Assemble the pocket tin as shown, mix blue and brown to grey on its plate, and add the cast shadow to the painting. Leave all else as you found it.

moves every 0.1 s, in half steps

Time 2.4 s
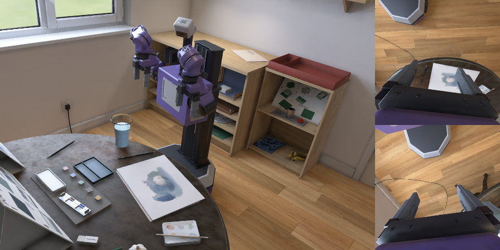C530 R457666624500600500558500418094e443627705 L514656537500600500558500418094e513624618

hold
R500496500 L500496500
R500488500e500490500 L500488500e500490500
R500476500e500476500 L500476500e500476500
R500464500e500462500 L500462500e498462500
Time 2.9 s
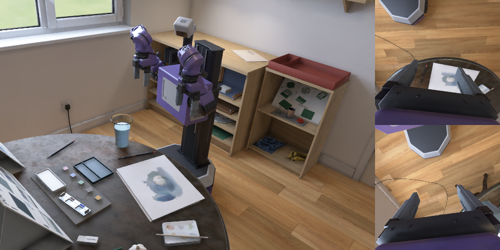C530 R457665623500600500558500418094e443626705 L514655537500600500558500418094e514623618

R500450500e500450500 L500450500e500450500
R500438500e502444500 L500438500e504442500
R500428500e506440500 L500430500e506438498
R500432500e504440500 L500432502e506440498
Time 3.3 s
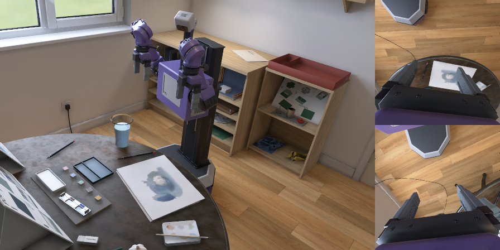C530 R457658623500600500558500418094e443617705 L514647537500600500558500418094e514615618

R500436502e504442500 L500436502e504442500
R500444502e500444500 L500442500e500444500
R500444500e500444500 L500444500e500444500
R500446500e498444500 L500446500e498444500
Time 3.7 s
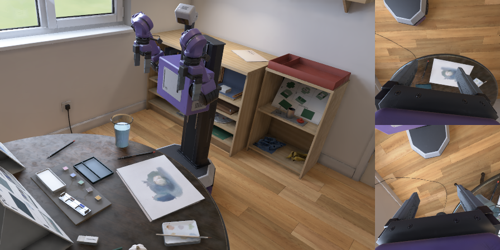C530 R457647624500600500558500418094e444608705 L514636537500600500558500418094e514606618

R500444500e500442500 L500444500e500442500
R500442500e500442500 L500442500e500442500
R500442500e500442500 L500442500e500442500
R500442500e500442500 L500442500e500442500
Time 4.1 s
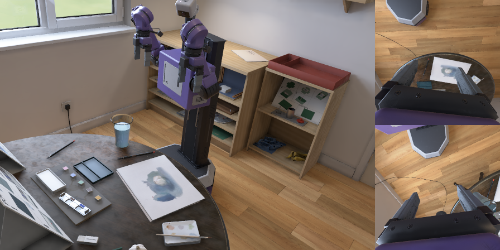C530 R457638623500600500558500418094e444599705 L514627537500600500558500418094e514597618

R500442500e500442500 L500442500e500442500
R500442500e500442500 L500442500e500442500
R500444500e498442500 L500444500e498442500
R500442502e500442500 L500442500e500442500
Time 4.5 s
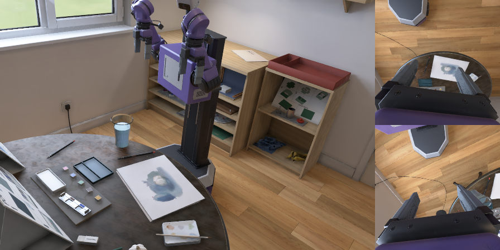C530 R457629623500600500558500418094e444590705 L514618537500600500558500418094e514588618

R500442502e500442500 L500442500e500442500
R500444500e500442500 L500444502e500442500
R500444500e500442500 L500444502e498442502
R500450500e496442500 L500448502e496444502
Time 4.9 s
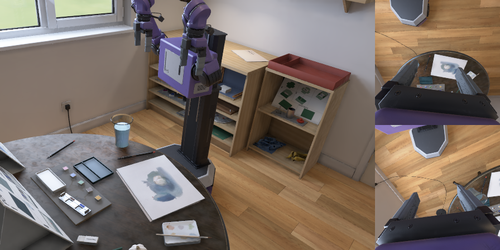C530 R457620623500600500558500418094e443581705 L514610537500600500558500418094e514579618

R500458500e494448500 L500458500e492448503
R500470500e494462500 L500472500e494462502
R500484500
L500492500
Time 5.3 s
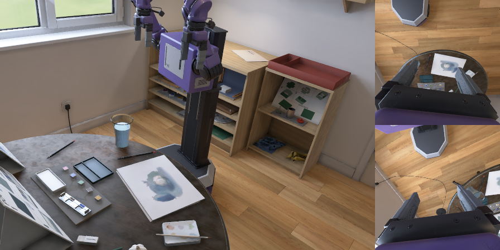C530 R457615623500600500558500418094e443575705 L514604537500600500558500418094e513572618

hold
hold
hold
hold
B501500502
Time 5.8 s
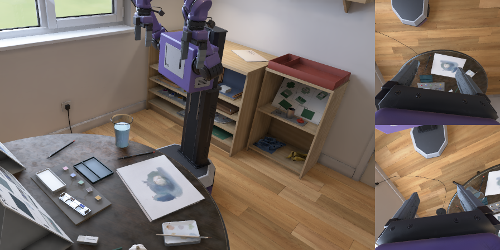C530 R457614624500600500558500418094e443574705 L514604537500600500558500418094e513572618

B505500508
B512500518
B520501529
L500502494 B527501540
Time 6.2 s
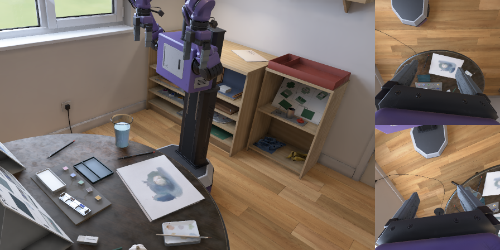C530 R456614618500600500562500421094e438574698 L518603535500600500561500421094e513572615

B534501549
R502500496 L502502498 B540502557
B545503566
B549503573
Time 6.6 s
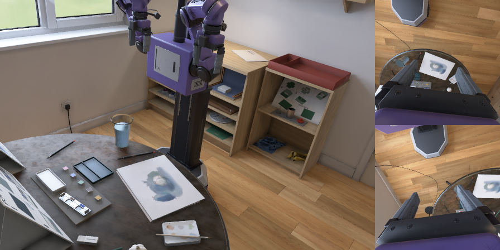C530 R455614598500600500574500432094e425574674 L530604526500600500573500432094e512572604

B552504576
L502500498 B555504580
B557504582
B557504582
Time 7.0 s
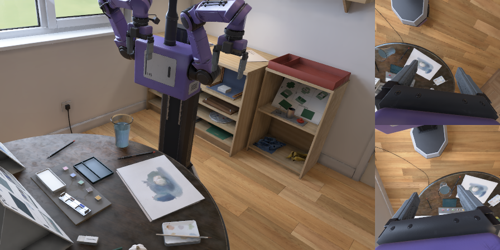C530 R460614569500600500587500451094e413574637 L549604516500600500587500451094e514572589

B556504582
B554504579
B552504575
B548504570
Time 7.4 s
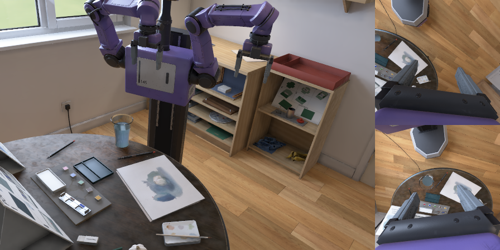C530 R471614543500600500596500472094e410574598 L570604512500600500596500472094e519572574

B543503563
B538503554
B532502545
L498498502 B525502535
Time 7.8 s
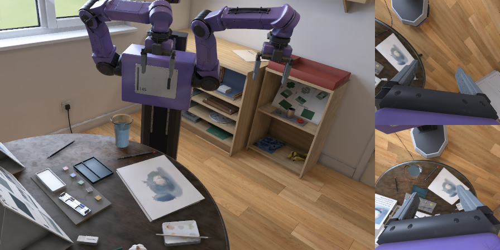C530 R483614525500600500599500489094e413574569 L586604511500600500599500489094e525572565

R498498502 B518501524
B510501514
R496498504 L496498502
R496498504
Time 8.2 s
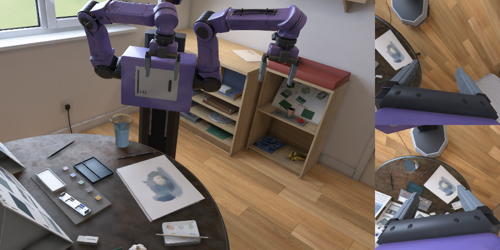C530 R487614520500600500600500493094e415574561 L590604511500600500600500493094e527572561

hold
hold
hold
hold
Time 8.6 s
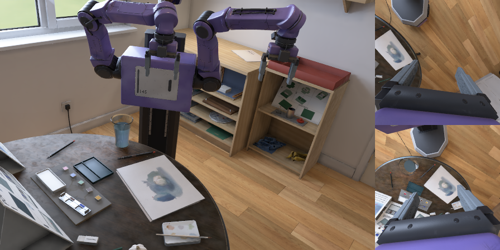C530 R487614521500600500600500493094e415574561 L590604511500600500600500493094e527572562

hold
hold
hold
hold
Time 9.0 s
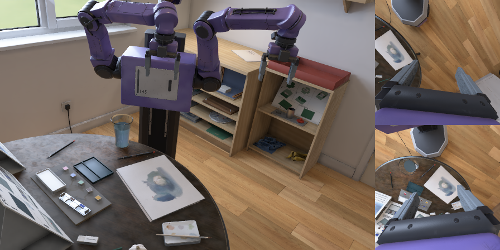C530 R487614521500600500600500494094e415574561 L590604512500600500600500493094e527572562

R485516487500502500460
R468532472500506500460
R444556450500510500460
R427574433500514500468
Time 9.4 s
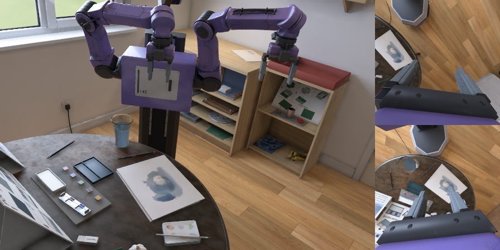C530 R483618518500600500600500491044e412575560 L590604512500600500600500493094e527572562

R416586422500516500500e437534466
R410592418500518500500e435540465
R408594418500518500500e437544464
R408596418500518500500e441544466
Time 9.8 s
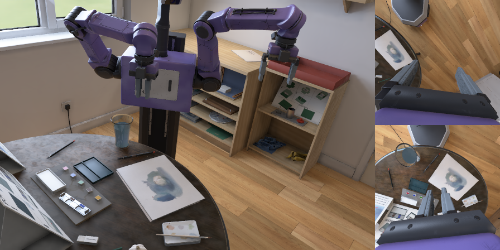C530 R470632505500600501598500482022e402581555 L590604512500600500600500493094e527572562

R408596416500518500500e448546468
R408596416498518500500e452548467
R406596416498518500500e456550469
R406596416498518500500e460552469
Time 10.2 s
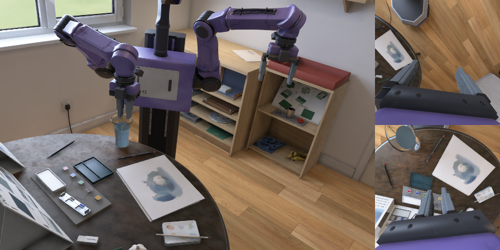C530 R456647492500600500596500473022e394588549 L590604512500600500600500493094e527572562

R406596416500518500500e466554468
R406596416500518502500e472556468
R406596416498518502500e476558468
R408596416498518502500
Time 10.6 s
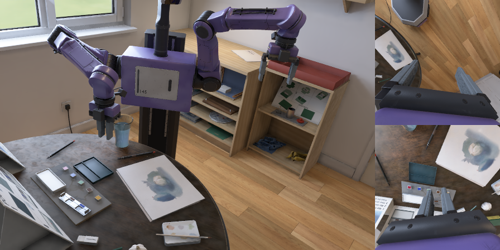C530 R441662479500600501593500464022e389597544 L590604512500600500600500493094e527572562

R408596416498518500500
R408594414498518500500
R406594414498518500500
R406594414498518500500e505574462
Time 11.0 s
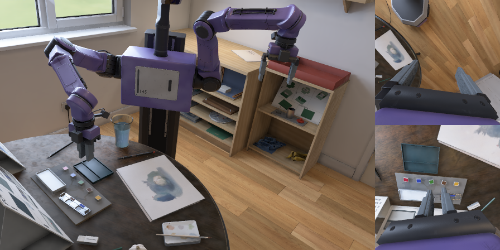C530 R427677466500600501589500455022e388607539 L590604512500600500600500493094e527572562

R410594418498518500500e511578461
R416590422498518500500e517582463
R433578439498514500500
R453562455498510500500
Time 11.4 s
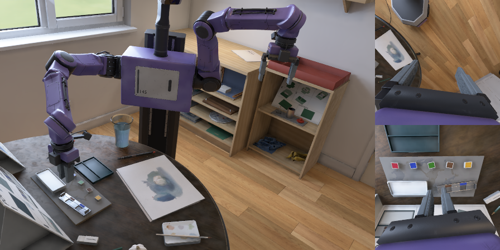C530 R415690455500600501585500447022e391619533 L590604512500600500600500493094e527572562

R472540474
hold
hold
hold
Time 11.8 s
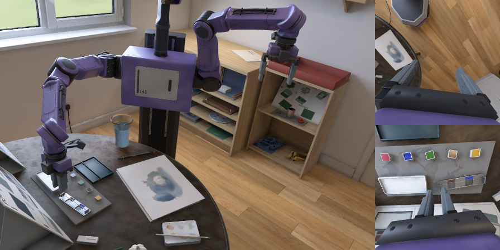C530 R410696451500600500583500445022e392623531 L590604512500600500600500493094e527572562

hold
R504514498
R506528498
R506540498498500502500
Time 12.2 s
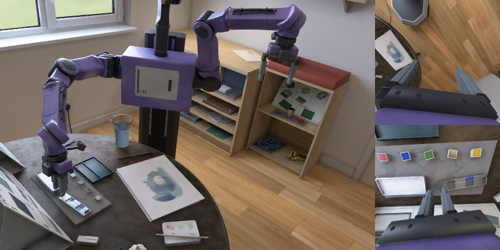C530 R410699451500600500583500445022e393624531 L590604512500600500600500493094e527572562

R506542496
R504536498
R502530498
R500518500
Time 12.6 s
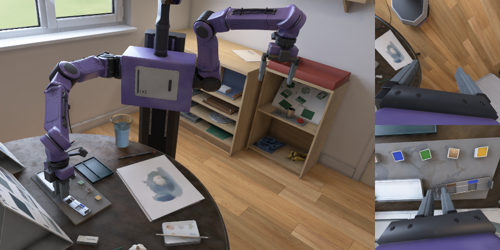C530 R411704450499600500583500445022e394627530 L590604512500600500600500493094e527572562

hold
hold
hold
hold
R500500500500500500478
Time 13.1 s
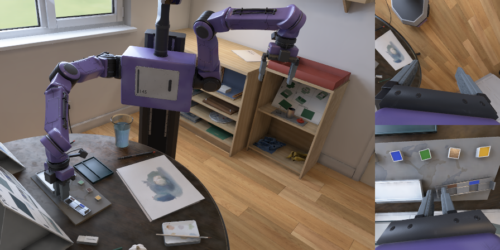C530 R411705450499600499583500445022e394627530 L590604512500600500600500493094e527572562

hold
hold
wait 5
R500488502
R500466506
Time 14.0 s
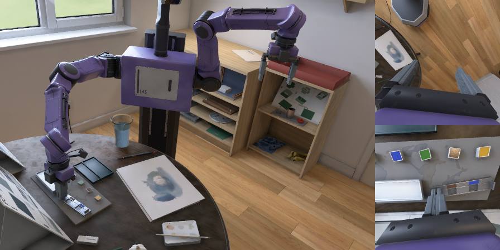C530 R411705450499600499583500445002e394627530 L590604512500600500600500493094e527572562

R498454528500504500500
R499460566500506500500e437442543
R497474602500510498500e412438560
R497488629502510498500e405440575
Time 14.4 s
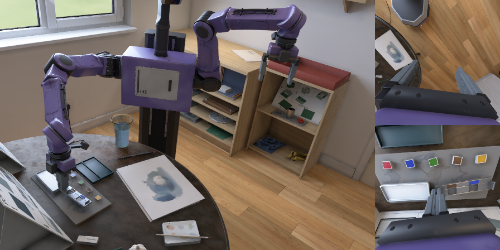C530 R411699458499600499582500442002e386619535 L590604512500600500600500493094e527572562

R498496639502512498500e411444580
R498500642502512498500e420454582
R498500642502512500500e426464583
R498500642502512500500e430472585
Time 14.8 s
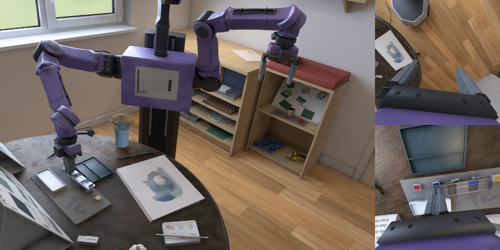C530 R410699476499600498578500438002e373611547 L590604512500600500600500493094e527572562

R499508626504510500500e443484572
R499522598504508498500
R500528562
R500522532502504500500
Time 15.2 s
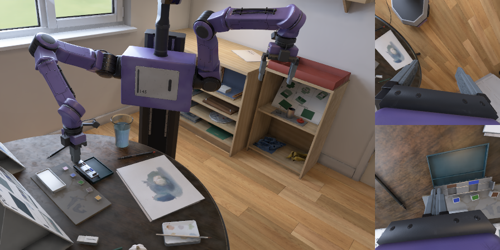C530 R410701496500600500575500434002e365610557 L590604512500600500600500493094e527572562

hold
hold
hold
hold
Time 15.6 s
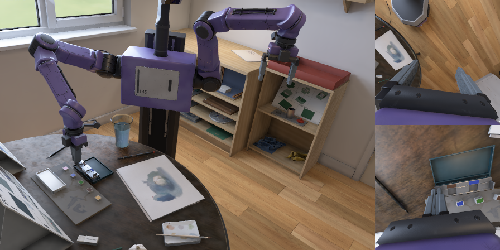C530 R410702497500600500574500433002e365610557 L590604512500600500600500493094e527572562

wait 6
R502500500
R506502498
R508506497
R506510498
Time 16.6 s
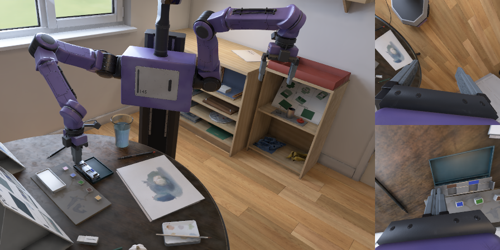C530 R410703497499600500574501433002e365610557 L590604512500600500600500493094e527572562

R504512498
R502514500
R500514500
R500514500
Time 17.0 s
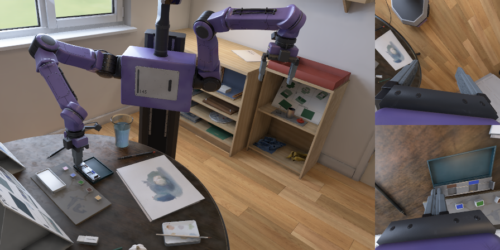C530 R411705497500600500574500433002e366610556 L590604512500600500600500493094e527572562

R500514500
hold
hold
hold
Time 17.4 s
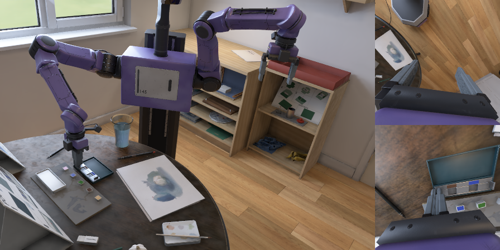C530 R411706497499600500574500433002e366611555 L590604512500600500600500493094e527572562

R500502500500500500528
hold
hold
hold
R500498500
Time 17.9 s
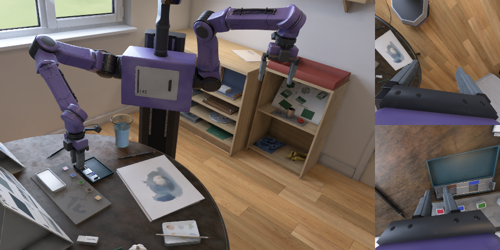C530 R411707497500600500574500433030e366611555 L590604512500600500600500493094e527572562

R500482500
R500464496500498500500
R502450472500494500500e506490500
R502448442500490500500e519494481
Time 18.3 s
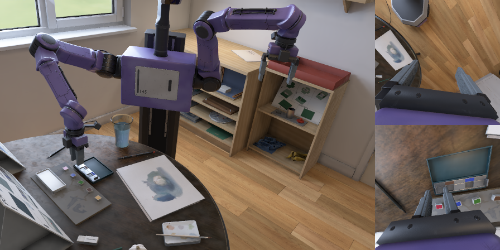C530 R411701495500600500575500434030e366609556 L590604512500600500600500493094e527572562

R504456416500486500500e531502462
R503470406500484500500
R504486417500486498500
R504498440500490498500
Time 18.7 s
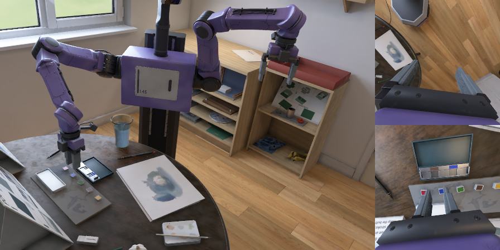C530 R411697481500600500580500440030e371610549 L590604512500600500600500493094e526572562

R503504464
R501504482
hold
R500500496
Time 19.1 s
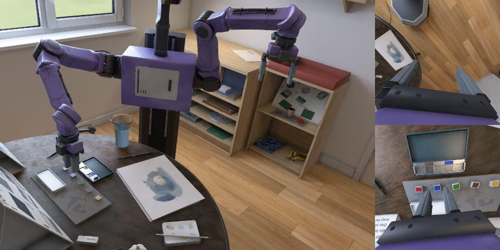C530 R411697478500600500581500441030e374611546 L590604512500600500600500493094e527572562

hold
hold
R500520500
R500540500
R500552500
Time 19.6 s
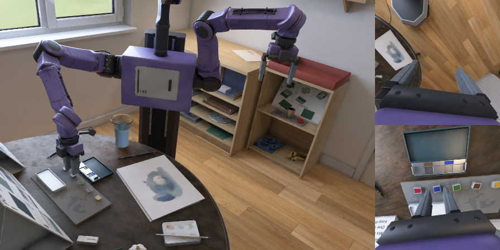C530 R411700478500600500581500441030e374612546 L590604512500600500600500493094e527572562

R500548500e501524488
R500532500
hold
hold
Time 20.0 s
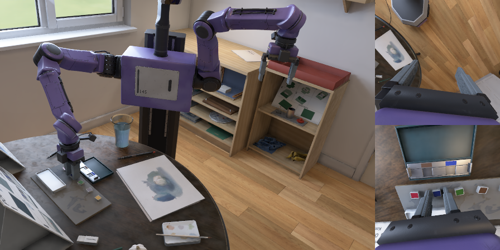C530 R412706478500600500581500441030e374615544 L590604512500600500600500493094e527572562

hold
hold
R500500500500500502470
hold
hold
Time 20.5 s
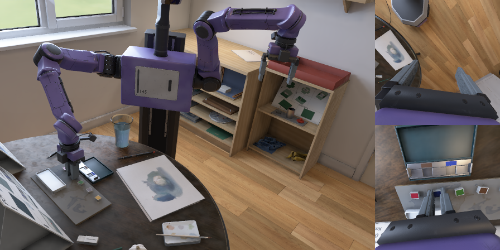C530 R412706478500600500581500441018e374615544 L590604512500600500600500493094e527572562

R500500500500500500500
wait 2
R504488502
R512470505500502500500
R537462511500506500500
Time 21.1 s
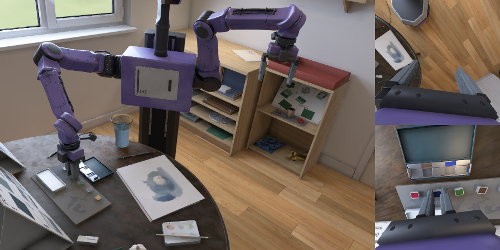C530 R412705478500600500581500441018e375614544 L590604512500600500600500493094e527572562

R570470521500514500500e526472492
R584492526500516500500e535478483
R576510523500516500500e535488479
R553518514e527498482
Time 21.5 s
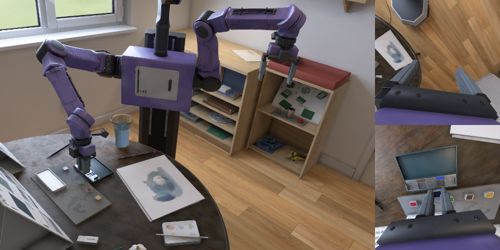C530 R423702481499600500576500435019e379610543 L590604512500600500600500493094e527572562

R529516508
hold
hold
hold
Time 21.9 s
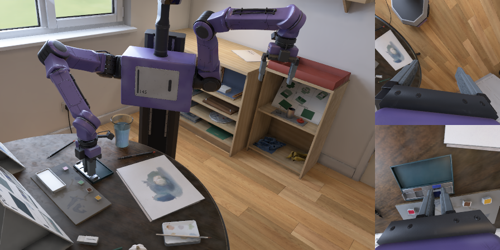C530 R426704482500600500575500434018e381610541 L590604512500600500600500493094e527572562

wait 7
R500502500500502500500
R500506498
R500508498
R500508498500502500500
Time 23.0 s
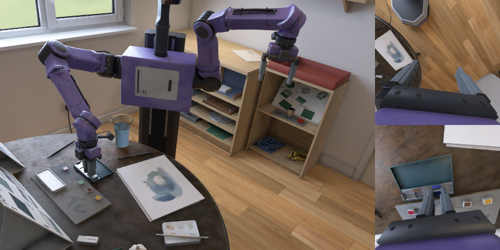C530 R426704482500600500574500433018e381611541 L590604512500600500600500493094e527572562

R500508500
R500510500
R500510500
R500510500
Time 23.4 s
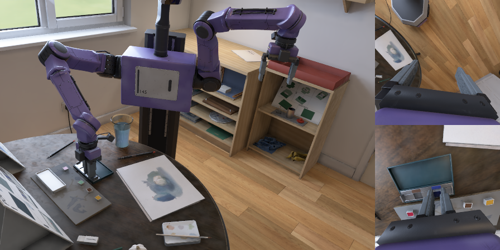C530 R426706482500600500574500433018e381611541 L590604512500600500600500493094e527572562

R500510502
hold
hold
R500504500
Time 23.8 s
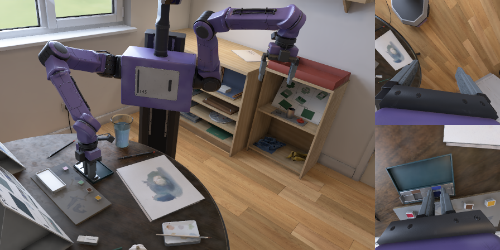C530 R426707482500600500574500433018e381611541 L590604512500600500600500493094e527572562

hold
hold
R500502500500500500511
hold
hold
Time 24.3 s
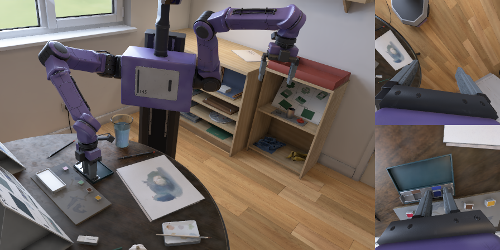C530 R426707482500600500574500433029e381611540 L590604512500600500600500493094e527572562

hold
R500492498
R500474498
R503456482500504500500
R509448451500510500500e523492488
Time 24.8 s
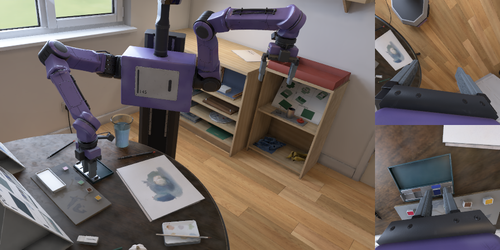C530 R426704482500600500574500433029e382610541 L590604512500600500600500493094e527572562

R516450421500516500500e546506469
R521462398500520500500e563520455
R523474398500520500500e569528453
R518490417500516500500
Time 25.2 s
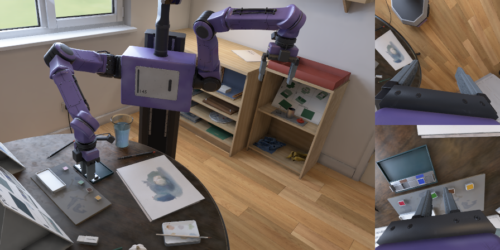C530 R429697468500600500567501426029e390612536 L590604512500600500600500493094e526572562

R514500443500512500500
R508504467
hold
hold
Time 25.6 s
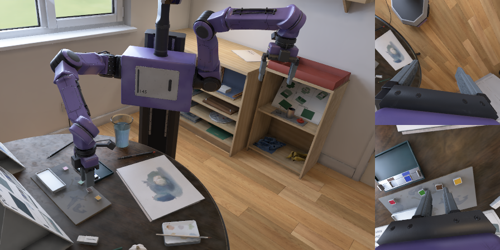C530 R431697461500600501563501423029e396615532 L590604512500600500600500493094e526572562

hold
hold
R502514500
R504528498
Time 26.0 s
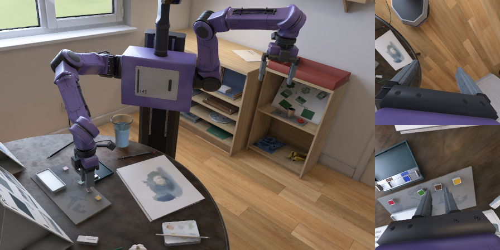C530 R431698461499600500563501423029e396615532 L590604512500600500600500493094e526572562

R506540498
R506542498498500498500
R504536498
R502528500
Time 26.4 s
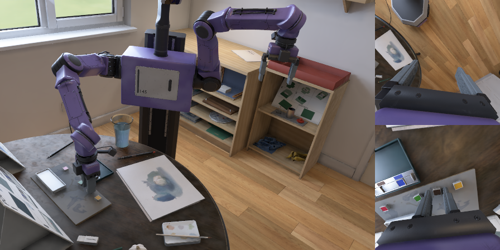C530 R432704460500600500563500423029e397618530 L590604512500600500600500493094e527572562

R500518500
hold
hold
hold
hold
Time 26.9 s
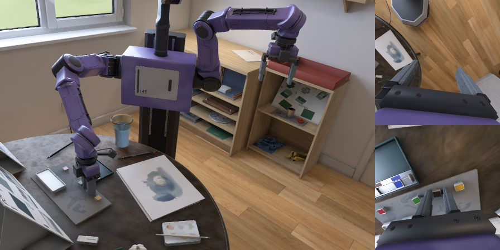C530 R432706460500600500563500422029e397619530 L590604512500600500600500493094e527572562

R500500502500500500471
hold
hold
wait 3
R498488502
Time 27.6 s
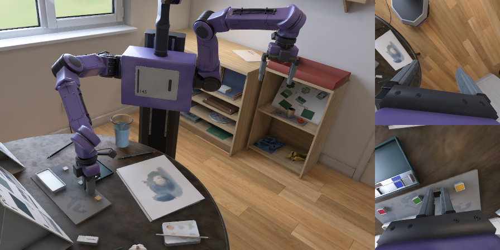C530 R432706460500600500563500422018e397619530 L590604512500600500600500493094e526572562

R495472508500498500500
R484464531500496500500e467470520
R470470562500490500500e440462536
R458482589502488500500e419460552
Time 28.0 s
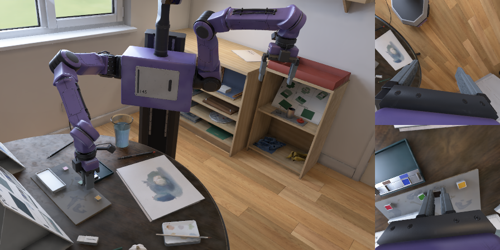C530 R430702464500600499565499424018e393615533 L590604512500600500600500493094e527572562

R449492606502484500500e412462562
R448498612502484500500e413466568
R446502612502484502500e417474572
R455508599502486502500
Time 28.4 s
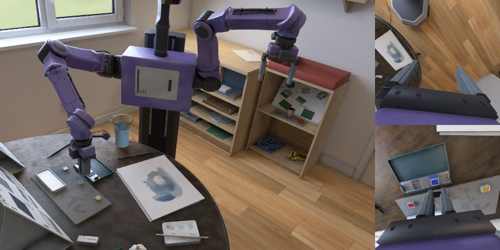C530 R422701480500600499571499429018e379609543 L590604512500600500600500493094e527572562

R465518579502488502500
R478520552
R488516527502496500500
hold
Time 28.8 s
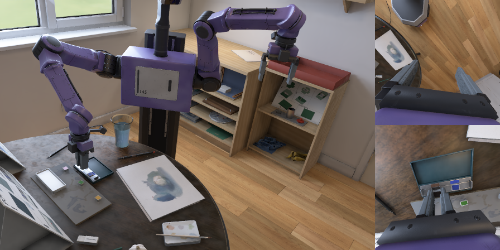C530 R417703490500600500574500433018e373609549 L590604512500600500600500493094e527572562

hold
hold
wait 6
R500502502
R502504502500498500500
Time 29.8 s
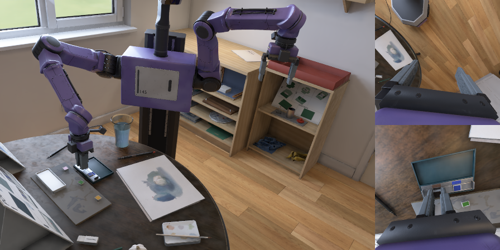C530 R417704491500600500574500433018e372609549 L590604512500600500600500493094e527572562

R502508502
R502508500
R500510500
R500510500
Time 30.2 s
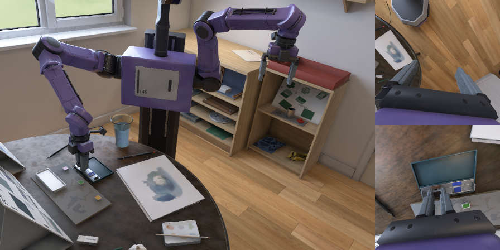C530 R417705491500600500575500434018e372609549 L590604512500600500600500493094e527572562

R500510500
R500510500
R500510500
hold
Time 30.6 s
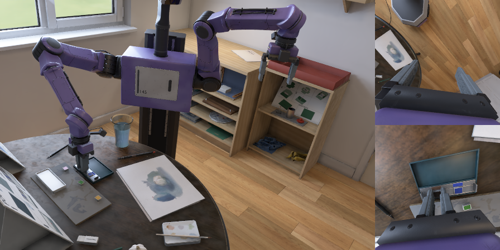C530 R417707491500600500575500434018e373610548 L590604512500600500600500493094e527572562

hold
hold
R500502500500500500511
hold
hold
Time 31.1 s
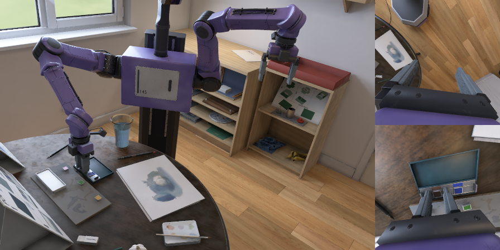C530 R417707491500600500575500434030e373610548 L590604512500600500600500493094e527572562

hold
R500492500
R500472500
R494456494500488500500e489492515
R483452485500468500500e483500515
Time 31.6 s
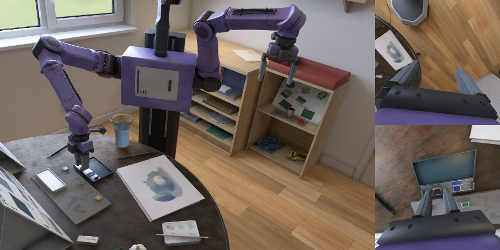C530 R417703490500600500577500436029e372609549 L590604512500600500600500493094e527572562

R472460476500446500500e481512511
R464472467500430500500e482522505
R459480463500424500500e484526501
R457484461500420500500e486528499
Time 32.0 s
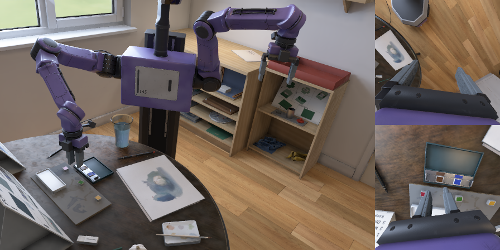C530 R412698485500600500594500467029e369611551 L590604512500600500600500493094e527572562

R457486463500420502500e488530497
R457486463500420502500
R457486461500420500500
R457486461500420500500
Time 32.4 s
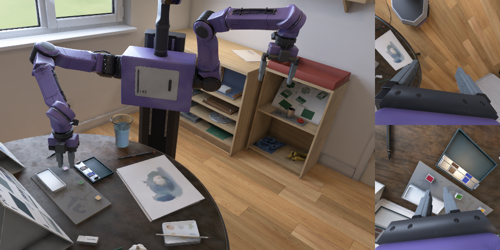C530 R405696479500600500600500510029e368615550 L590604512500600500600500493094e527572562

R457488461500418500500
R457486463500418500500
R459486463500420500500e499524492
R461488465498424500500e501524488
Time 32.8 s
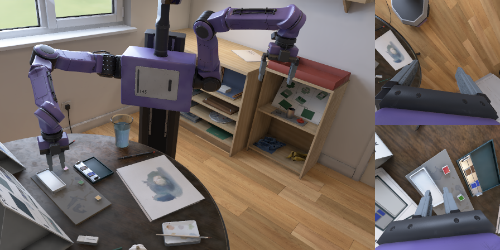C530 R399694474500600501589499546029e368619549 L590604512500600500600500493094e527572562

R466494468498432500500e501524490
R472504476498446502500
R481510483500464502500
R489512491500480502500
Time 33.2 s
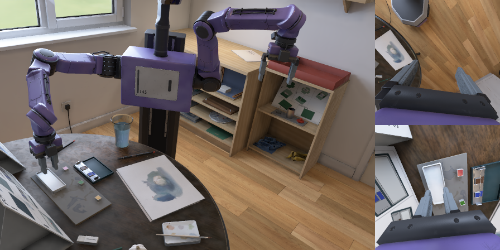C530 R394694470500600500569500572029e368622548 L590604512500600500600500493094e527572562

hold
hold
hold
hold
R500518500500500500536
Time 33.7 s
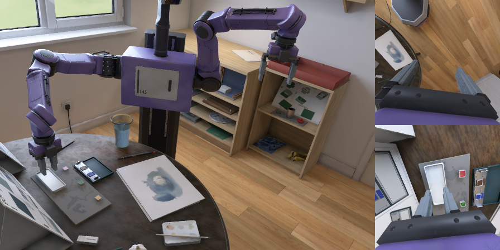C530 R394695469500600500566500575029e368623547 L590604512500600500600500493094e527572562

R500534500
R500548502
R500550502
R500544502
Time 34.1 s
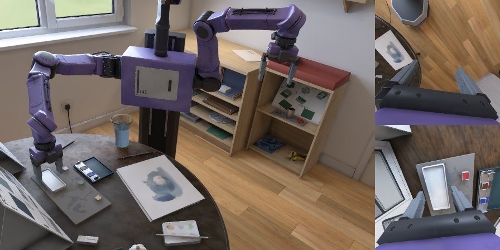C530 R394702469500600500566500575065e369625546 L590604512500600500600500493094e527572562

R500534500
R500522500
hold
hold
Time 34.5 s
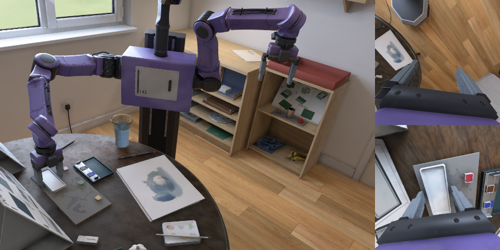C530 R394705469500600500566500575065e369626545 L590604512500600500600500493094e527572562

hold
hold
R500500500500500500460
R500500500500500500460
R500498500500500500460
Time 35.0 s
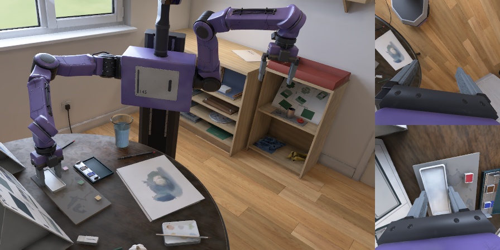C530 R394705469500600500566500575051e369626545 L590604512500600500600500493094e527572562

R500500500500500500490
R500500500500500500490
R500500500500500500490
R500496500
R502476502e494496506
R511458507
R538454527
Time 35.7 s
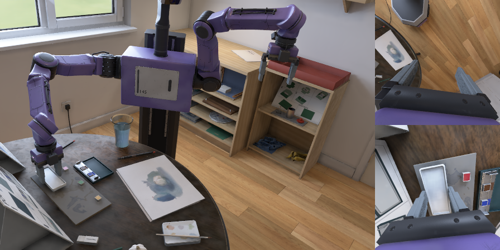C530 R395702470500600500566500575051e368626546 L590604512500600500600500493094e527572562

R568466549
R593482570
R606492579500500498500e493480515
R610498582e497482510
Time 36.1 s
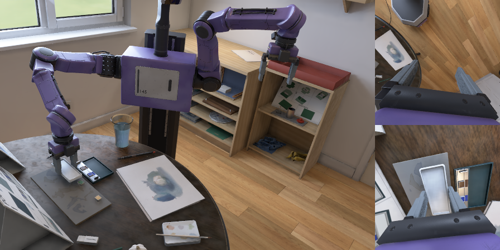C530 R408699480499600500566501575051e367621549 L590604512500600500600500493094e527572562

R612498582e504482502
R612498582e512480495
R606502579e517480489
R583516562e519492485
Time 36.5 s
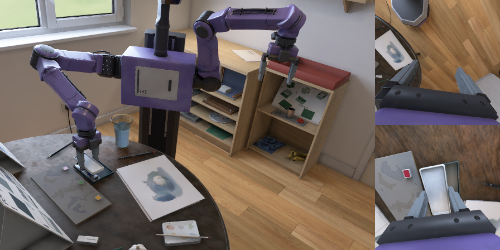C530 R425699492500600499566500575051e368618549 L590604512500600500600500493094e527572562

R553530540
R528530522
hold
hold
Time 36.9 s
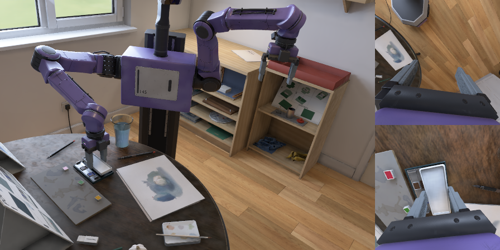C530 R430703496500600500566500575051e370619547 L590604512500600500600500493094e527572562

hold
hold
hold
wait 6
R500502500
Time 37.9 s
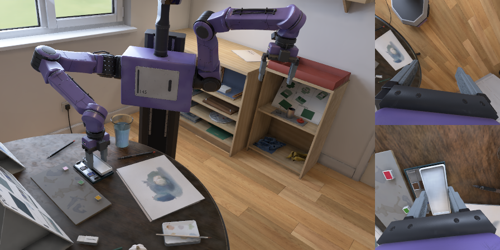C530 R430703496500600500566500575051e370619547 L590604512500600500600500493094e527572562

R498504498
R498508498
R500510500
R500510500
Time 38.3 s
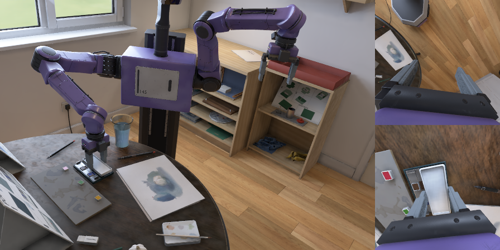C530 R430704496500600500566500575051e370619547 L590604512500600500600500493094e527572562

R500512500
R500512500
R500512500
hold
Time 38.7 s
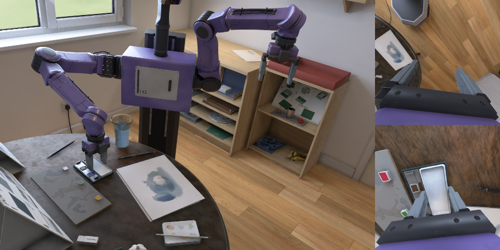C530 R430706496500600500566500575051e370620546 L590604512500600500600500493094e527572562

hold
hold
R500502500500500500510
R500502500500500498508
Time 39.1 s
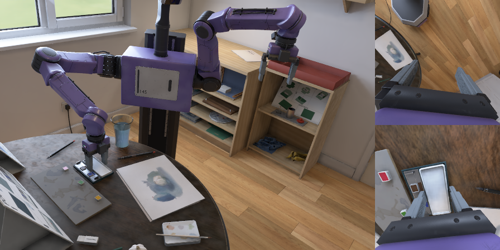C530 R430707496500600500566500575060e371620546 L590604512500600500600500493094e527572562

hold
hold
R500490500500500500500
R500470500
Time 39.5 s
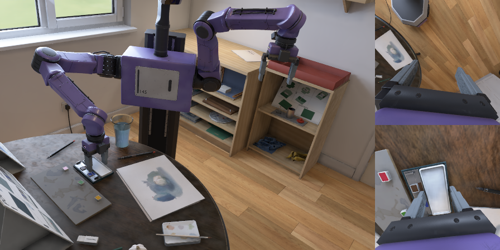C530 R430706496500600500566500575059e370620546 L590604512500600500600500493094e527572562

R504444502500496500500
R511426507500490500500e497472514
R525426518500474502500e503474508
R548444533500452504500e514480495
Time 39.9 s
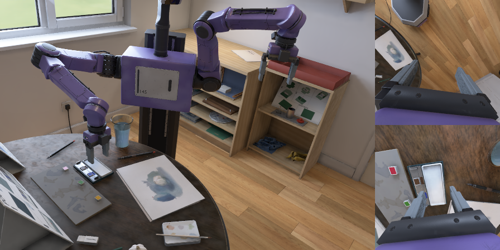C530 R432696497500600500561500580059e370616548 L590604512500600500600500493094e527572562

R567462543500434506500e527484482
R582476552501420508500e536486473
R586482556501416508500e542488469
R588482558503412508500e548490467
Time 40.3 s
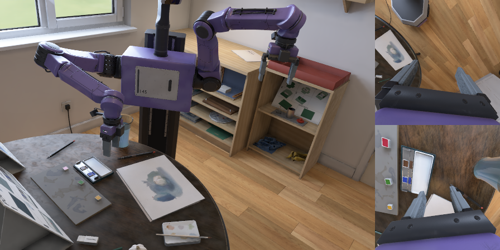C530 R444691505496600499523502597059e375613545 L590604512500600500600500493094e527572562

R586482558503412508500e550492466
R586482556502414506500e554494466
R584492554500416506500e556500464
R576510549500424506500
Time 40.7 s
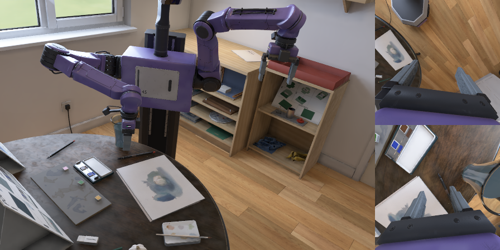C530 R456689512493600498482501598059e383612539 L590604512500600500600500493094e527572562

R557530540500438504500
R534546528500460502500
R515548515
R504534506
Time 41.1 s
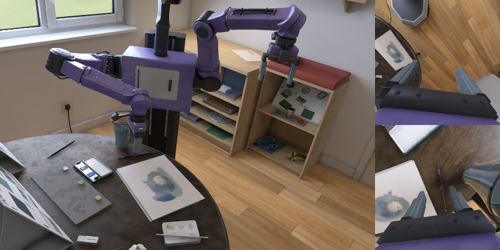C530 R463696518492600496456500590059e389615535 L590604512500600500600500493094e527572562

R500518502
R500506500
hold
hold
hold
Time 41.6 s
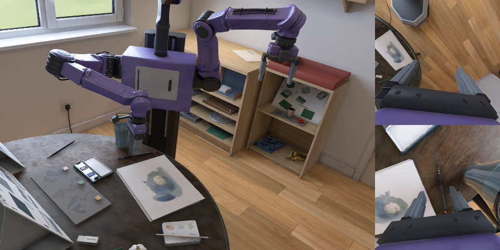C530 R463697518492600496456501590059e389616534 L590604512500600500600500493094e527572562

R498520498502500500481
R498540498e503532490
R498556496
R496558498500500500500
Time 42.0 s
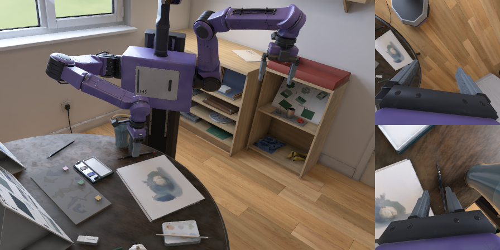C530 R463703517492600497456500590040e389619533 L590604512500600500600500493094e527572562

R496550498
R496538500
R498524500
hold
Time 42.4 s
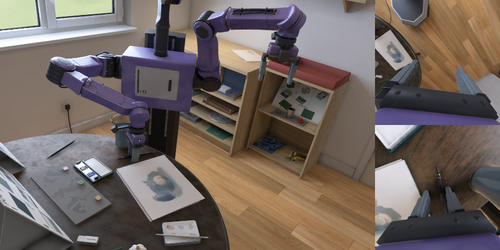C530 R462709517492600496456500590040e389623532 L590604512500600500600500493094e527572562

hold
hold
R500502502500500500460
hold
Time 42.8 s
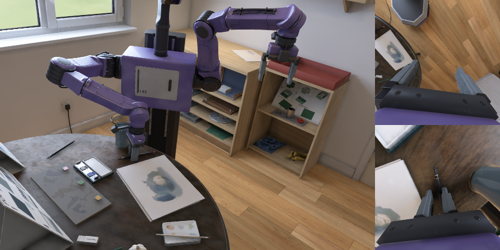C530 R462709518492600497455500590024e389623532 L590604512500600500600500493094e527572562

R500502498
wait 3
R500498498
R504480498
R506456496e496480506
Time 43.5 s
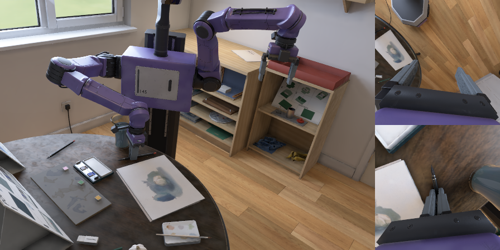C530 R462708517492600496456500590009e389623532 L590604512500600500600500493094e527572562

R508428497500500498500e493466513
R508410497504500494500e483462519
R506388500509500481500e460462533
R504370500516500469500e437474545
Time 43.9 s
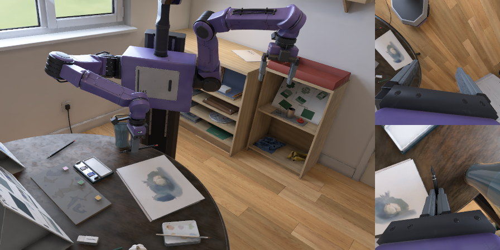C530 R464696517496600497456500590009e387618535 L590604512500600500600500493094e527572562

R498354504523498456500e418488556
R493348513528498446500e412502562
R486356531534492441500e409518567
R478374552538486439500
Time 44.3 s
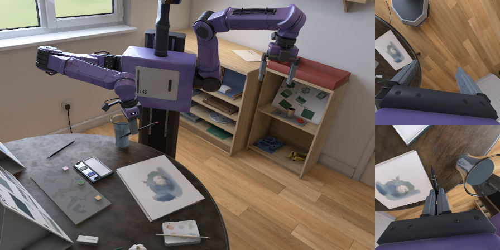C530 R463673518521597510455500589009e374616544 L590604512500600500600500493094e527572562

R471402572538478441500
R464428589538472443500
R461446597536468447500
R459456601536466449500
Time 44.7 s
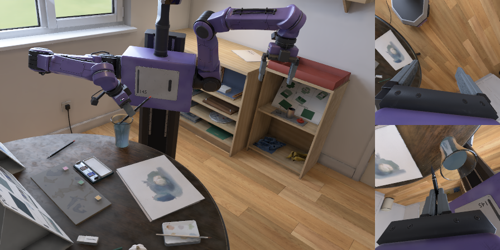C530 R458660531546583533444499583009e361623555 L590604512500600500600500493094e527572562

R462464589531470458500
R469472572526476466500
R479482548519484479500
R490490527
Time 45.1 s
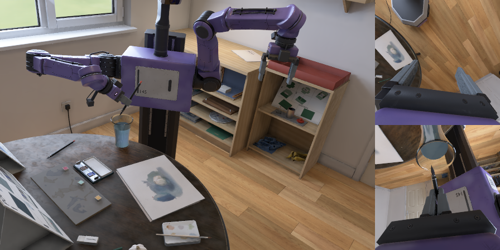C530 R453655543555567550433500574009e355628564 L590604512500600500600500493094e527572562

hold
hold
R498500502
hold
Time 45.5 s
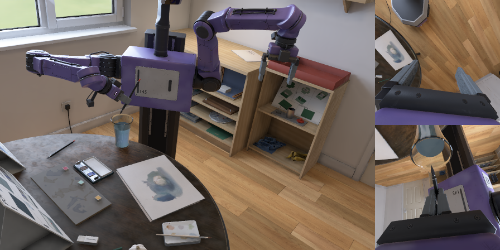C530 R452654544555564553431500573009e354629564 L590604512500600500600500493094e527572562

hold
hold
R500520500
R502540500
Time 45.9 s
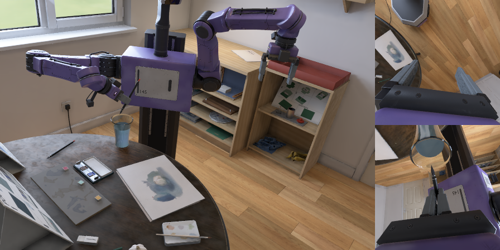C530 R452655544555564553431500573009e354629565 L590604512500600500600500493094e527572562

R500558502e498526500
R500568500
R500570500
R500570500
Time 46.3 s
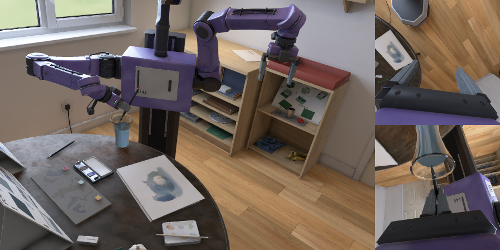C530 R452664544555564553431499573009e354633564 L590604512500600500600500493094e527572562

R500564500
R500554500
R500536500
R500516500
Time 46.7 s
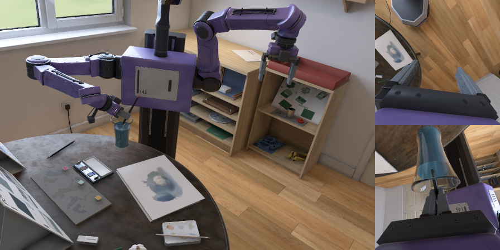C530 R452673544555564553431499573009e354635564 L590604512500600500600500493094e527572562

R500484500
R500456502
R500428500
R500414498
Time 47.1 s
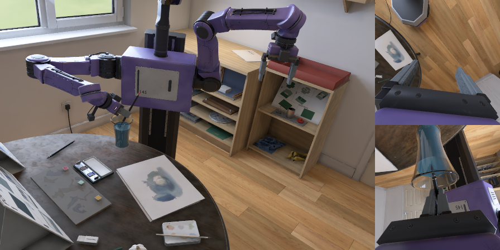C530 R452669544556564553431500573009e354634565 L590604512500600500600500493094e527572562

R497408486498504500500
R494416468496510504500
R487452435493520509500e509480489
R481494401489528515500e511494481
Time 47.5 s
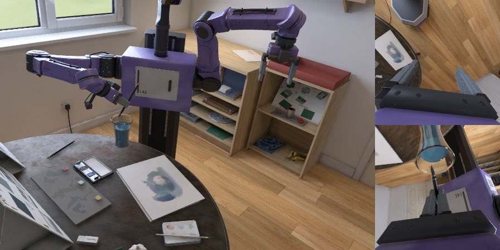C530 R451656540556567549435500576009e354629564 L590604512500600500600500493094e527572562

R477534379487530517500
R477558371485528519500
R481578377487522517500
R486592385489516515500
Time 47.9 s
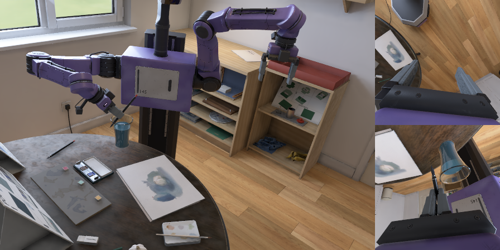C530 R448662521556574536446499584009e357629559 L590604512500600500600500493094e527572562

R490602394491508513500
R491608398491504513500
R493610404491502511500e538534447
R494608412493502511500e539536451
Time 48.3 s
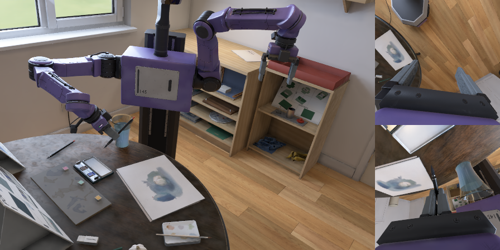C530 R447678505552579531449499586009e363632551 L590604512500600500600500493094e527572562

R495594432e531536462
R497576456494502506500e522530474
R498552476
hold
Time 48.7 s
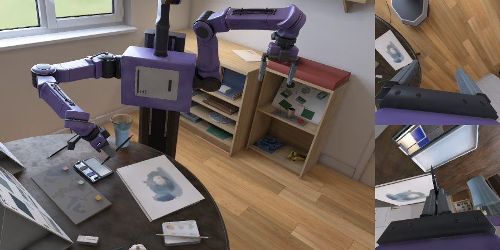C530 R446691497550582529450500586009e367637546 L590604512500600500600500493094e527572562

R498512496498500500500
hold
R500502500
hold
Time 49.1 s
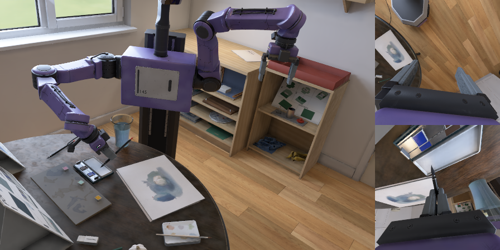C530 R446692496550582528450500586009e367638546 L590604512500600500600500493094e527572562

hold
R472502478
R449504458
R449512458502500500500
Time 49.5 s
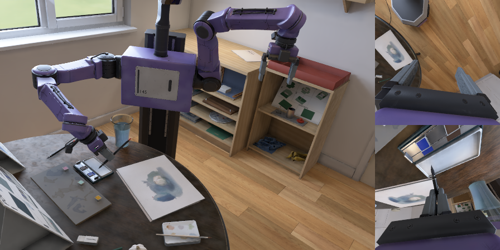C530 R443693494550582528450501586009e367638546 L590604512500600500600500493094e527572562

R468518472
R487520489
R496516496
R498510500
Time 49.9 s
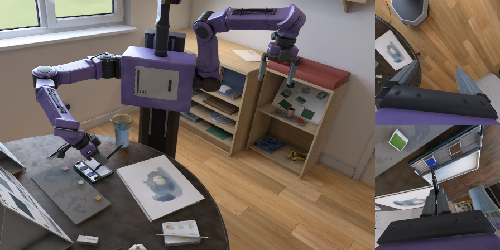C530 R439695490550582529450500586009e368639545 L590604512500600500600500493094e527572562

hold
hold
hold
R494504500
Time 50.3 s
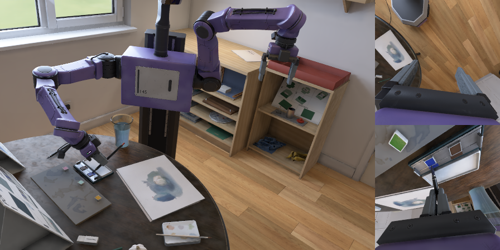C530 R439696490550582529450500586009e368639545 L590604512500600500600500493094e527572562

R490502501
R490502495
R493502490
R501502490
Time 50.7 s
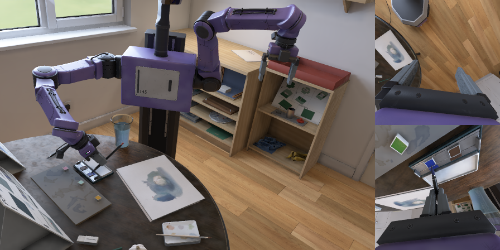C530 R438695490550582529450500586009e368639545 L590604512500600500600500493094e527572562

R508504493
R508504501
R505502508
R499502510
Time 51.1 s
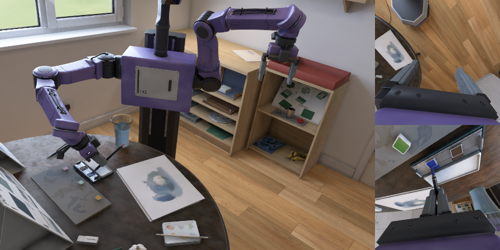C530 R439696489549582529450500586009e369639544 L590604512500600500600500493094e527572562

R492502507
R492502499
R495502492
R503502492
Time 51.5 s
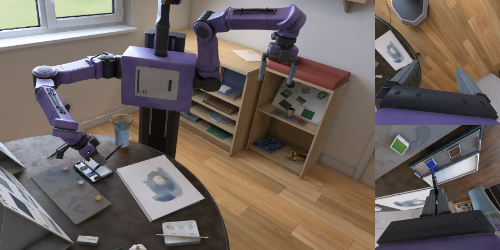C530 R438696490550582529450500586009e368639545 L590604512500600500600500493094e527572562

R510502493
R508502501
R507500508
R503490510
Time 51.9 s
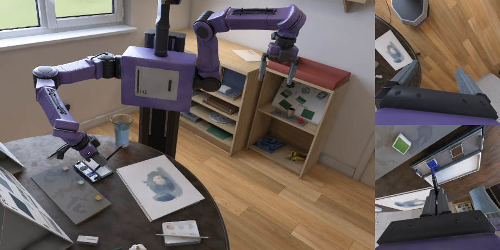C530 R439696489549582529450500586009e369638544 L590604512500600500600500493094e527572562

R503480512
R506480532e481496517
R514486555e472498528
R517494573e464500535
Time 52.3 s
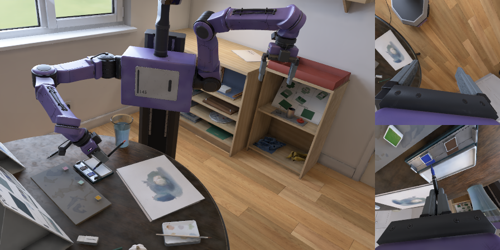C530 R440693493550582529450500586009e366638547 L590604512500600500600500493094e527572562

R517498575e467500536
R512510555e478504528
R508520531e489508513
R503522514e496508504
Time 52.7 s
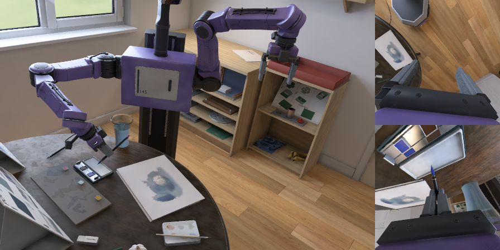C530 R442694503550582529450500586009e362638551 L590604512500600500600500493094e527572562

R500518504e500506500
R496510500e498504502
R492504501e496506506
R492502495e498502502
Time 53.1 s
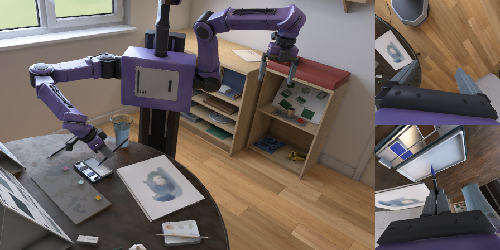C530 R442696503550582529450500586009e362639552 L590604512500600500600500493094e527572562

R495502490
R503502490
R508502493
R508502501
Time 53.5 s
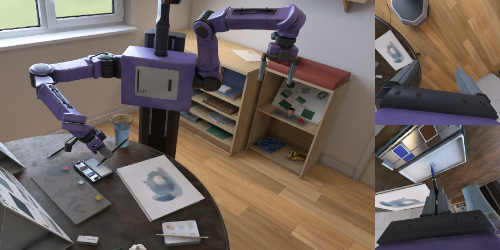C530 R442696502549582529450499586009e363639551 L590604512500600500600500493094e526572562

R507498508
R505486510
R503476508
R500474504
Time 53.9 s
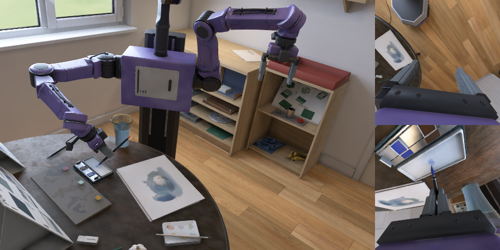C530 R442695503550582529450500586009e362638551 L590604512500600500600500493094e527572562

hold
R500490500
hold
hold
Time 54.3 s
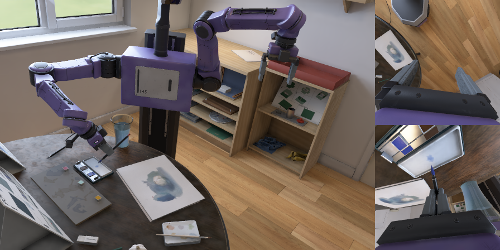C530 R442693503550582529450500586009e362637552 L590604512500600500600500493094e527572562

R500500500
hold
hold
R473500490
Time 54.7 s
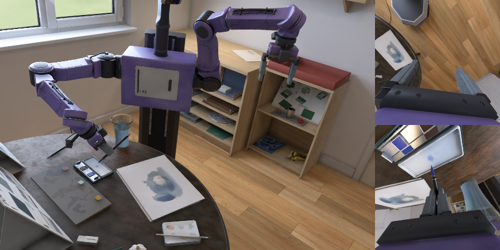C530 R442693503550582529450500586009e362637551 L590604512500600500600500493094e527572562

R448500480
R428500473
R428504473
R449510482
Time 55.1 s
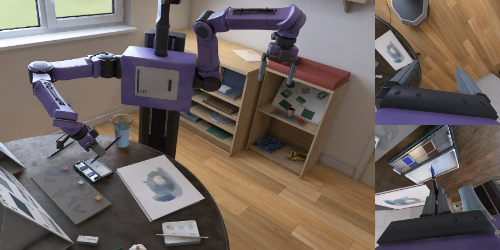C530 R434693500550582529450500586009e361637553 L590604512500600500600500493094e527572562

R471518490
R490518497
R496514498
R494508500e498512504
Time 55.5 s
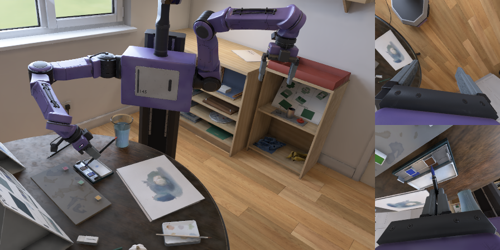C530 R430695498550582529450500586009e360638554 L590604512500600500600500493094e527572562

R490504499e498510502
R490502495
R493502490
R503502490
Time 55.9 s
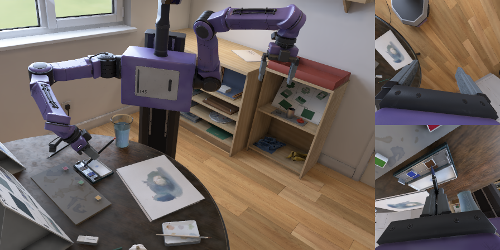C530 R429696498550582529450500586009e360639554 L590604512500600500600500493094e527572562

R510502493
R510502501
R507502510
R499502510
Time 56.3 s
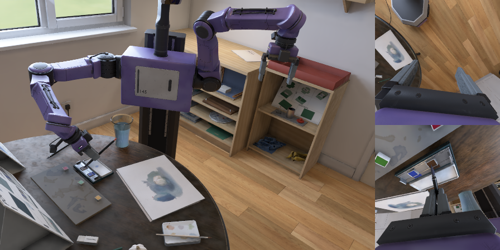C530 R430696497549582529450500586009e361639553 L590604512500600500600500493094e527572562

R491502509
R490502499
R495502492
R503502490
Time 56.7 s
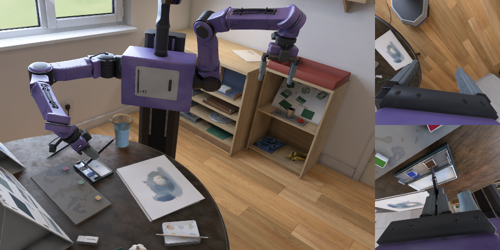C530 R429696498550582529450500586009e360639554 L590604512500600500600500493094e527572562

R510502493
R510502501
R507502508
R499500510
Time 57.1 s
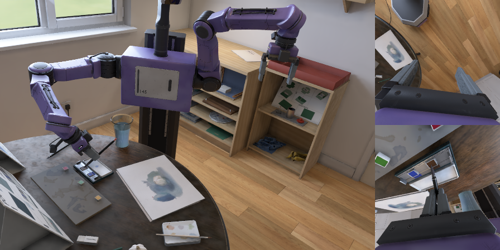C530 R430696497549582529450500586009e361639553 L590604512500600500600500493094e527572562

R491500509
R490502501
R495502492
R503502490
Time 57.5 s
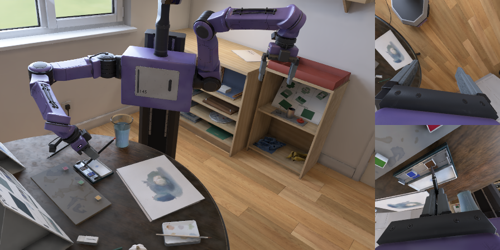C530 R429696498550582529450500586009e360639554 L590604512500600500600500493094e527572562

R510502493
R510502501
R507500508
R499500510
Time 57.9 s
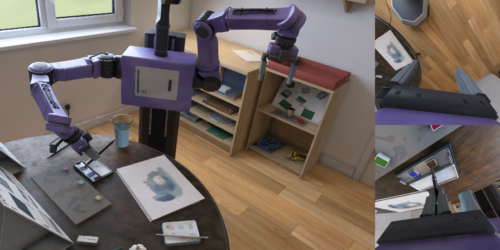C530 R430696497549582529450500586009e361638553 L590604512500600500600500493094e527572562

R493498509
R490490505
R498482504
R529480510
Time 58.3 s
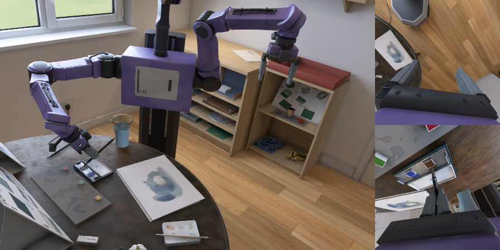C530 R429695499550582529450500586009e360638555 L590604512500600500600500493094e527572562

R562486520
R580492526e513500481
R578498527e513504481
R554500520e509504487
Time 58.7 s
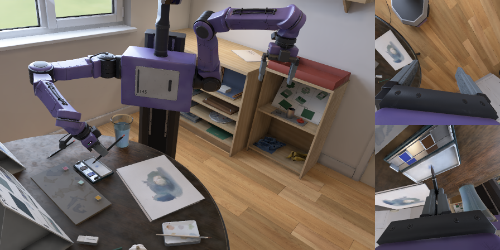C530 R437693501549582529449500586009e361637552 L590604512500600500600500493094e527572562

R531500512e506504494
hold
R504498502
hold
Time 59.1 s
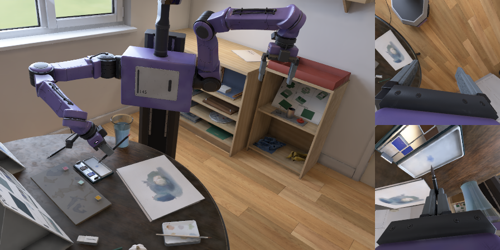C530 R442693503550582529450500586009e362638552 L590604512500600500600500493094e527572562

hold
hold
R500512500
R500522500
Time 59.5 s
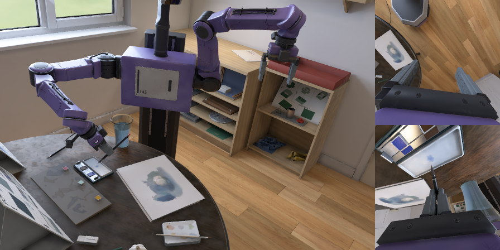C530 R442693503550582529450500586009e362638552 L590604512500600500600500493094e527572562

R500524500
R498518500
R494510500
R490506503
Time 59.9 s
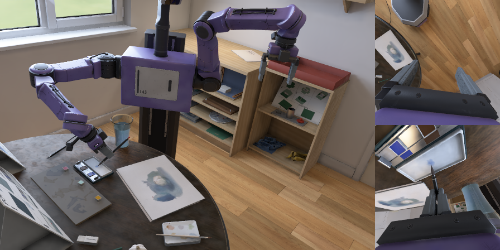C530 R442696503550582529450500586009e362639551 L590604512500600500600500493094e527572562

R490502499
R491502493
R497502488
R505502486
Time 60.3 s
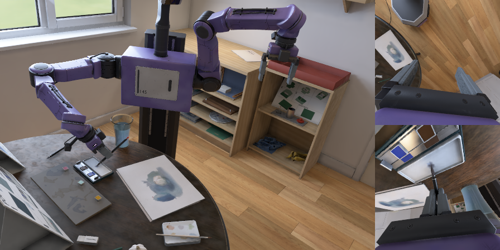C530 R441696503550582529450500586009e362639552 L590604512500600500600500493094e527572562

R511502491
R516502497
R513500507
R507500516
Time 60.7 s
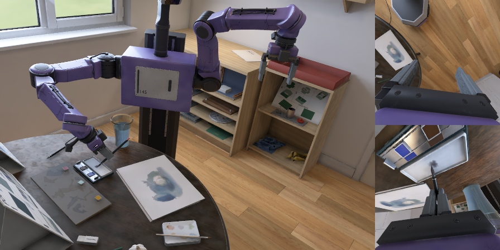C530 R442696502549582529450500586009e363639550 L590604512500600500600500493094e527572562

R495500516
R485502513
R482502501
R485502491
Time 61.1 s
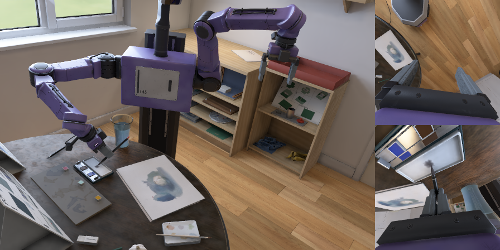C530 R441696504550582529450500586009e362639552 L590604512500600500600500493094e527572562

R497502482
R509502481
R517502489
R520502499
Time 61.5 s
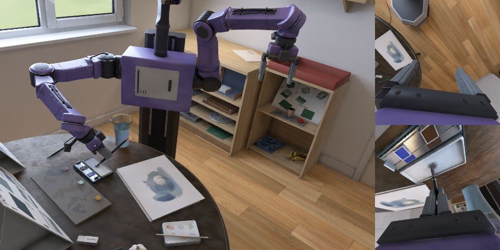C530 R441696501549582529450499586009e363638551 L590604512500600500600500493094e527572562

R515500509
R505500518
R493500517
R485500511e489506515
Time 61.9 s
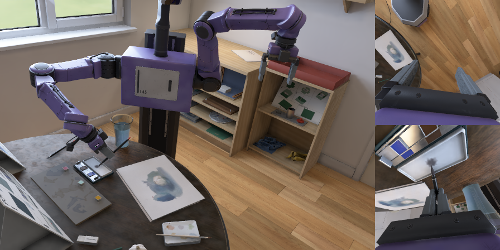C530 R443696503550582529450500586009e362638551 L590604512500600500600500493094e527572562

R484502499e494506506
R487502491e500506500
R497502486e507502491
R507502485e507504491
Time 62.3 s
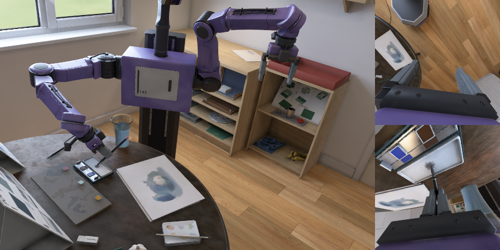C530 R441696503550582529450500586009e362639552 L590604512500600500600500493094e527572562

R513502491
R514502499
R510500505
R505498512
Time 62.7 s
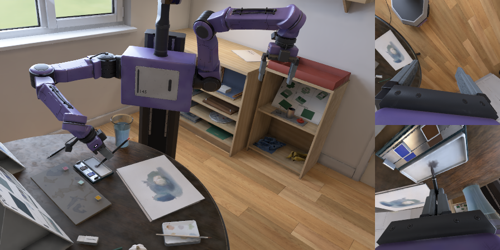C530 R442696502549582529450500586009e363639551 L590604512500600500600500493094e527572562

R503486510
R501476508
R500474504
R502482504
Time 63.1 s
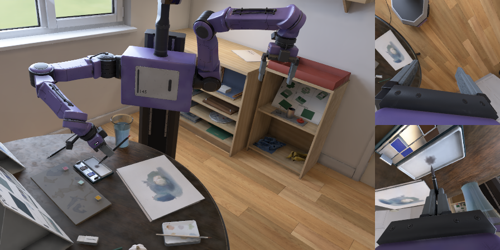C530 R442694503550582529450500586009e362638552 L590604512500600500600500493094e527572562

R504490504
hold
hold
hold
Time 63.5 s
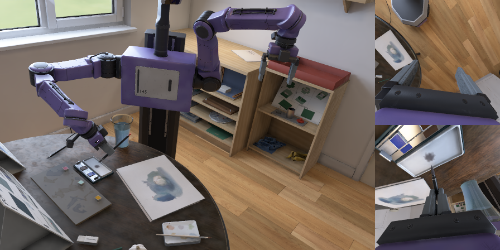C530 R443693504550582529450500586009e362638552 L590604512500600500600500493094e527572562

R492500471
R484502443
R478502421
R480504421
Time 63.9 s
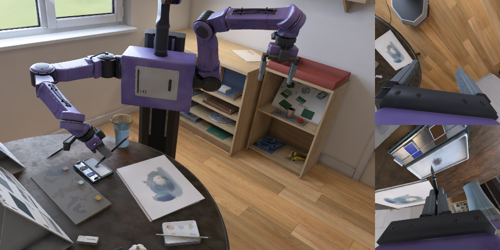C530 R441693497550581530450500586009e365637548 L590604512500600500600500493094e527572562

R486510443
R492516469
R497518488
R498514496
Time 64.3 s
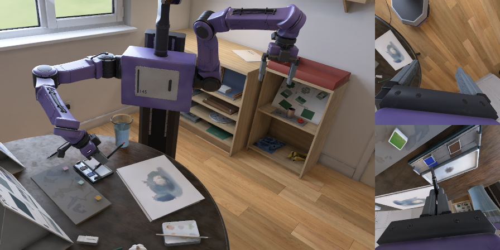C530 R439695490550582529450500586009e368638545 L590604512500600500600500493094e526572562

R494508500
R490504499
R490502495e500508500
R495502490
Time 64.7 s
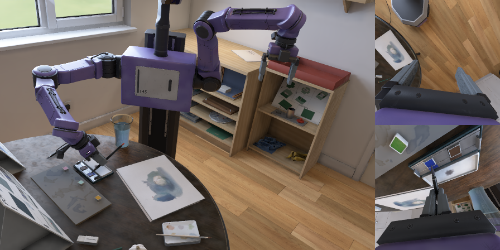C530 R438696490550582529450500586009e368638545 L590604512500600500600500493094e527572562

R503502490
R510502493
R510502501
R507498510
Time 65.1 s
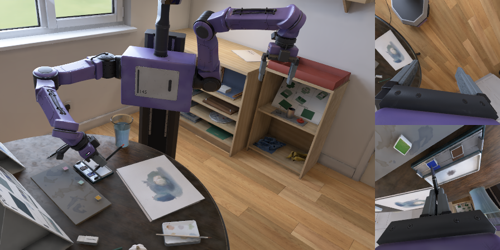C530 R439696489549582529450500587009e369639544 L590604512500600500600500493094e527572562

R503490512
R503480514
R508480533
R514486559
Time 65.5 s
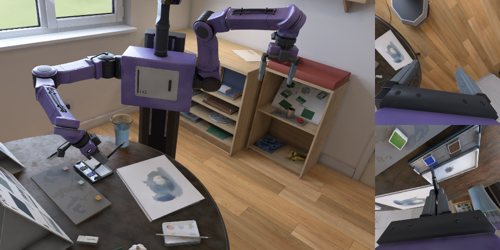C530 R439694491550582529450500586009e368638545 L590604512500600500600500493094e527572562

R517494575
R517496573
R512498551
hold
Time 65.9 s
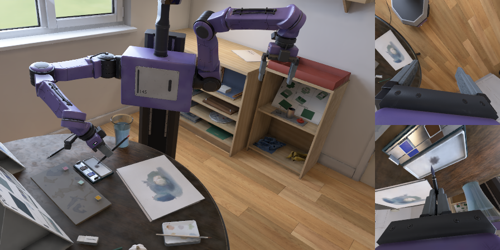C530 R442693502550582529450500587009e363637551 L590604512500600500600500493094e527572562

R503500512
hold
hold
hold
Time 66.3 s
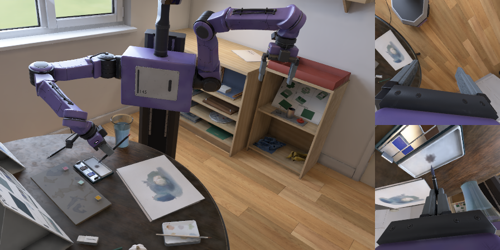C530 R442693503550582529450500586009e362637551 L590604512500600500600500493094e527572562

R500512500e500510498
R500522500e500516502
R500524500
R500518500
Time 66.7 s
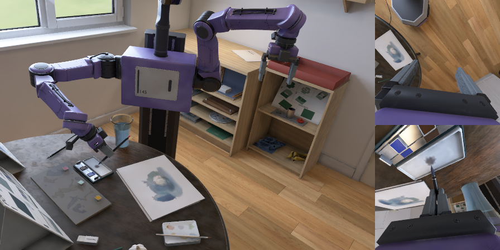C530 R442695503550582529450500586009e362639551 L590604512500600500600500493094e527572562

R496510500
R490504503
R488502499
R489502493
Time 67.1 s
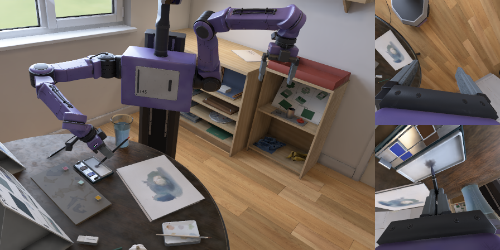C530 R441696503550582529450500586009e362639552 L590604512500600500600500493094e527572562

R497502488
R507502485
R513500489
R518500497
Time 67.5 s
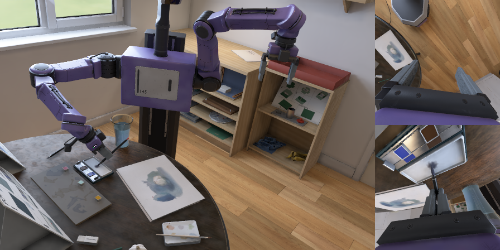C530 R441696502549582529450499586009e363639551 L590604512500600500600500493094e527572562

R513500509
R505500518
R493502517
R485502511
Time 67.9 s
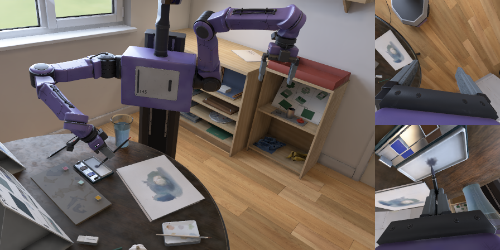C530 R443696503550582529450500586009e362639551 L590604512500600500600500493094e527572562

R482502499
R485502491
R495502484
R507502483
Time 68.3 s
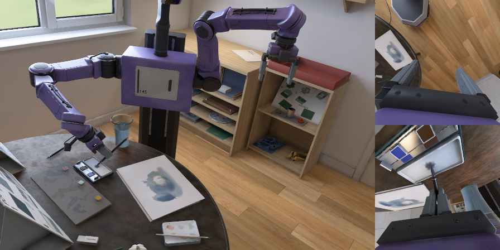C530 R441696503550582529450500586009e362639552 L590604512500600500600500493094e527572562

R515502489
R518500497
R513500507
R505500514
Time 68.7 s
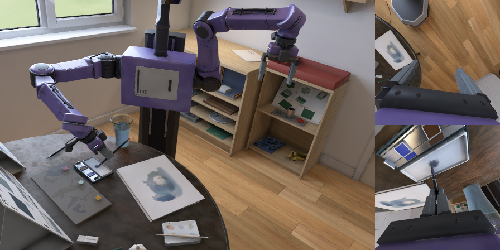C530 R443696502549582529450500586009e363638550 L590604512500600500600500493094e527572562

R495502514
R489502509
R488502501
R490498495
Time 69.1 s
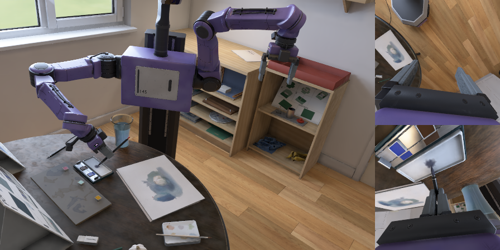C530 R442696503550582529450500586009e362638552 L590604512500600500600500493094e527572562

R493488492
R498476494
R506474502e498494500
R515480509e500498500
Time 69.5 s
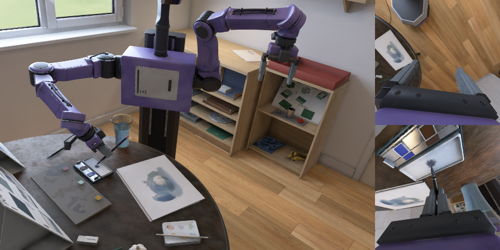C530 R441694502550582529450500586009e362637552 L590604512500600500600500493094e527572562

Re500502498
hold
R504498502
hold
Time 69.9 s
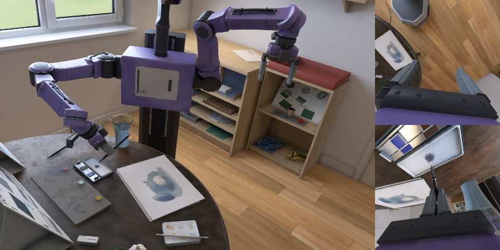C530 R443693503550582529450500586009e362638552 L590604512500600500600500493094e527572562

hold
hold
R473500490
R446502478
R426502469
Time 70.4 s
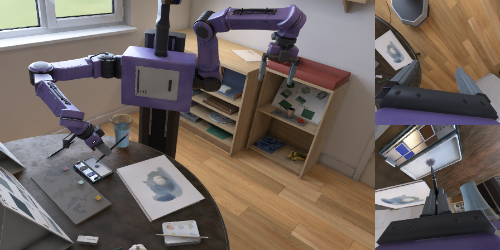C530 R438693502550582529450500586009e362637552 L590604512500600500600500493094e527572562

R426504471
R444510480
R469516488
R488518495
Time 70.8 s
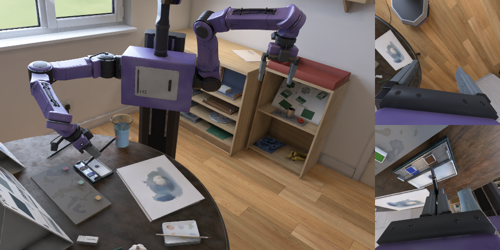C530 R430694498550582529450500586009e360638554 L590604512500600500600500493094e527572562

R496514498
R494508500
R490504501
R490502495
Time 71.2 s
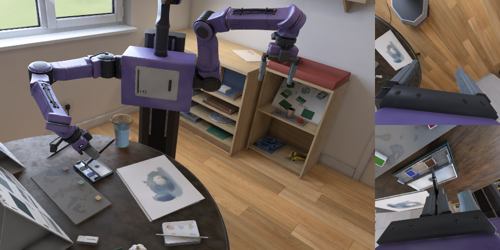C530 R429696498550582529450500586009e360638554 L590604512500600500600500493094e527572562

R495502490
R503502490
R512500493
R512490497e504504498
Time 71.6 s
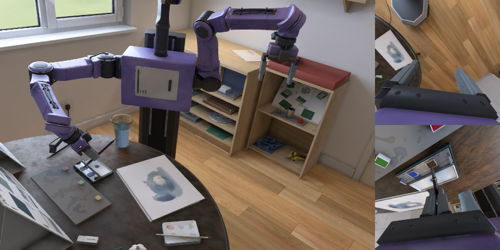C530 R429696497549582529450500586009e361638553 L590604512500600500600500493094e527572562

R512480501
R531480514
R554486528
R571494535
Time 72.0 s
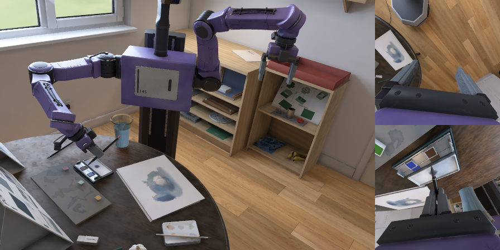C530 R435693499550582529450500586009e361638553 L590604512500600500600500493094e526572562

R569498535
R548498525
hold
R510498505
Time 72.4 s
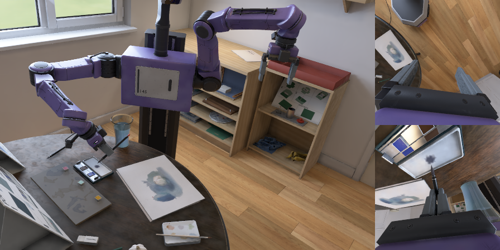C530 R442693503550582529450500586009e362637552 L590604512500600500600500493094e526572562

hold
R502500500
hold
R500502500
R500510500
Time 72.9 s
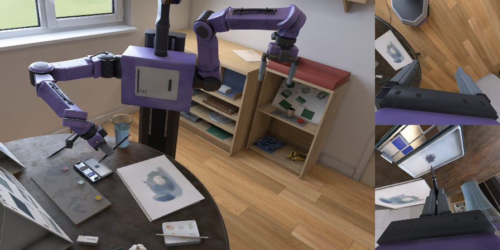C530 R442693503550582529450500586009e362637551 L590604512500600500600500493094e526572562

R500520500
R500522500
R498518500
R494512502
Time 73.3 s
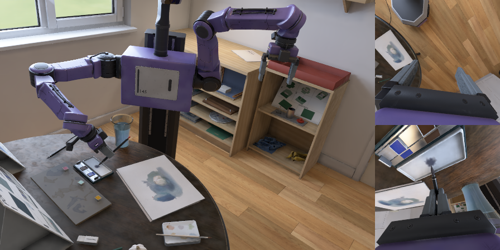C530 R442696503550582529450500586009e362638551 L590604512500600500600500493094e526572562

R490506503
R490502499
R489502493
R497500488
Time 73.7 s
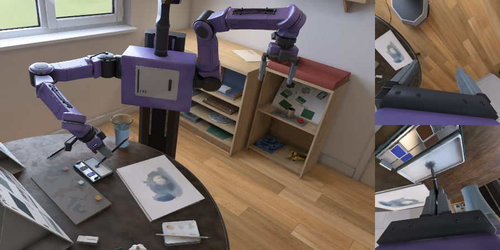C530 R441696503550582529450500586009e362638552 L590604512500600500600500493094e526572562

R505502486
R513500491
R516502499
R513500509
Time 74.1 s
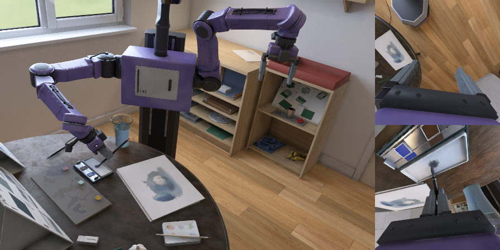C530 R442696501549582529450500586009e363638550 L590604512500600500600500493094e526572562

R505500516e493506509
R493500517e487510517
R485500511e487506515
R482500501e493506511
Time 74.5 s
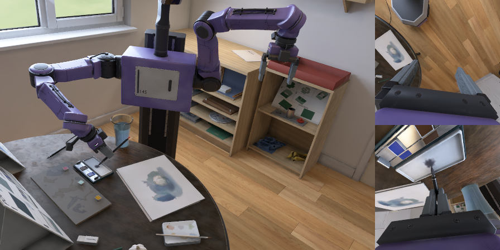C530 R442696504550582529450500586009e362639552 L590604512500600500600500493094e527572562

R485502491
R497502484
R509502483
R515502489
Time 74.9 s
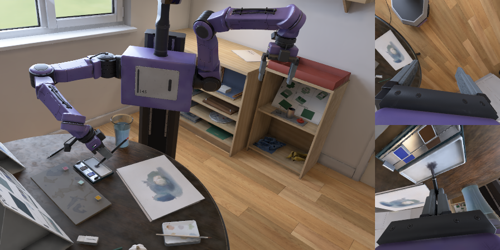C530 R441696502549582529450499586009e362639551 L590604512500600500600500493094e527572562

R518500499
R513500509
R505500516
R495500514
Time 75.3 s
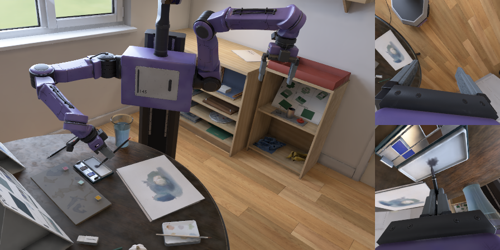C530 R443696503550582529450500586009e363639551 L590604512500600500600500493094e526572562

R489500509
R488502501
R489500493
R493488492
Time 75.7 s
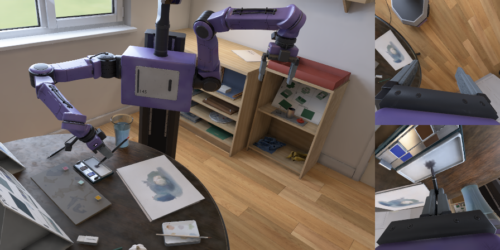C530 R441696503550582529450500586009e362639552 L590604512500600500600500493094e527572562

R498476494
R506474502
R515480509
R515490511
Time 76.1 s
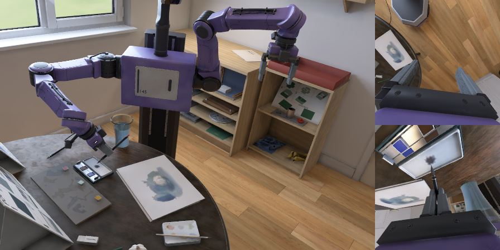C530 R442693503550582529450500586009e362638552 L590604512500600500600500493094e527572562

hold
hold
hold
hold
R514486497
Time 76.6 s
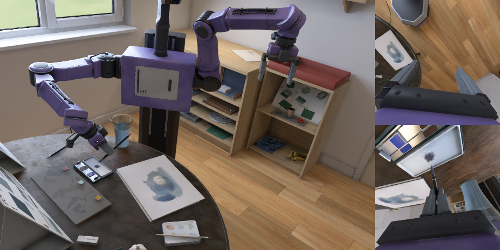C530 R443693504550582529450500586009e362637552 L590604512500600500600500493094e527572562

R533474492
R569472483
R600482475
R626492471e577502426
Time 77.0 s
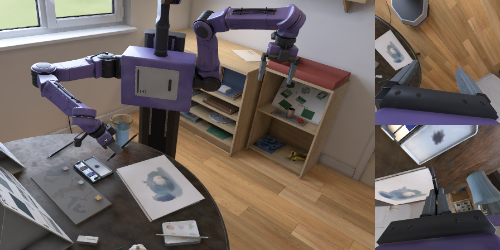C530 R453689501549582530449499586009e367636546 L590604512500600500600500493094e526572562

R638496466
R644498466
R646498466
R648500467e616506438
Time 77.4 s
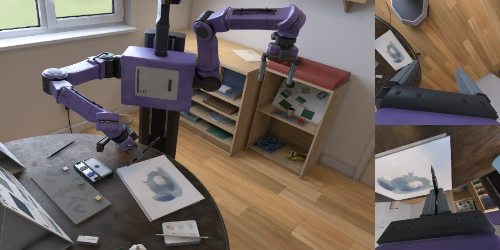C530 R475689496549582530449499586009e382636534 L590604512500600500600500493094e526572562

R648500467
R648500467
R646500466
R638508468
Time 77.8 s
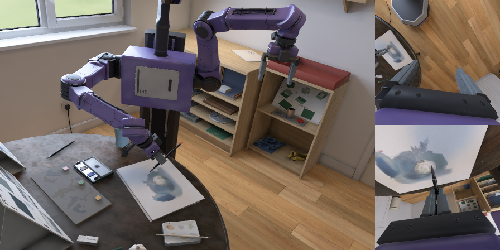C530 R498689490549582530449499586009e402636526 L590604512500600500600500493094e526572562

R624518471e629520485
R593530479
R557538486
R528532492
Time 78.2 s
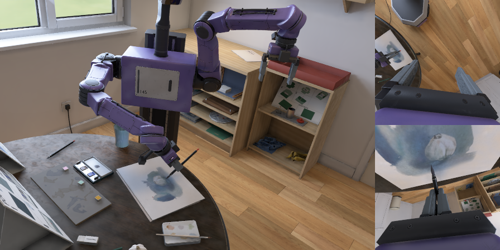C530 R511692487549582530449499586009e420639524 L590604512500600500600500493094e527572562

R510520497
hold
hold
hold
hold
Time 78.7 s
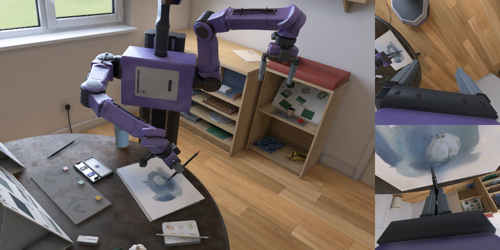C530 R513695487550582529450500586009e421641524 L590604512500600500600500493094e527572562

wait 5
R502508500
R504514502
R506518502
R504514500
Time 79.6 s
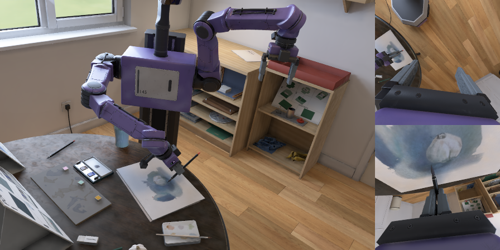C530 R513697487550582529450500586009e422642524 L590604512500600500600500493094e527572562

R502508500
R500504500
hold
hold
R500502506
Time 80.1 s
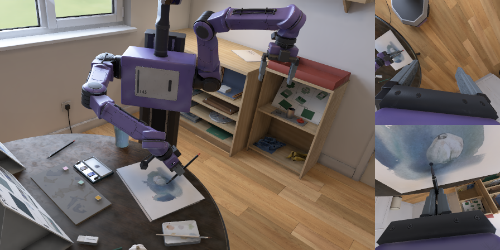C530 R513698487550582529450500586009e422642524 L590604512500600500600500493094e527572562

R501502514
R499502518
R499502520
R497502520
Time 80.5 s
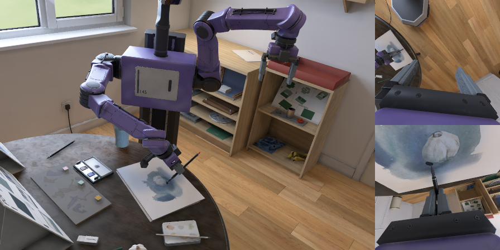C530 R513698489550582529450500586009e420641524 L590604512500600500600500493094e527572562

R495502520
R493502519
R493502519
R493500519
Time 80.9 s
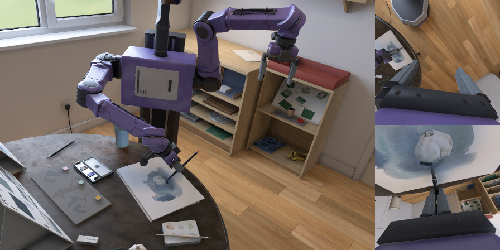C530 R513698492550582529450500586009e418641524 L590604512500600500600500493094e527572562

R491502519
R491502519
R491502519
R491502517
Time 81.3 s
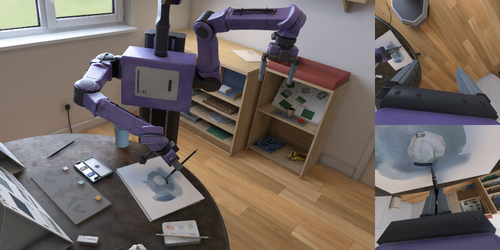C530 R511698495550582529450500586009e415640524 L590604512500600500600500493094e527572562

R489502517
R487502515e476506504
R487502513
R489502511
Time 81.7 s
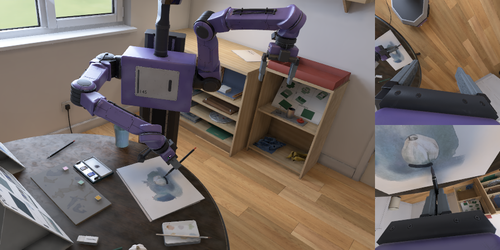C530 R510698497550582529450500586009e412640525 L590604512500600500600500493094e527572562

R494500506
R496492502
R498484502
R500472500
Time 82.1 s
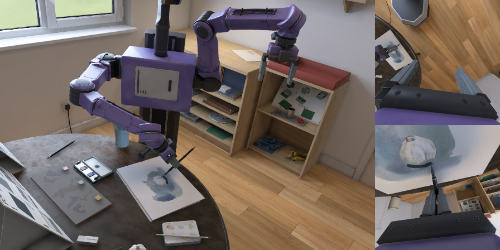C530 R509697498550582529450500586009e411640525 L590604512500600500600500493094e527572562

R500466500
R500472500
hold
hold
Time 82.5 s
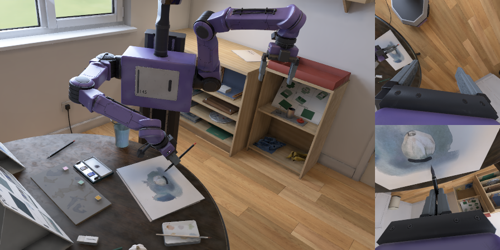C530 R509693498550582529450500586009e410638525 L590604512500600500600500493094e527572562

hold
R500498500
hold
R496498502498500502500
R480494507495500508500
R455492517489502517500
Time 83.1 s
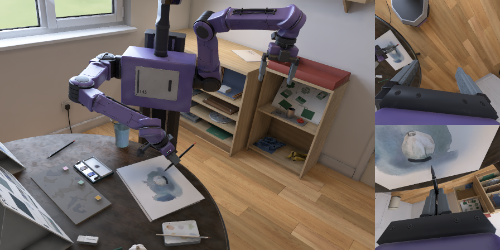C530 R508692498549583528450500586009e410637525 L590604512500600500600500493094e527572562

R420500532482504531500e449446512
R389510544477504544500
R367520552474506552500
R357524554472506558500
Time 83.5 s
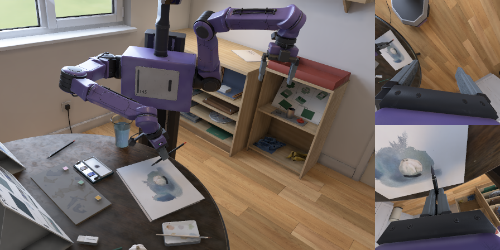C530 R494693503533593518452500588009e401627527 L590604512500600500600500493094e527572562

R354526557470506558500e454412535
R356528556470506558500e466422534
R373534551475504550500
R395542546481504539500
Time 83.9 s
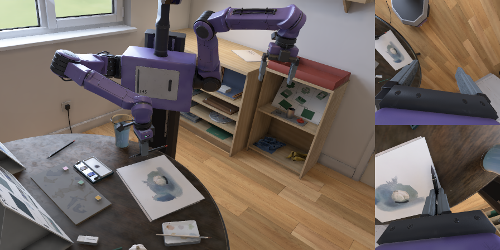C530 R472697512504600501455501589009e394614533 L590604512500600500600500493094e527572562

R428550535
R456556527495502514500
R477552518
R489544511e499520492
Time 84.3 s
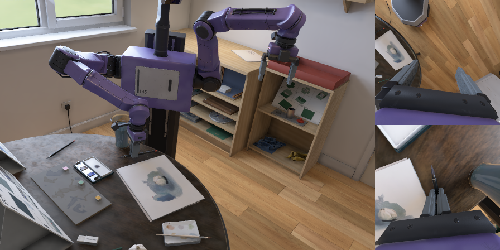C530 R463705517493600497456500590009e393613534 L590604512500600500600500493094e527572562

R494528504
hold
hold
hold
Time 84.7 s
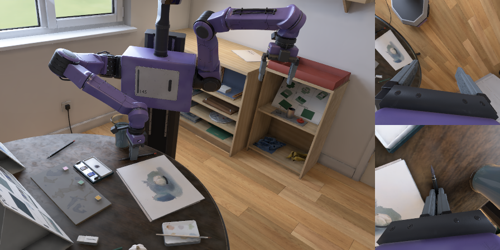C530 R463709517494600497456500590009e393615533 L590604512500600500600500493094e527572562

R500502500498500502527
hold
hold
hold
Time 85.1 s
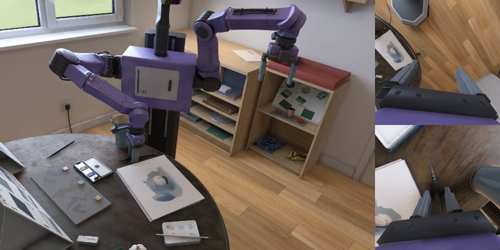C530 R463709517493600497456500590035e393615533 L590604512500600500600500493094e527572562

R500498502
R502480500
R506456496
R511424487e495468514
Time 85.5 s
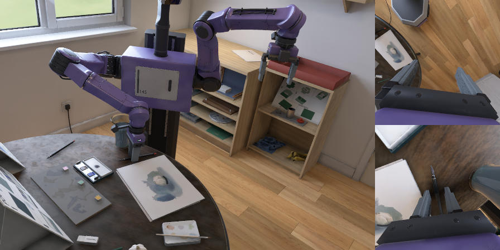C530 R463707517493600496456500590036e394613533 L590604512500600500600500493094e527572562

R515400479
R518384471
R520376467
R520374467e510450523
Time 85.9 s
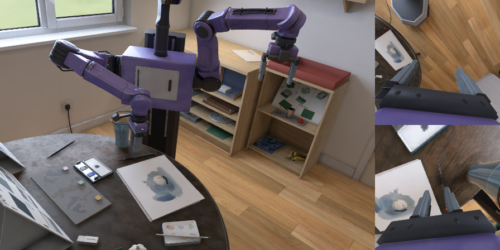C530 R465690513493600496456500590036e394606537 L590604512500600500600500493094e527572562

R520378467
R516398473
R513422479
R507454487
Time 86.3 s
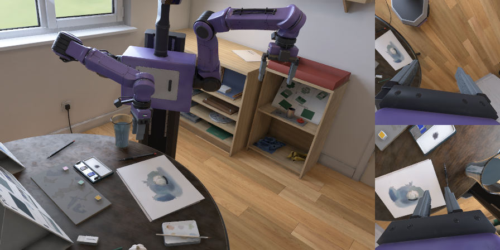C530 R468673508493600496456500590036e395599540 L590604512500600500600500493094e527572562

R504476494
hold
hold
hold
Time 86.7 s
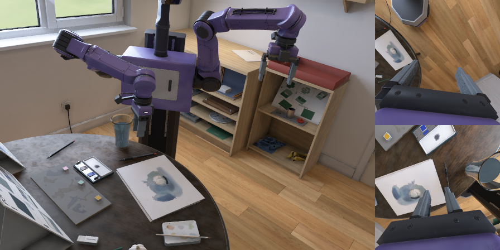C530 R468670508493600496456500590036e396598540 L590604512500600500600500493094e527572562

hold
hold
hold
hold
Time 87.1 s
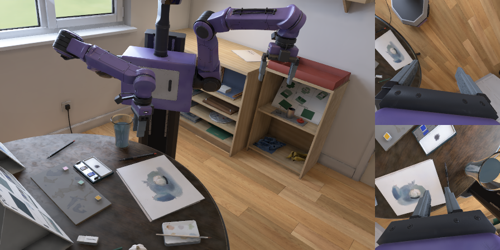C530 R468670508493600496456500590036e396598540 L590604512500600500600500493094e527572562

hold
hold
hold
hold
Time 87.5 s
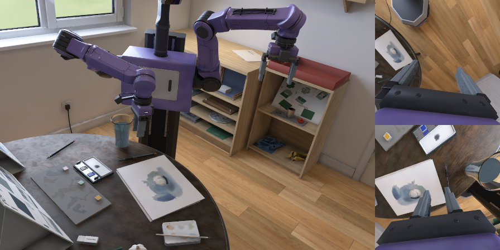C530 R468670508493600496456500590036e396598540 L590604512500600500600500493094e527572562

done
